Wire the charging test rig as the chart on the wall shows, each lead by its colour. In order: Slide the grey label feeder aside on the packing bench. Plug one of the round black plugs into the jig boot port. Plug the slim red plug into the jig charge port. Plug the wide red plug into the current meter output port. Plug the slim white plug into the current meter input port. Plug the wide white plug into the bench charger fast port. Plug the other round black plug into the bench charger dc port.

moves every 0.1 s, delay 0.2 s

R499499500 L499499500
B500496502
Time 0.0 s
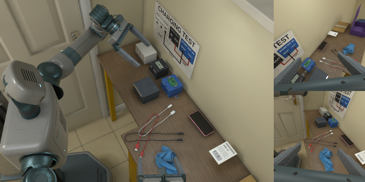C554 R524742340497562578600501503128e484749231 L512716455572563472462503408128e450739525

B499487509
B497474517
B496462525
B496451531
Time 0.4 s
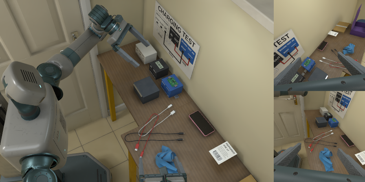C554 R525742339495563578600501505128e488749228 L510716454573563474464502407128e446738521

B496443537
B496438540
B496437542
B496438541
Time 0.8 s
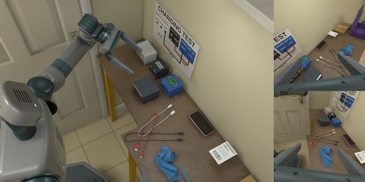C554 R528742329488562577599501514128e499749219 L503715443575563481472503404128e436738508

B496442539
B496448534
B497457528
B497468521
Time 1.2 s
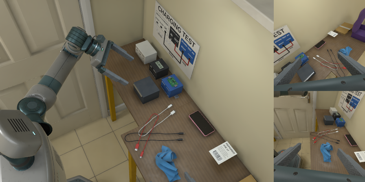C554 R534742318478562575596501527128e523749204 L495715428577563491485503401128e417739481

B498481513
hold
hold
hold
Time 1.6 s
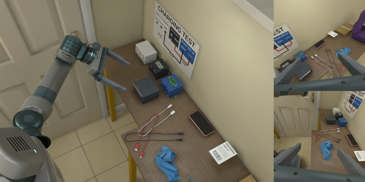C554 R537742315475562574595501531128e530749201 L492715422577563494490503401128e412739472

hold
hold
hold
hold
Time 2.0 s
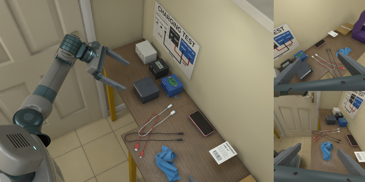C554 R536742316475562574595501531128e530749201 L492716423577563494490503401128e413739472

hold
L500506504e486503502
L503514509500499500500e473504503
L506527518500496500500e467512501
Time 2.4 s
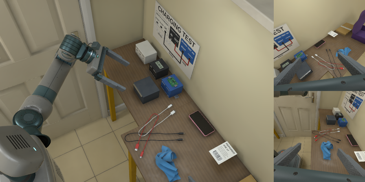C554 R536742316475562574595501531128e530749201 L492716423577563494490503401128e412739472

L509539525500492500500e466521499
L512549532499489501500e467527497
L514555535499487501500
L514557537499485501500
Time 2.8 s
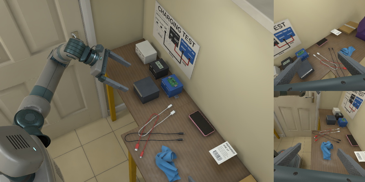C554 R536742316475562574595501531128e530749201 L495725429577564498495503400128e404742473

L514558538500484501500
L514558538500484501500
L515559538500484501500
L515559538499484501500
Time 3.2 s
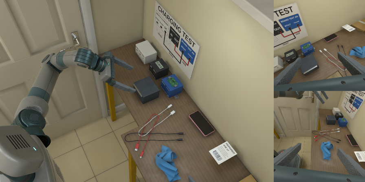C554 R536742316475562574595501531128e530749201 L501746443575565511513501401128e392753471

L515559538499484501500
L516558537499484501500
L517558535500484500500
L519554531500485500500
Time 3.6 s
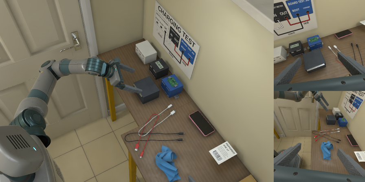C554 R536742316475562574595501531128e530749201 L506765455571566522530500404128e390762468

L519548526500487500500
L517536519500490500500
L513525512500493500500
L508513506
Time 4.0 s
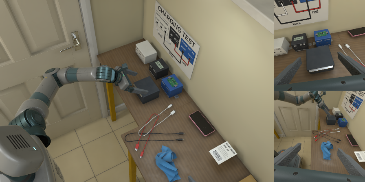C554 R536742316475562574595501531128e530749201 L513781464567567532543500410128e393772463

hold
hold
L500500500
hold
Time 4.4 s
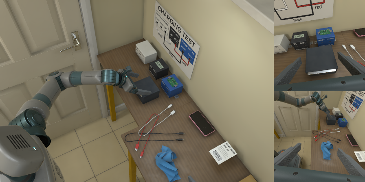C554 R536742316475562574595501531128e530749201 L515785466566567534546500411128e395775462

hold
L501504500
L504509501
L506516502
L508521504
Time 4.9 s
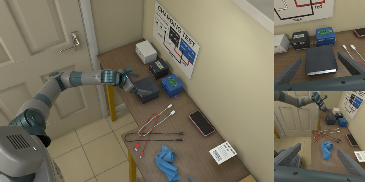C554 R536742316475562574595501531128e530749201 L516786466566567534546500411128e396776462

L508523504
L507523503
L505519502
L504515502500500500500
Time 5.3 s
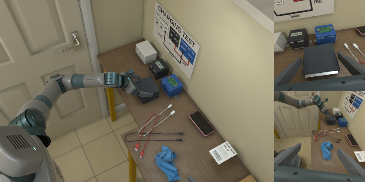C554 R536742316475562574595501531128e530749201 L519794467566567534546500411128e396779460

L502509501
hold
hold
L499500500500500500487
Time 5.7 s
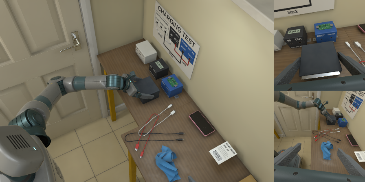C554 R536742316475562574595501531128e530749201 L520798468566567534546500411128e396781458

L499499500
hold
hold
L499499499500500500494
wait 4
L497499498
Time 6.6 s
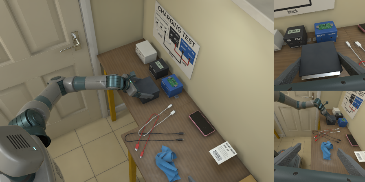C554 R536742316475562574595501531128e530749201 L520798468566567534546500411120e396781458

L495499497
L493499496
L492499495
L490499494
L488499493
L488499493
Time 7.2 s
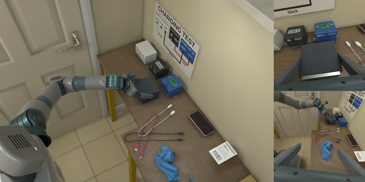C554 R537742316475562574595501531128e530749201 L519798467566567534546500411120e395781459

L489499494
L490499494
L490499494
L489499494
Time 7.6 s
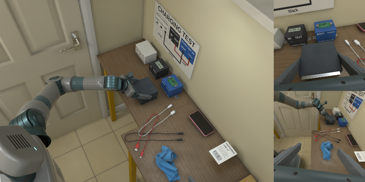C554 R536742316475562574595501531128e530749201 L517798466566567534546500411120e393781459

L489499493
hold
hold
hold
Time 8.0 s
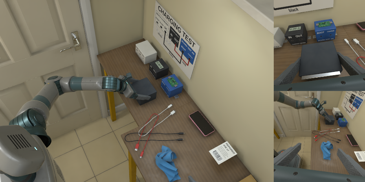C554 R536742316475562574595501531128e530749201 L515798465566567534546500411120e391780459

L497499498500501500510
hold
L499498500
L500498500
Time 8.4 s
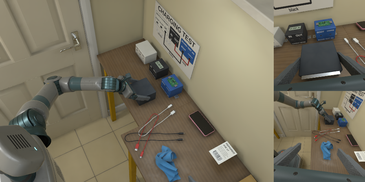C554 R536742316475562574595501531128e530749201 L514798465566567534546500411128e391780459

L500492500
L499482499
L499467498501500498500
L501455494501501497460
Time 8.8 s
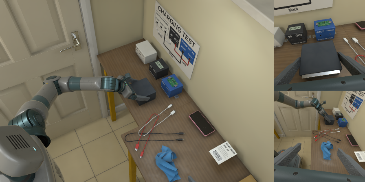C554 R536742316475562574595501531128e530749201 L514797465566567534546500411128e391779459

L507450484502504495460
L515452472503507495460
L525465458502509496467
L531479450501510499500
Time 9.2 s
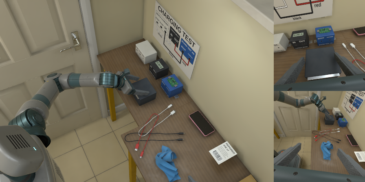C554 R536742316475562574595501531128e530749201 L514786463569565534545500410089e393776461

L536492444499510501500
L537500442499510503500
L538505441498511504500
L538508441498511505500
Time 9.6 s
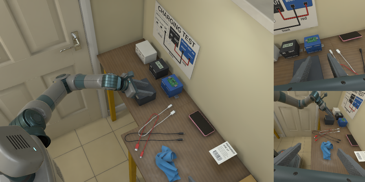C554 R536742316475562574595501531128e530749201 L525777446573563526534500406056e412779458

L538509441498511505500
L538510441499511506500
L538512442499511506500
L538514444499511507500
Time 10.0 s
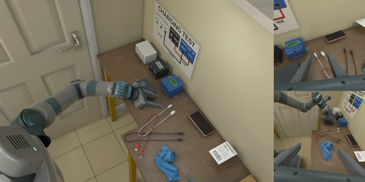C554 R536742316475562574595501531128e530749201 L537780427572567517523500403056e430782451

L538520449499511507500
L538526455499510507500
L534532465499509506500
L529534476499508504500
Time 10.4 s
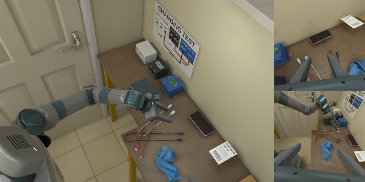C554 R537742316475562574595501531128e530749201 L550785409568573508511500401056e446783441

L521531486499506503500
L514524493499504501500
L507514497
hold
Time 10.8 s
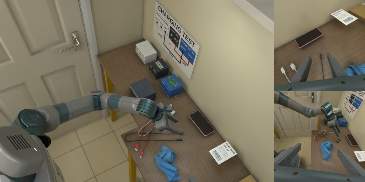C554 R537742316475562574595501531128e530749201 L559796401564577501502500400056e451785436

hold
hold
hold
hold
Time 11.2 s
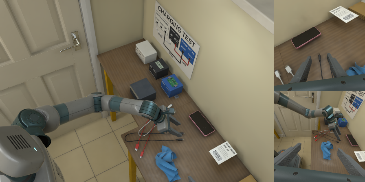C554 R536742316475562574595501531128e530749201 L561799400564577500501500400056e450786436

hold
L498498501
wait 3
L501503501500500500466
L503508501
L507514501
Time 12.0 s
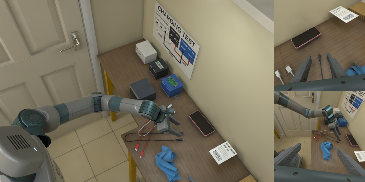C554 R537742316475562574595501531128e530749201 L560799401564577500501500400056e450786436

L509518500501499500500
L508519500
L505518500
L503514501
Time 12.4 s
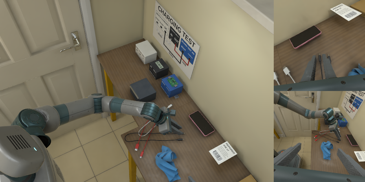C554 R536742316475562574595501531128e530749201 L563803401564577501502500400022e450787435

L501510501
L500506501
L499502500
hold
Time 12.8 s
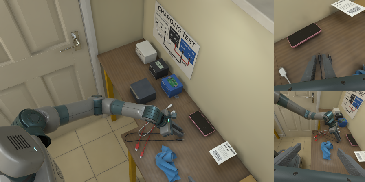C554 R536742316475562574595501531128e530749201 L564808401564577502502501400022e450789433

L499499500500500499478
hold
hold
hold
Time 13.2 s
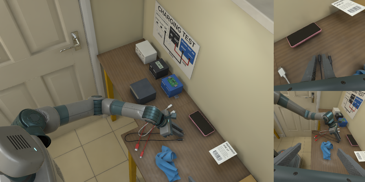C554 R537742316475562574595501531128e530749201 L564809401564577502502501400009e450789433

hold
hold
L498491501
L498482501
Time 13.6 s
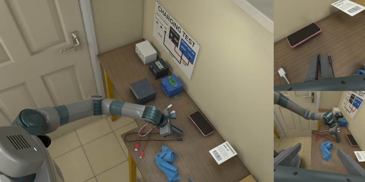C554 R537742316475562574595501531128e530749201 L565809401565576502502500400009e450789433

L498465502500498500500
L497453504500496500500
L493447513500493500500
L489447525500492499500
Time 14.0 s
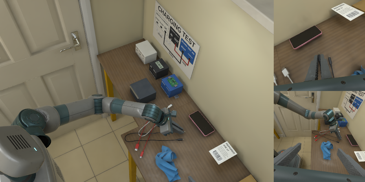C554 R537742316475562574595501531128e530749201 L564800401565576503504500400009e452786434

L482457540500491498500
L477469552500491497500
L473481560500490497500
L471489564500490498500
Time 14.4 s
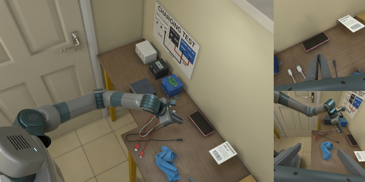C554 R537742315475562574595501531128e530749201 L560786412565575509513500401009e452779440

L471495565500490499500
L471497566500491500500
L471499566501491500500
L470499566501490500500
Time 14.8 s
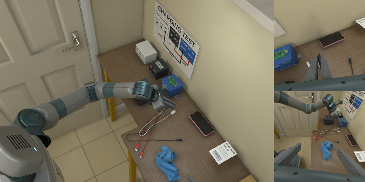C554 R536742316475562574595501531128e530749201 L552783433565574516524500403009e440777449

L470501566501490500500
L471504566500490501500
L474512562499490502500
L479521556499491503500
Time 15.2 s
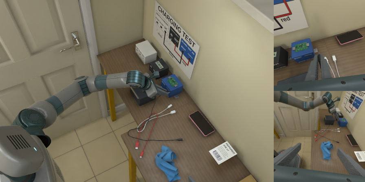C554 R536742316475562574595501531128e530749201 L544783452563574522533500406009e431775455

L486531543499491503500
L492536530500492502500
L497534517
L500527508500496500500
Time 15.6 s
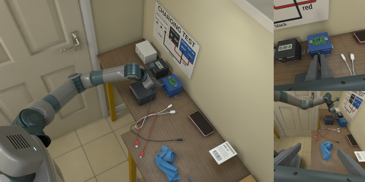C554 R536742316475562574595501531128e530749201 L538792470558577528543500410009e421775458

L500517503
hold
L499503500
L499502500
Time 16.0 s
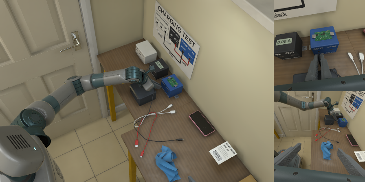C554 R536742316475562574595501531128e530749201 L538799472557577530546500411009e420778457

hold
hold
L500502501
L502504501
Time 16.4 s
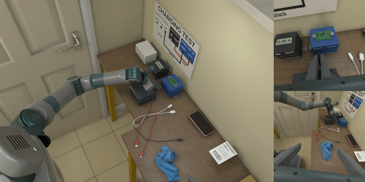C554 R536742316475562574595501531128e530749201 L538799472557577529546500411009e420778457

L503505502
L505504502
L505502503
L505500503
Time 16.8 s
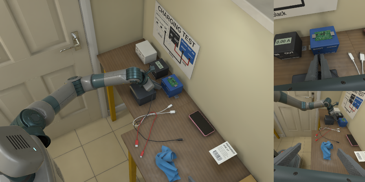C554 R536742316475562574595501531128e530749201 L539800473557577530546500411009e421778456

L505499503
L507499504
L508499505501500499500
L510499506
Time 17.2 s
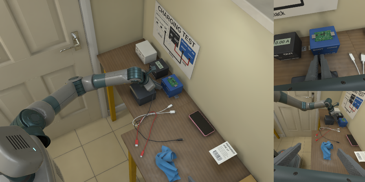C554 R536742315475562574595501531128e530749201 L540801473556578529546500411009e422778456

L511499507
L513499508
L501501501500500500500
hold
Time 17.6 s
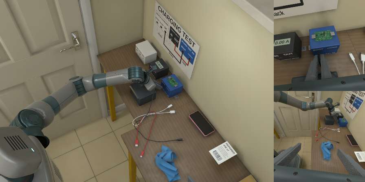C554 R536742315475562574595501531128e530749201 L540801473554579529546501411009e424777456

hold
hold
hold
hold
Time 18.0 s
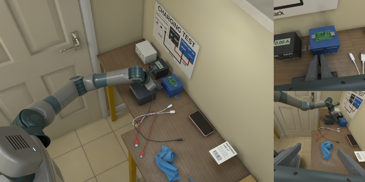C554 R537742316475562574595501531128e530749201 L540801473554579529546501411009e424777456

L501501500500500498500
L499500499501500497500
L497499498501500496500
L496499497
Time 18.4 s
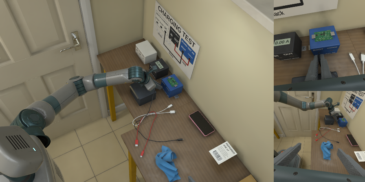C554 R536742316475562574595501531128e530749201 L540801473555578529546500411009e423777456

L495498498
L497498498500500499500
L497498499500500499500
L498498499
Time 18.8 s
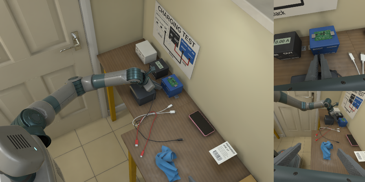C554 R537742316475562574595501531128e530749201 L539801472557577530546500411009e421778456

hold
hold
L498498499
L498497499
L499496499
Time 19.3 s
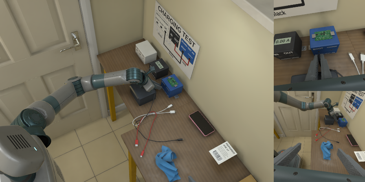C554 R536742316475562574595501531128e530749201 L539801472557576530547500412009e420778456

L501496500
L503497501
L504498502
L505499503
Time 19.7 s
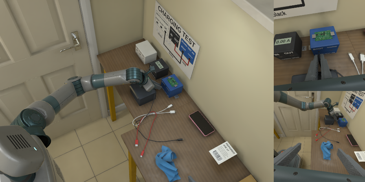C554 R536742316475562574595501531128e530749201 L539800472557576530546499411009e421778456

L505499503
L506499504
L506499504
L507499505
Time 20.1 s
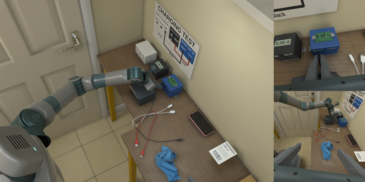C554 R536742316475562574595501531128e530749201 L540800473557577529546499411009e422778456

L508499505
L508499505
hold
hold
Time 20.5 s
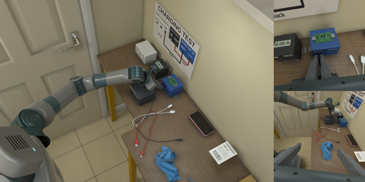C554 R536742316475562574595501531128e530749201 L542800474556577529546499411009e424777456

hold
L500498501
L497498499501500498513
L496498498
hold
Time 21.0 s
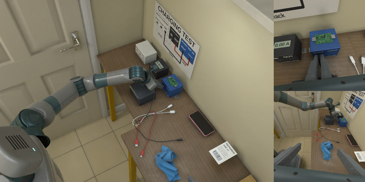C554 R536742316475562574595501531128e530749201 L542800474556577529546500411009e424777456

hold
L497497498
L495493497500501500500
L491486495500503500500
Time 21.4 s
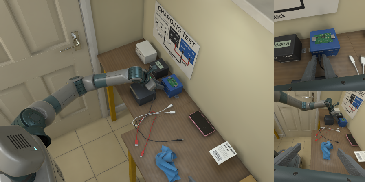C554 R536742316475562574595501531128e530749201 L541800473558576530546499411022e422778456

L486477492500508500500
L482471489500513500534
L480469485500519499500
L480471481500522499500
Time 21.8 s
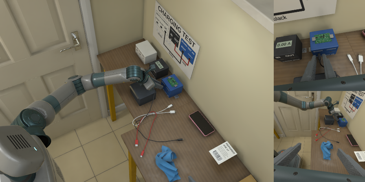C554 R537742316475562574595501531128e530749201 L539796472558576528544500410022e421776458

L482476475500525498500
L484480471500525497500
L486484467500526497500
L488488464500526498500
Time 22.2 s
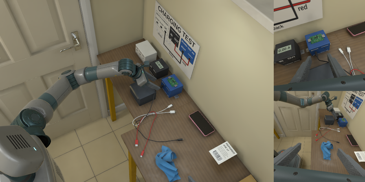C554 R536742316475562574595501531128e530749201 L532787466565575512519500402056e410770463

L490491462500526498500
L491494461499526499500
L492496460499526499500
L492497460499526500500
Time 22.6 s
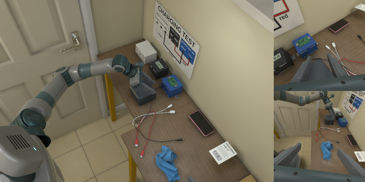C554 R536742316475562574595501531128e530749201 L529783454567574493490500400056e405768465

L493497460500526500500
L493498460500526500500
L493499460500526500500
L493499460499526500500
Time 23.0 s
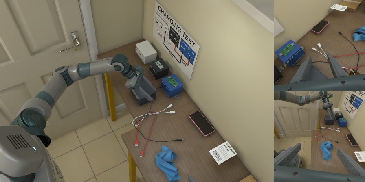C554 R536742316475562574595501531128e530749201 L526782442563573474462500407056e407767465

L493499460499526500500
L493499460500526500500
L493499460500526500500
L493498460500526500500
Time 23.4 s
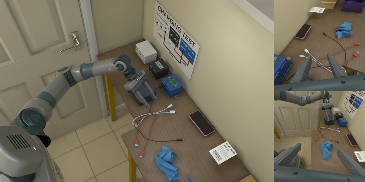C554 R536742316475562574595501531128e530749201 L524782429553573457437499422056e412768464

L493499460500526500500
L493499460500526500500
L494499460500526500500
L493500460500526500500
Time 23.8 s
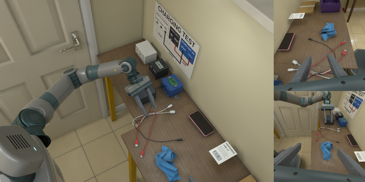C554 R536742316475562574595501531128e530749201 L522782416538573444418500443056e421769461

L493501460500525500500
L493502460500525500500
L492503461501525500500e538505482
L492506462502526500500
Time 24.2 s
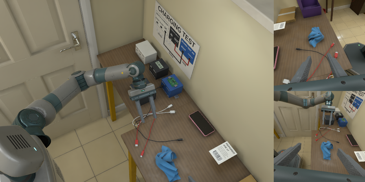C554 R536742316475562574595501531128e530749201 L520783403521573435405500469056e431770457

L492508462503526500500e537500482
L491512463503526500500e533493487
L491516466503525500500e530489489
L490521470502525500500e527488491
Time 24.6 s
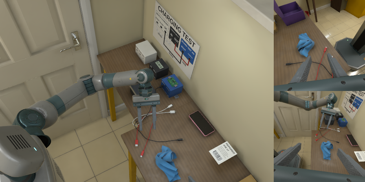C554 R536742316475562574595501531128e530749201 L518785392504575433400500494056e440771453

L490524473501524500500e524490490
L490526476501523500500e522490491
L491523480500518500500e518494491
L492519485500513500500
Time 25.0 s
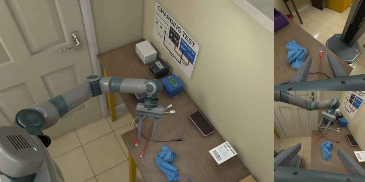C554 R536742316475562574595501531128e530749201 L514792381483576438403500525056e450767449

L495512491
hold
hold
hold
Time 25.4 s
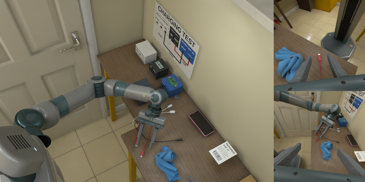C554 R537742316475562574595501531128e530749201 L512798376474576441408499539056e453767447

hold
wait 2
Le501490505
L498499500e500480510
Le501471513
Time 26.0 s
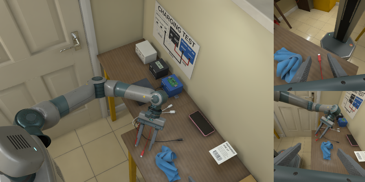C554 R536742316475562574595501531128e530749201 L512798376474576441408499539056e453766447

Le501468513
Le503468511
Le503468510
Le503470508
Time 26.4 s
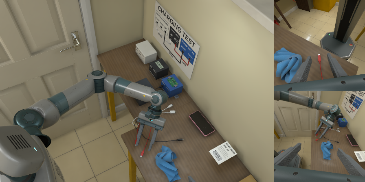C554 R536742316475562574595501531128e530749201 L512798376474576441408499539056e453759451

hold
hold
L499499500
hold
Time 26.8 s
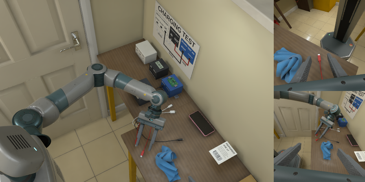C554 R536742316475562574595501531128e530749201 L512798376474576441408499539056e453749454

hold
L499504498500500499468
L498508496
L497515493
L497519492
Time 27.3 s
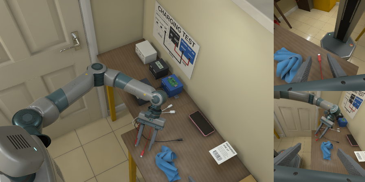C554 R536742316475562574595501531128e530749201 L512799376475576441408500539038e453749454

L497520492
L498518494
L498514496
L498510498
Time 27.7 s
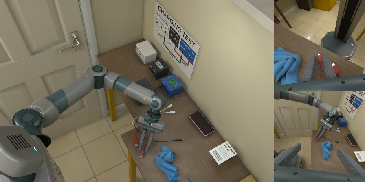C554 R536742316475562574595501531128e530749201 L512805373475576441408500539024e453752453

L499506499
hold
hold
L499499500500500500476
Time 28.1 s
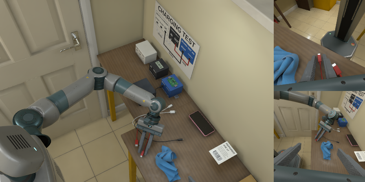C554 R536742316475562574595501531128e530749201 L511808373475576441408500539024e453754452

hold
hold
hold
hold
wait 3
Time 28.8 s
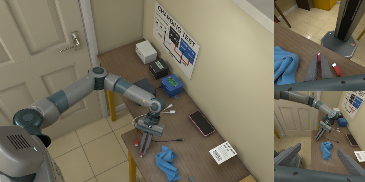C554 R536742316475562574595501531128e530749201 L511809372475576441408500539011e453755452

L498500500
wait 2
L499491500500499500500
L499482500500497500500e499488505
L500470501500492499500e494483510
L501463503500487499500
L505461507500482500500
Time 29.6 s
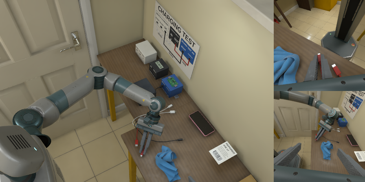C554 R537742316475562574595501531128e530749201 L512804373477577440407500536011e452752454

L511463512500478500500
L517470517499476500500
L523476522499475500500
L527484526499474500500
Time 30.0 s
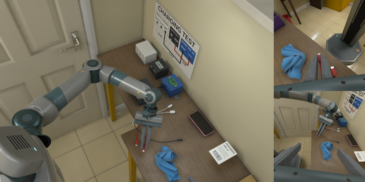C554 R536742316475562574595501531128e530749201 L515793376491577437401500515011e446746459

L530489528500474500500
L531493529500474500500
L531495529500474500500
L531497530500474499500
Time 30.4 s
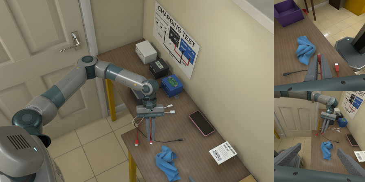C554 R536742316475562574595501531128e530749201 L523789383507577436401500490011e442744462

L531498530500474499500
L531499530500475499500e494492504
L530499531500475500500e495494503
L529499533501474500500e496492503
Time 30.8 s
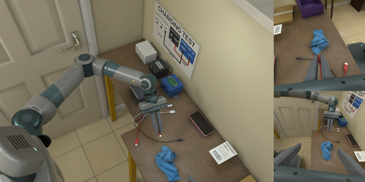C554 R536742316475562574595501531128e530749201 L534788392524576440408500462011e438743464

L527499534501474500500
L523499535501474499500
L519499537500474499500
L514499540500474499500
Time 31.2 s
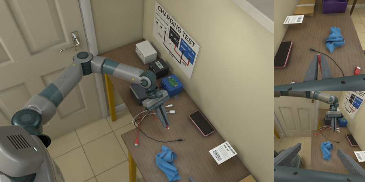C554 R536742316475562574595501531128e530749201 L545788404542577452425500434011e436740465

L509498542500474500500
L504498543500475500500
L499499543500475500500
L494499542500475500500
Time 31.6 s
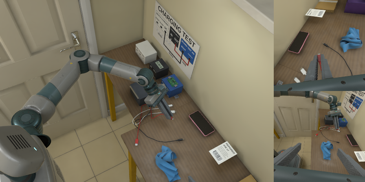C554 R536742316475562574595501531128e530749201 L549788415553577464444500417011e433739467

L490499542501474500500
L487499542501474500500
L484499541501474500500
L484500540500474500500
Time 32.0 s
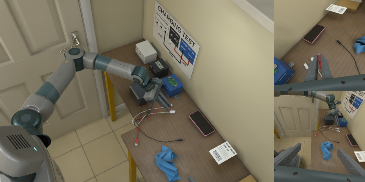C554 R536742316475562574595501531128e530749201 L547788431561577482473500404011e424737470

L483500540500474499500
L485502540500475500500e487499503
L486504541500475500500e490501502
L490508540500475500500e498502500
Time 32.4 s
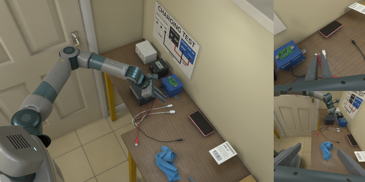C554 R536742316475562574595501531128e530749201 L542789444564577501501500400011e418737471

L495512538501474500500
L502518532501475500500
L509523525501477500500
L512523517501482500500
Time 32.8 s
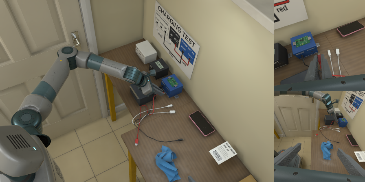C554 R536742316475562574595501531128e530749201 L540792457561577518529500404011e418738471

L511518511501487500500
L507511506
L503505503500496499500
hold
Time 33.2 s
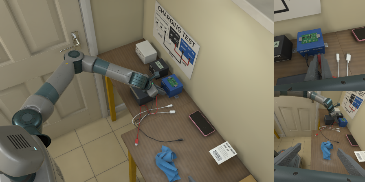C554 R537742316475562574595501531128e530749201 L544799461557577528544500410011e424742469

hold
L499499499500500500500
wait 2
L500499499
L501499500
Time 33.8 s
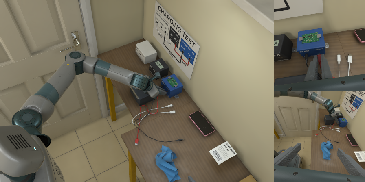C554 R536742316475562574595501531128e530749201 L545800462557577529546500411011e425743469

L502499501
L503499502
L504499502
L505499503
L505499503
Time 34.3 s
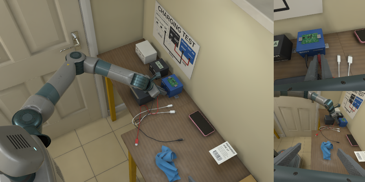C554 R536742316475562574595501531128e530749201 L546800462557577529546500411011e426743468

L506499503
L507499504
L508499505
L509499505
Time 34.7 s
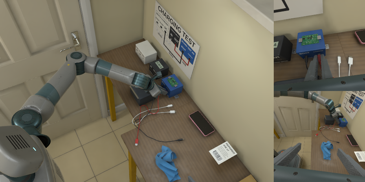C554 R536742316475562574595501531128e530749201 L546800463556577529546500411011e427743468

L509500505
hold
hold
hold
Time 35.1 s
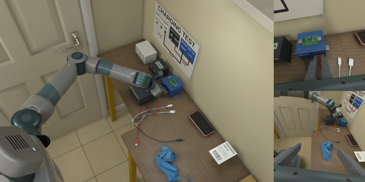C554 R536742316475562574595501531128e530749201 L547800463556578529546500411011e428743467

L502499501
L499499499501500498513
L498498498
hold
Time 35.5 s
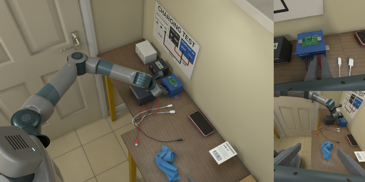C554 R536742316475562574595501531128e530749201 L548800463556577529546500411024e428743468

hold
L496497499
L495493498500501500500
L492488496500502500500
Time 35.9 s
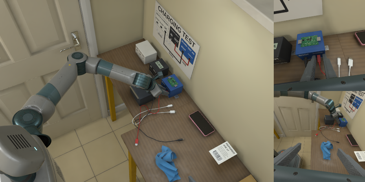C554 R536742316475562574595501531128e530749201 L547799463557577530546500411024e428744468

L487479493500507500500e487487506
L483473490500512500532e478482509
L481471488500517499500
L480473486500521499500
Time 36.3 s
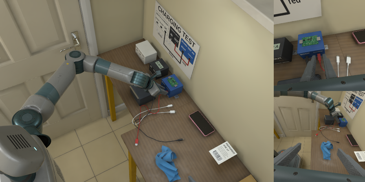C554 R537742316475562574595501531128e530749201 L544794461558577526540500409045e423740470

L480476483500523498500
L480480480500524497500
L480484477500524497500
L480487474500524497500
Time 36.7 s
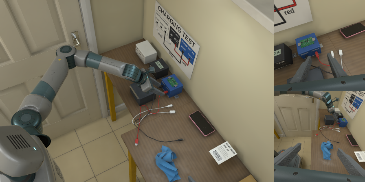C554 R536742316475562574595501531128e530749201 L539787457564576514521500402056e415736472

L481489473500525498500
L481492471500525498500
L481494471500525498500
L481496470499525499500
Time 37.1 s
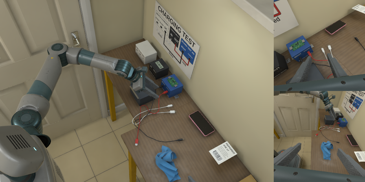C554 R536742316475562574595501531128e530749201 L532783448567574494490501400056e404734474

L482496470499524499500
L482497469499524499500
L482498469500525499500e498498500
L482499469500525500500
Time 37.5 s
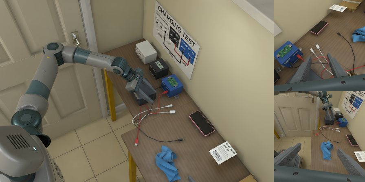C554 R536742316475562574595501531128e530749201 L526782439564573476464501407056e399733474

L483499469500525500500
L483499468499525500500
L483499468499525500500
L482500469499525500500
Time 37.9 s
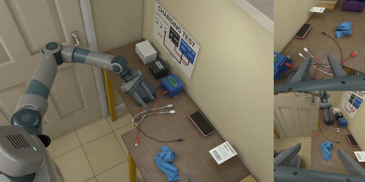C554 R536742316475562574595501531128e530749201 L520782429555573459440501420056e399733474

L482500469500525500500
L483501469500525500500
L483502468501525500500
L484504469501524501500
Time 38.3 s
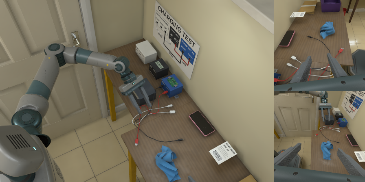C554 R536742316475562574595501531128e530749201 L514782419542573445420501440056e403735474

L484506469501524501500
L485508469501524501500
L486510470502525501500
L488513471503525501500e533506494
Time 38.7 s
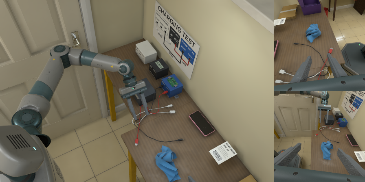C554 R536742316475562574595501531128e530749201 L509784409525574437407501464056e410738473

L491516472502525501500
L493520474501524500500
L494523476501523500500
L495524478501521500500
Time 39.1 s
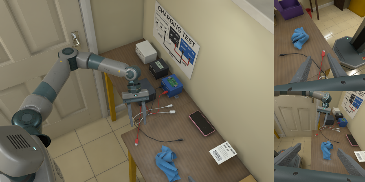C554 R536742316475562574595501531128e530749201 L506790400506575434400500491056e420740470

L496521481500517500500
L497517485500512500500
L498511490500507500500
hold
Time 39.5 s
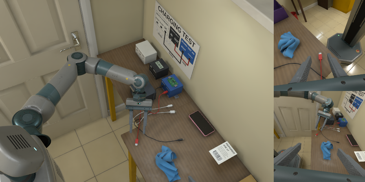C554 R537742316475562574595501531128e530749201 L505797394493575434401501511056e429744467

hold
hold
hold
L499503498500500500472
L498508496
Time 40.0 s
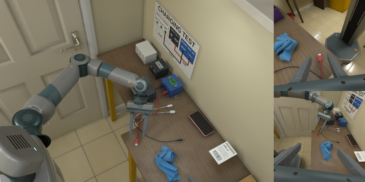C554 R536742316475562574595501531128e530749201 L505798393491575435401500514056e431745466

L498515493
L498519492500499500500
L498519492
L498518494
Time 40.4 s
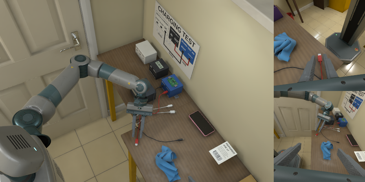C554 R536742316475562574595501531128e530749201 L505802391491575435401500514028e431747466

L499514496
L499510498
hold
hold
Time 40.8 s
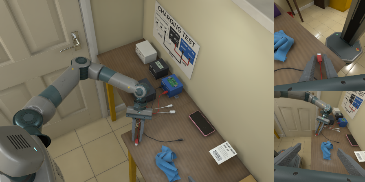C554 R536742316475562574595501531128e530749201 L504808390491575435401500513028e431750465

hold
L499500499501500500472
hold
hold
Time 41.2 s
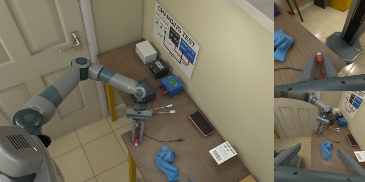C554 R536742316475562574595501531128e530749201 L504808389491575435401500513016e431750465

L499499500500500500500
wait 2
L499491500500499500500
L499481500500498500500
L499465500500493500500e493481507
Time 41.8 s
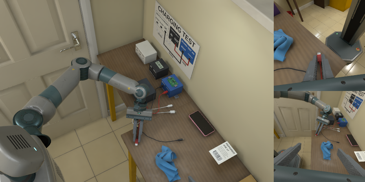C554 R536742316475562574595501531128e530749201 L504808389491576435401500513015e431750465

L499453500500488500500
L499444500498482500500
L498442501496479500500
L499443506493478499500
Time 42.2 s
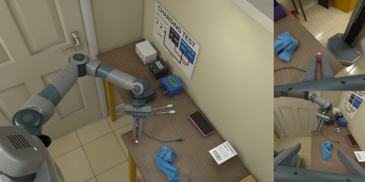C554 R536742316475562574595501531128e530749201 L505795389499576435400500502015e427743468

L499445511490478498500
L500450520489477497500
L500455530490477497500
L501464541492476497500
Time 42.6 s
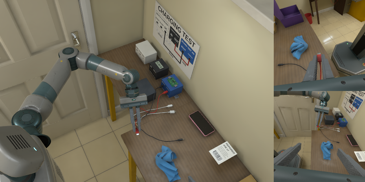C554 R536742316475562574595501531128e530749201 L505778393517570430403500477015e415738472

L501473549494476498500e452485505
L502483555496476498500
L502490559498475499500
L502495562499475499500
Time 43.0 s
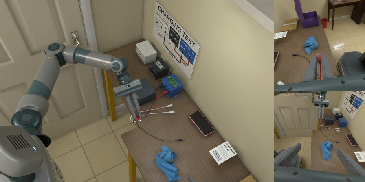C554 R536742316475562574595501531128e530749201 L506768407537564433412500452015e399733474

L502498563500474499500
L502498563500474499500
L502498562500474500500
L502499562500475500500
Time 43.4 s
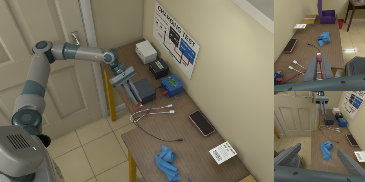C554 R536742316475562574595501531128e530749201 L507767427555563445430500429015e385730474

L502499562500475500500
L502499562501475500500
L502499562501474500500
L502499562501474500500
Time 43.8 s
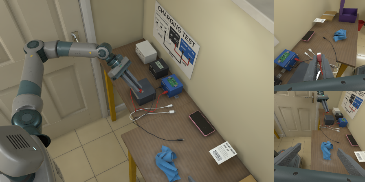C554 R536742316475562574595501531128e530749201 L508767445567563460449499414015e379729473

L503501562501474500500
L504504561501474501500
L506508560501474502500
L509515556501475504500
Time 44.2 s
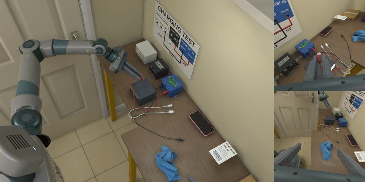C554 R536742316475562574595501531128e530749201 L510767465575563480475500403015e374728473

L513522550500475505500e522504504
L517530542500476507500e531506505
L519536535500476509500
L521542526499476510500
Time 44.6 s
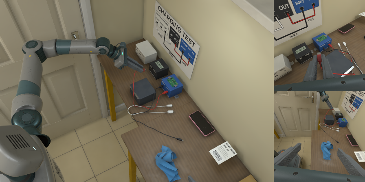C554 R536742316475562574595501531128e530749201 L514774485574567504506499400015e379729474

L523544520499476509500
L523546516499477507500
L522545512500479504500
L518537509500484502500
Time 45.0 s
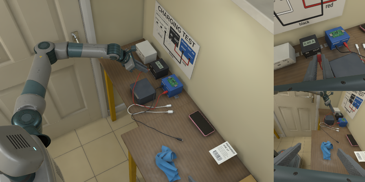C554 R536742316475562574595501531128e530749201 L520786492565574518529499404015e390732474

L513528506501489501500
L507515503501494500500
hold
hold
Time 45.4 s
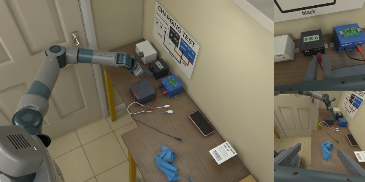C554 R536742316475562574595501531128e530749201 L526799496558576530546500411015e402738474

hold
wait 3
L500500499
L501501499
L503501500
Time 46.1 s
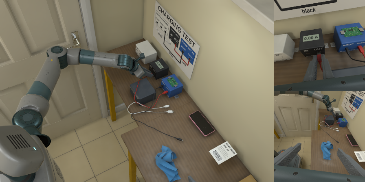C554 R536742316475562574595501531128e530749201 L527799496558576530546500411015e403739473

L504500501
L505499502
L505498502
L505499503
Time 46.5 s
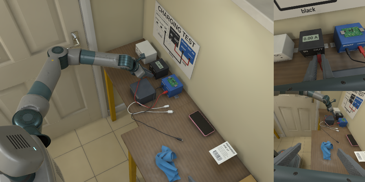C554 R536742316475562574595501531128e530749201 L528800496558576530546500411015e404739473

L507499503
L508499504e509499499
L509499505e509500499
L509499505e509500499
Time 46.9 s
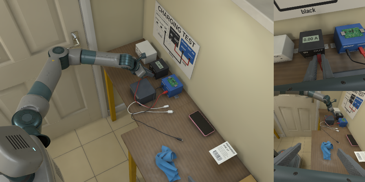C554 R536742316475562574595501531128e530749201 L529800496557576530546500411015e405739473

L510499506e509501499
hold
hold
hold
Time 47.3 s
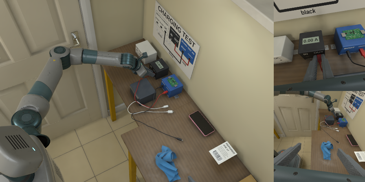C554 R536742316475562574595501531128e530749201 L530800497557577530546500411015e407739473

hold
L503499502
L499499500501500498513
L499499499
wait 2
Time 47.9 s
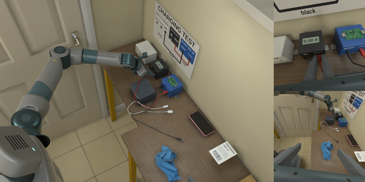C554 R537742316475562574595501531128e530749201 L530800497557577530546500411028e407739473

L496496498
L494492496
L492485493500501500528
L491474482500502500500
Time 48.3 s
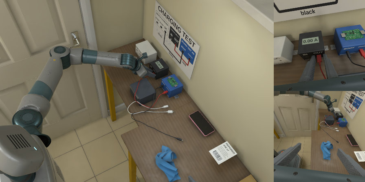C554 R536742316475562574595501531128e530749201 L530800497558576530546500411028e406738473

L491465470500504500500
L497462457501505499500
L504464447501506499500
L512472439501507499500e513494500
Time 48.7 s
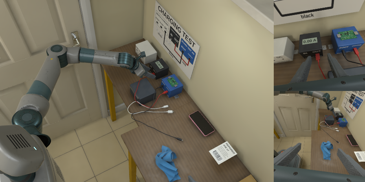C554 R536742316475562574595501531128e530749201 L527792491559576529544500410056e402735474

L518480435500508499500e522495499
L522493434499508501500
L525502434498508503500
L526514436498507505500
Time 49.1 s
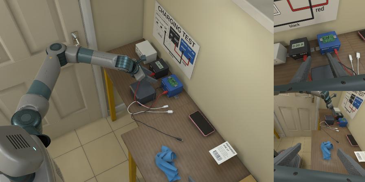C554 R536742316475562574595501531128e530749201 L530783472562575525537500407056e407734474

L526522440498507505500
L523530450498507505500
L520533461499506504500
L514530475499505502500
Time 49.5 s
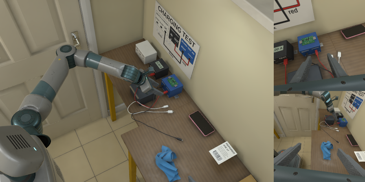C554 R536742316475562574595501531128e530749201 L539788451560578519529500404056e421737471

L508524486e515510494
L503515494
hold
hold
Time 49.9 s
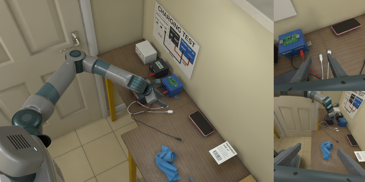C554 R537742316475562574595501531128e530749201 L543797443558580515525500403056e427741469

hold
hold
L503506500500500500468
L506513501
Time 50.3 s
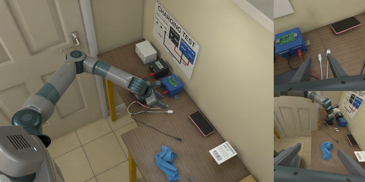C554 R536742316475562574595501531128e530749201 L544799443559580514524500403056e427741469

L508520501
L508523502
L506521501
L503516501
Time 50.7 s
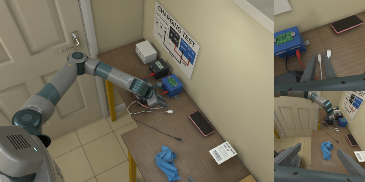C554 R536742316475562574595501531128e530749201 L546804443558580514524500403024e429744467

hold
L500504500
hold
L499500499500500500476
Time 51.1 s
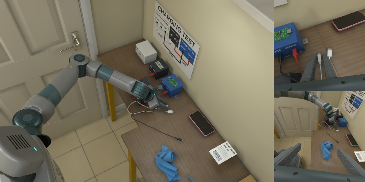C554 R536742316475562574595501531128e530749201 L547808444558580514524500403024e429747467

L499499499
hold
hold
hold
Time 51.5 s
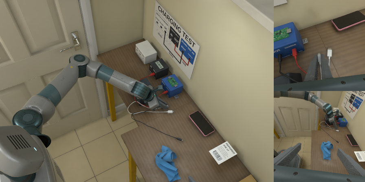C554 R536742316475562574595501531128e530749201 L547809443558580514524500403011e429747467

hold
L499491500
L499482500
L499467500500499500500
L498456501500498500500e503479503
L496448503501497499500e501475504
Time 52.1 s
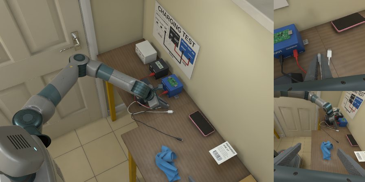C554 R536742316475562574595501531128e530749201 L547806443558580514524500403011e429746467

L493444507501497498500e494474506
L487447515502497496500
L480453524502496494500
L472464532502496494500
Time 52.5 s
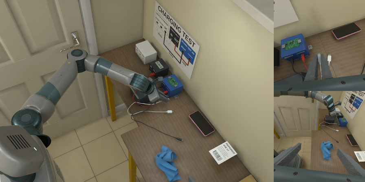C554 R536742316475562574595501531128e530749201 L546787446560578517527500404011e427737469

L467474539501496495500
L464484544501496497500
L462491546501496498500
L461496547501496499500e453492506
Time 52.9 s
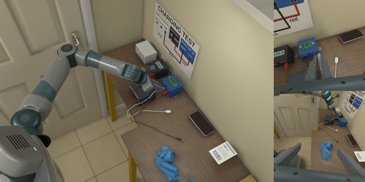C554 R536742316475562574595501531128e530749201 L536778457563575521532500405011e414733473

L461497547500496499500
L460498547500496500500
L461500548500496500500
L463503549500496501500
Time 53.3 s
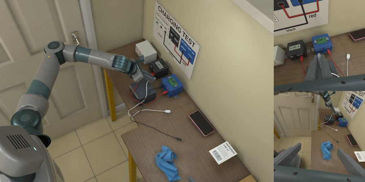C554 R536742316475562574595501531128e530749201 L524777473563574524536500407011e399731475

L466507549499496502500
L474514549499496504500
L483522547498496505500
L497531541498496506500
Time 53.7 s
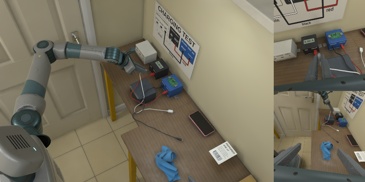C554 R536742316475562574595501531128e530749201 L514779489560575526540500408011e388730474

L510537535498496505500e528508501
L519540527499496504500
L522538520500496502500
L519531514
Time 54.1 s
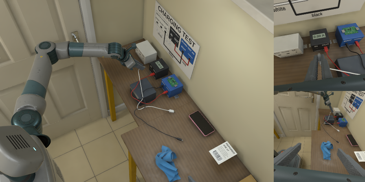C554 R536742316475562574595501531128e530749201 L515789500555579526543499410011e391732474

L514522509501498500500
L508513506
hold
hold
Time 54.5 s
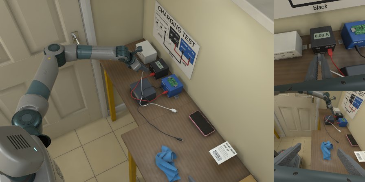C554 R536742316475562574595501531128e530749201 L521799504553580527546500411011e400735474

L500500500
hold
hold
hold
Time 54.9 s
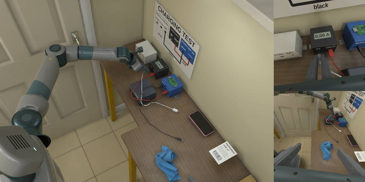C554 R536742316475562574595501531128e530749201 L522800505553580528546500411011e401736474

L500499500
L502500501
L504500502
L506500503
L506499503
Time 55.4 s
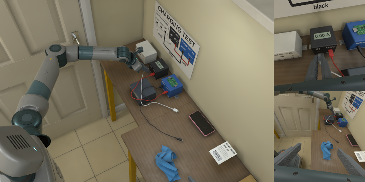C554 R536742316475562574595501531128e530749201 L522800505553580528546500411011e402736474

L506499503
L506499503
L507499504
L508499505
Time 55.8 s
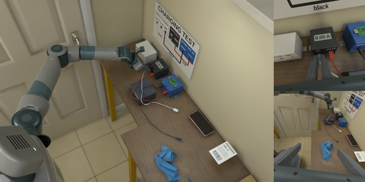C554 R536742316475562574595501531128e530749201 L524800506553580528546500411011e404737474

L509499505
L509499505
L508499504
hold
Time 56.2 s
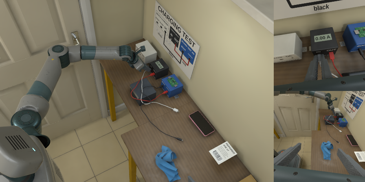C554 R536742316475562574595501531128e530749201 L525800507552581527546500411011e406737473

hold
hold
L502499501
L499499499501500498513
L498498499
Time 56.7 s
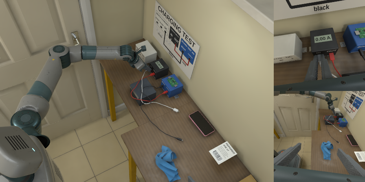C554 R536742316475562574595501531128e530749201 L525800507552581527546500411011e407737473

L497499498
hold
L497496498
L495492496500501499500
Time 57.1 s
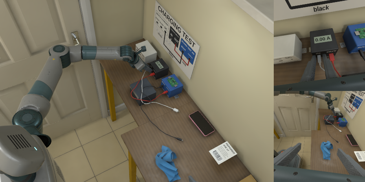C554 R537742316475562574595501531128e530749201 L525800507553580528546500411024e405737474

L493486492500502499532
L492476482500506500500
L492467471501511500500
L498464458501516499500
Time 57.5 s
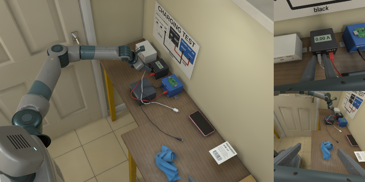C554 R536742316475562574595501531128e530749201 L523798505554580527545500411039e402736474

L504465448501520497500
L511470442501522496500
L517474439500524496500e503495500
L523481438500524497500e513495500
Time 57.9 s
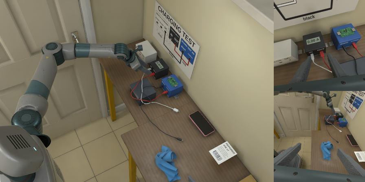C554 R536742316475562574595501531128e530749201 L523787492559579518529501404056e397733474

L527488438500524498500
L532497439500524499500
L535504441500524501500
L538511444500524502500
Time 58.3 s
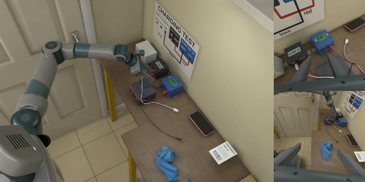C554 R536742316475562574595501531128e530749201 L530781473564577502503501400056e403732474

L540517447500524504500
L541522450500524504500
L540525453501523503500
L537528460501521501500
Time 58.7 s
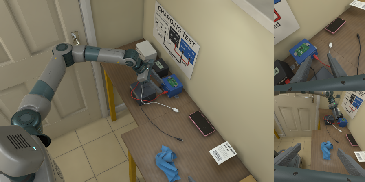C554 R536742316475562574595501531128e530749201 L542785455560578485476500403056e419735471

L532529467500518500500
L524525477500513500500
L517519485500508500500
L509511492
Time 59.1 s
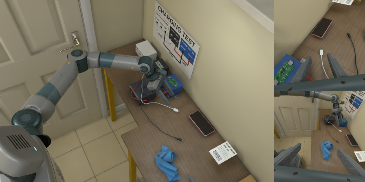C554 R537742316475562574595501531128e530749201 L554794442554580472454500411056e434741466

hold
hold
hold
hold
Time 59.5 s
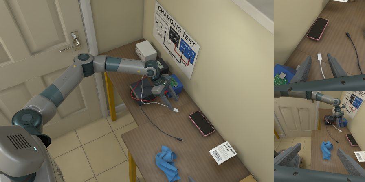C554 R536742316475562574595501531128e530749201 L558799439552580470450500414056e437743464

L501503499500500500472
L503508498
L506514496
L507519496e510506494
L506520496e509507494
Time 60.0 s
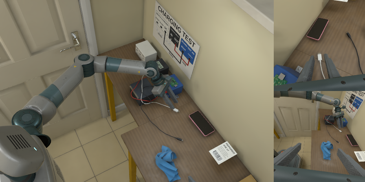C554 R536742316475562574595501531128e530749201 L558800439552580470450500414028e438744464

L504518497
L502513497
L501509499
L500505500
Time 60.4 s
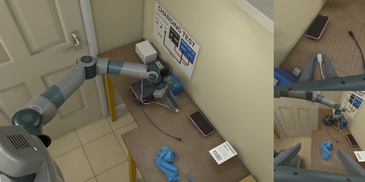C554 R536742316475562574595501531128e530749201 L561807438552580469450500414028e440746462

hold
hold
L499499499500500500472
hold
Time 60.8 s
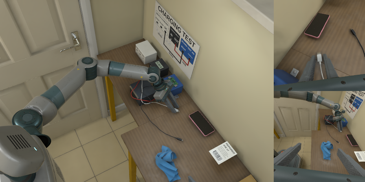C554 R536742316475562574595501531128e530749201 L561809438552580470450500414028e441747462

hold
hold
hold
L499499500
hold
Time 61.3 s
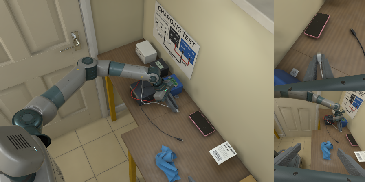C554 R536742316475562574595501531128e530749201 L561809437552580470450500414015e441747462

hold
L499491500
L499481500
L499465500500498499500
L499452500500495499500
L498441500499493498500
L498435500498492496500
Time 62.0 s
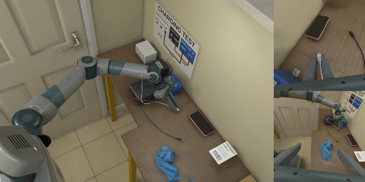C554 R536742316475562574595501531128e530749201 L561802438553580470451500413015e440743463

L495433502497491493500
L491434506496490490500
L482439513495490488500
L474445521495490488500
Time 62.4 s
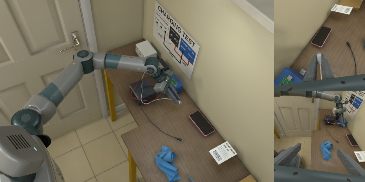C554 R536742316475562574595501531128e530749201 L560782438559576474459500409015e434735467

L465457529496490490500
L458468534497491493500
L453481539499491495500e443491511
L451489541499490497500
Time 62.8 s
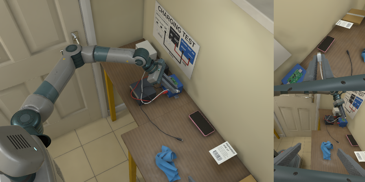C554 R536742316475562574595501531128e530749201 L552765445571567478470500404015e418732472

L449494542500490499500
L448498543500490500500
L448499543500490500500
L448499543500490500500
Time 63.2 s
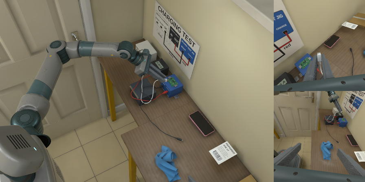C554 R536742316475562574595501531128e530749201 L539762457575564485480500402015e404730474

L448499544500490500500
L449499544500490501500
L450499546500490501500
L453499548500490500500
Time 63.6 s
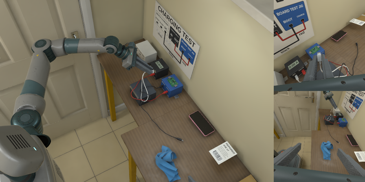C554 R536742316475562574595501531128e530749201 L521762474576564494492500400015e382728474

L455499551500490500500
L458499553500490500500
L461498555500490500500
L464499558501490500500
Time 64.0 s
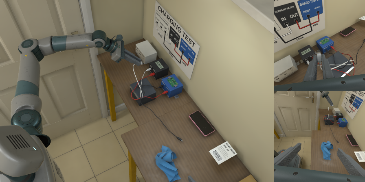C554 R536742316475562574595501531128e530749201 L506762490576565503503500400015e370726472

L468499560501489501500
L471500561501489501500
L475503562500489501500
L478508562500489502500
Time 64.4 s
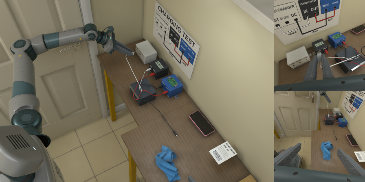C554 R536742316475562574595501531128e530749201 L495762509575565511515500401015e365725471

L484518560500489505500
L491528555499489507500e530506508
L501539546498489510500e541508510
L510547537497489511500
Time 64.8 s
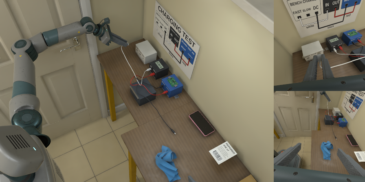C554 R536742316475562574595501531128e530749201 L489766529572567519526500403015e370726472

L516553527497489512500
L520555520497489511500
L521554515498490508500
L520550511499492505500
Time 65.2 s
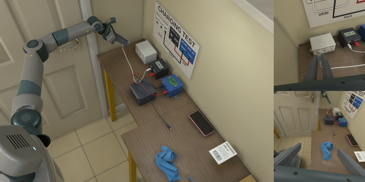C554 R536742316475563574595501531128e530749201 L492781542561576524537500407015e385730474

L516540508500494503500
L512528505500496501500
L506515502
L503506500
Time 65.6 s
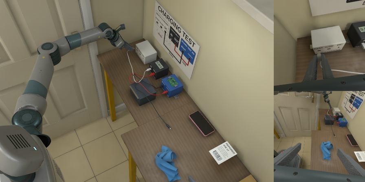C554 R536742316475563574595501531128e530749201 L498797546554580527545500411015e396735474

hold
hold
hold
hold
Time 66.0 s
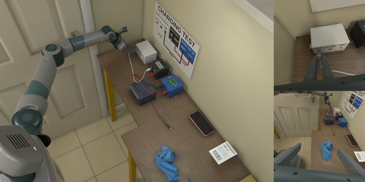C554 R536742316475562574595501531128e530749201 L500800546553580528546500411015e397736474

hold
L499498498
hold
L499498498
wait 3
L500498499
L502499499
L503499500
L505499501
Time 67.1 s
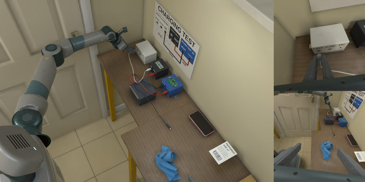C554 R536742316475562574595501531128e530749201 L500800546553580528546500411015e397736474

L505498502
L506498502
L506498502
L507498503
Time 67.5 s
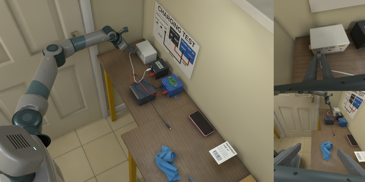C554 R536742316475562574595501531128e530749201 L501800546553580528546500411015e400736474

L508498504
L509499504
L510499504
L510499505
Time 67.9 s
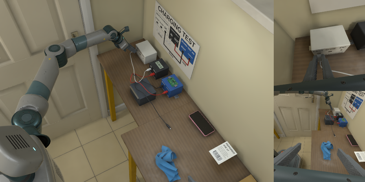C554 R536742316475562574595501531128e530749201 L502800547553581527546500411015e403737474

hold
hold
hold
hold
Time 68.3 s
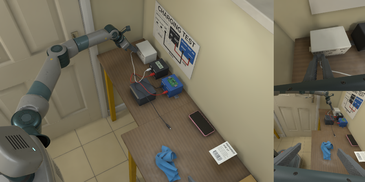C554 R536742316475562574595501531128e530749201 L503800548552581527546500411015e405737474

L503498500
L499498498501500498513
L499498497
L496499497
hold
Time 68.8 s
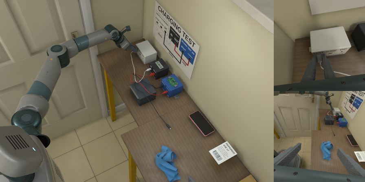C554 R537742316475562574595501531128e530749201 L504800548553580527546500411028e404737474

L497495498
L495491496
L493485492501502499528
L491477481501505499500
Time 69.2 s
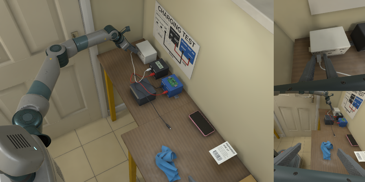C554 R536742316475562574595501531128e530749201 L503799547553580527546500411028e402736474

L492470468501509499500
L497468453501514498500
L503470441501517496500
L509474434501520495500
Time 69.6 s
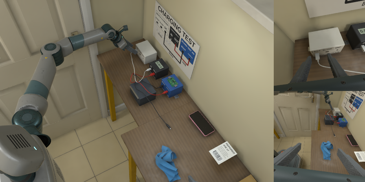C554 R536742316475562574595501531128e530749201 L501794543555579526542501409056e395734474

L513477430501521494500e475492498
L516479429501521493500e480492498
L517480428500521493500
L518482428499521493500
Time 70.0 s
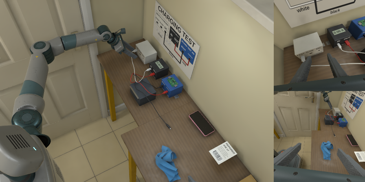C554 R536742316475562574595501531128e530749201 L503784521564576514521501402056e382730474

L519484428499522494500
L521487428499522494500
L523490428499522495500
L524494428499521496500
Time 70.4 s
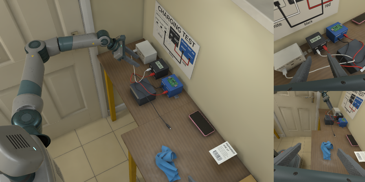C554 R536742316475562574595501531128e530749201 L509779498571571499498501400056e380729474

L525497429499521497500
L526500430499521497500
L528502431499521498500
L529505432499521498500e539509502
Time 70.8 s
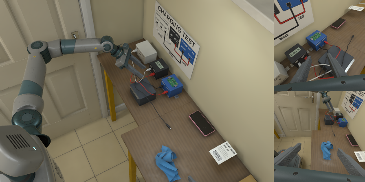C554 R536742316475562574595501531128e530749201 L516777475571568482475500403056e385732474

L529507433499521499500e543509501
L529510434500520500500e546512499
L529512436500520501500e549513497
L529516437501520501500e554516494
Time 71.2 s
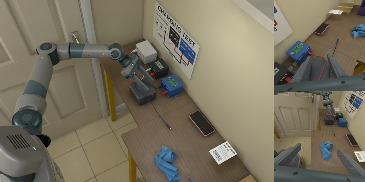C554 R536742316475562574595501531128e530749201 L524779456567566467456500410056e394734474

L530519439501520501500e558518491
L530521441501519501500e558520488
L529524444500519501500e558521485
L527527450500517500500e551520484
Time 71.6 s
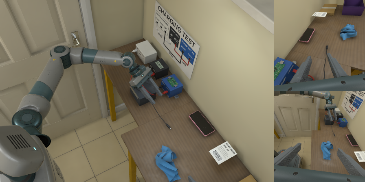C554 R536742316475562574595501531128e530749201 L535785433556567452434500424056e415740472

L523528458499515499500
L517524469499511499500
L512518480499507499500
L506511489
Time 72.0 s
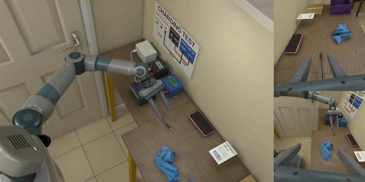C554 R537742316475562574595501531128e530749201 L544794418545567442421500438056e429746467

hold
hold
hold
hold
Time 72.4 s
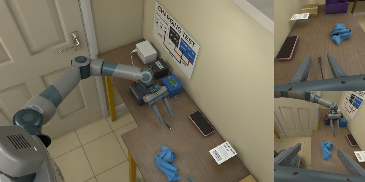C554 R536742316475562574595501531128e530749201 L546798414543567439419500442056e432749465

hold
hold
L499499501
hold
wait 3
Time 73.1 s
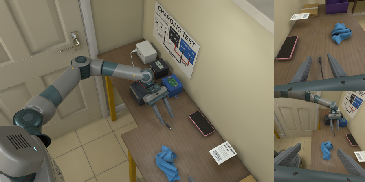C554 R536742316475562574595501531128e530749201 L546798414543567439419500442056e432749465

L500503498500499500466
L502508496
L503514493501498500500
L505518492501497500500
L504520493
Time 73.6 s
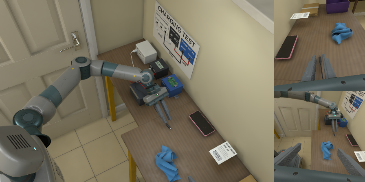C554 R536742316475562574595501531128e530749201 L547800413544567440419500441022e433750465

L503519495
L501514497
L500510498
hold
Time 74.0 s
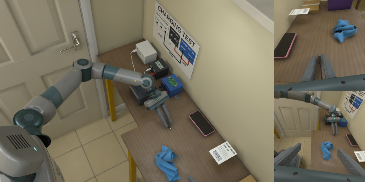C554 R536742316475562574595501531128e530749201 L548806411545567441421500439022e434752463

hold
L499500499
L499499499500499500478
hold
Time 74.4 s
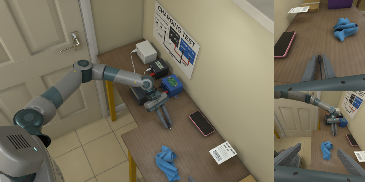C554 R536742316475562574595501531128e530749201 L548808411545567441421500439022e434753463

hold
L499499500
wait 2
L499491500
L499480500500499499500
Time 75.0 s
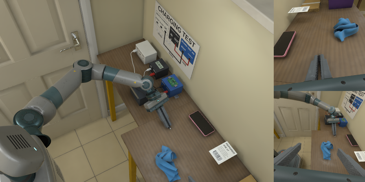C554 R536742316475562574595501531128e530749201 L548808411545567442421500439009e433753463

L499463500500496499500
L498449500500492499500
L496438504498488498500
L493435510496485496500
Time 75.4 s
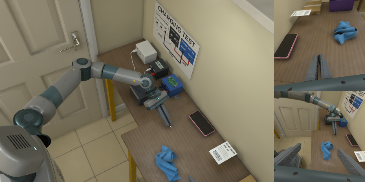C554 R536742316475562574595501531128e530749201 L548799411548567443424500435009e432749465

L487439522494483494500e462473516
L480447534494483493500e454479515
L473461547495483494500e445483514
L468474556496483495500
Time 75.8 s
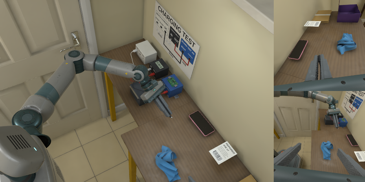C554 R536742316475562574595501531128e530749201 L545780417561562450437501423009e421739470

L466486561498483497500
L464493564499482498500
L464496564500482499500
L463498565500482500500
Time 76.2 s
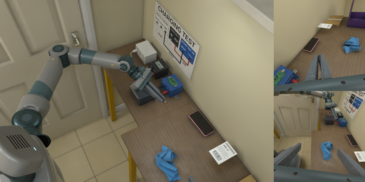C554 R536742316475562574595501531128e530749201 L535773436572557461453500412009e402736474

L463498565500482500500
L463499565500482500500
L463499566500481500500
L463499566500481500500
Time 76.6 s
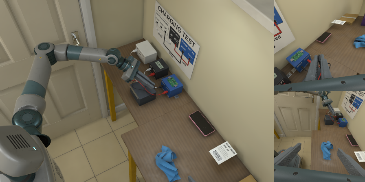C554 R536742316475562574595501531128e530749201 L525773455578557475469500405009e389733474

L463499566500481500500
L463499566500482500500
L463499567501482500500
L463499567501481501500
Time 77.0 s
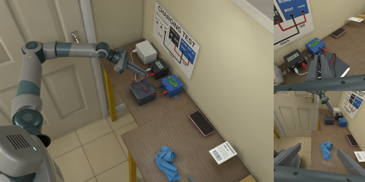C554 R536742316475562574595501531128e530749201 L513773480582557493492500400009e373729472

L465502567501481501500
L468505567500481502500
L475514566499481504500
L484524562499481506500
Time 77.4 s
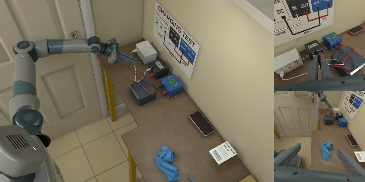C554 R536742316475562574595501531128e530749201 L502774502581558510512500401009e366727471

L499537553498481508500e530510508
L512545543498482508500
L521548531499483507500
L524546521499485505500
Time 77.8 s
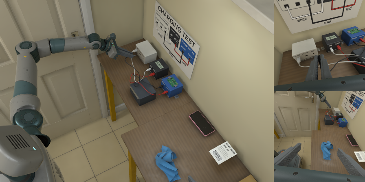C554 R536742316475562574595501531128e530749201 L500784520573564524532499405009e372730472

L522537513500489503500
L516526508500493501500
L510514503
L504506501
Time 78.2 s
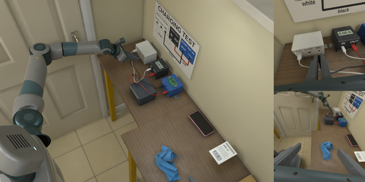C554 R536742316475562574595501531128e530749201 L507797526566567533545500411009e384735474

hold
hold
L500499499
hold
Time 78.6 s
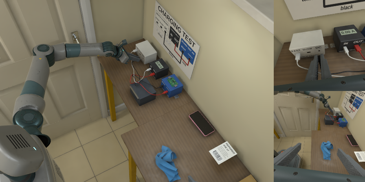C554 R536742316475562574595501531128e530749201 L508799527566567534546500411009e386736474

hold
hold
L499498498
hold
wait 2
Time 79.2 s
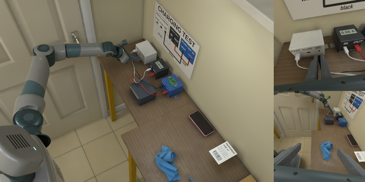C554 R536742316475562574595501531128e530749201 L508799527566567534546500411009e386736474

L500498499
L502499499
L504499500
L505499501
L506498501
L506498502
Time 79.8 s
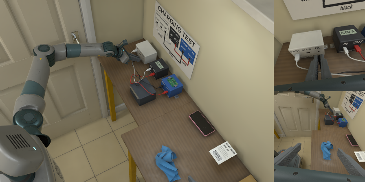C554 R536742316475562574595501531128e530749201 L509799527566567534546500411009e387737474

L506498502
L505498502
L505498502
L506499502
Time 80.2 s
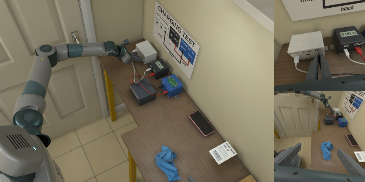C554 R536742316475562574595501531128e530749201 L511799528566567534546500411009e389737474

L507499503
L507499503
L508499504
L509499504
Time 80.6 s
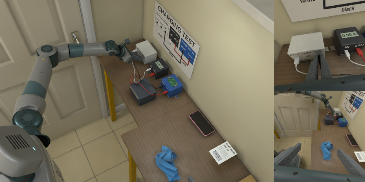C554 R536742316475562574595501531128e530749201 L512799529565568533546500411009e391737474

L510499505
L510499505502499498500
hold
hold
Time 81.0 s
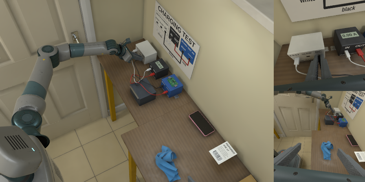C554 R536742316475562574595501531128e530749201 L513799529564569533546500411009e392738474

hold
hold
L500499500500500500500
L500499500501500499500
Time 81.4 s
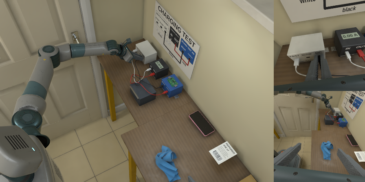C554 R536742316475562574595501531128e530749201 L513799529565568534546500411009e393738474

hold
hold
hold
hold
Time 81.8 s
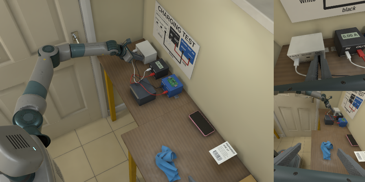C554 R536742316475562574595501531128e530749201 L513799529565568534546501411009e392738474

L501499500500500499500
L500499499500500499513
hold
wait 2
L498497499
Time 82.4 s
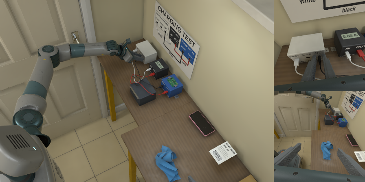C554 R536742316475562574595501531128e530749201 L514799529565567534546500411022e392738474

L496492497
L493486495
L486474492
L480464488
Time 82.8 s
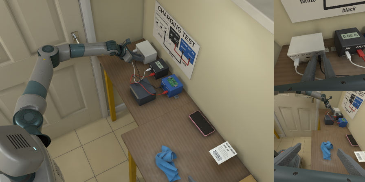C554 R536742316475562574595501531128e530749201 L513799529565567534546500411022e390737474

L474455486
L472451484
L473451484
L476456485
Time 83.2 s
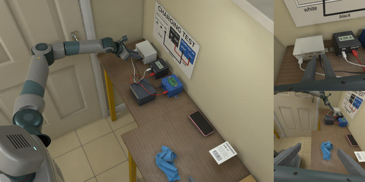C554 R536742316475562574595501531128e530749201 L507787526565567535547500411022e381732474

L482466489
L487475492
L492485495
hold
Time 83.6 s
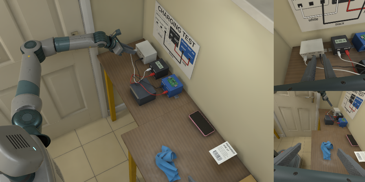C554 R536742316475562574595501531128e530749201 L499774522565567535546500411022e373728473

hold
hold
hold
hold
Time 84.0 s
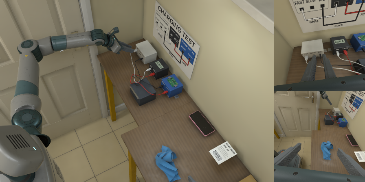C554 R536742316475562574595501531128e530749201 L498772521565567534546500411022e372727472

hold
hold
hold
hold
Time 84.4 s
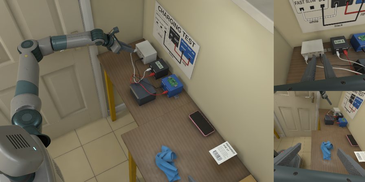C554 R536742316475562574595501531128e530749201 L498772521565567534546500411022e372727472

hold
hold
hold
hold
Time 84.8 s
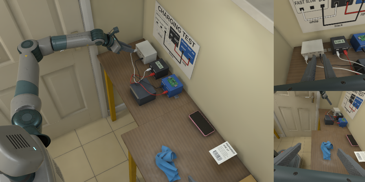C554 R536742316475562574595501531128e530749201 L498772521565567534546500411022e372727472

done
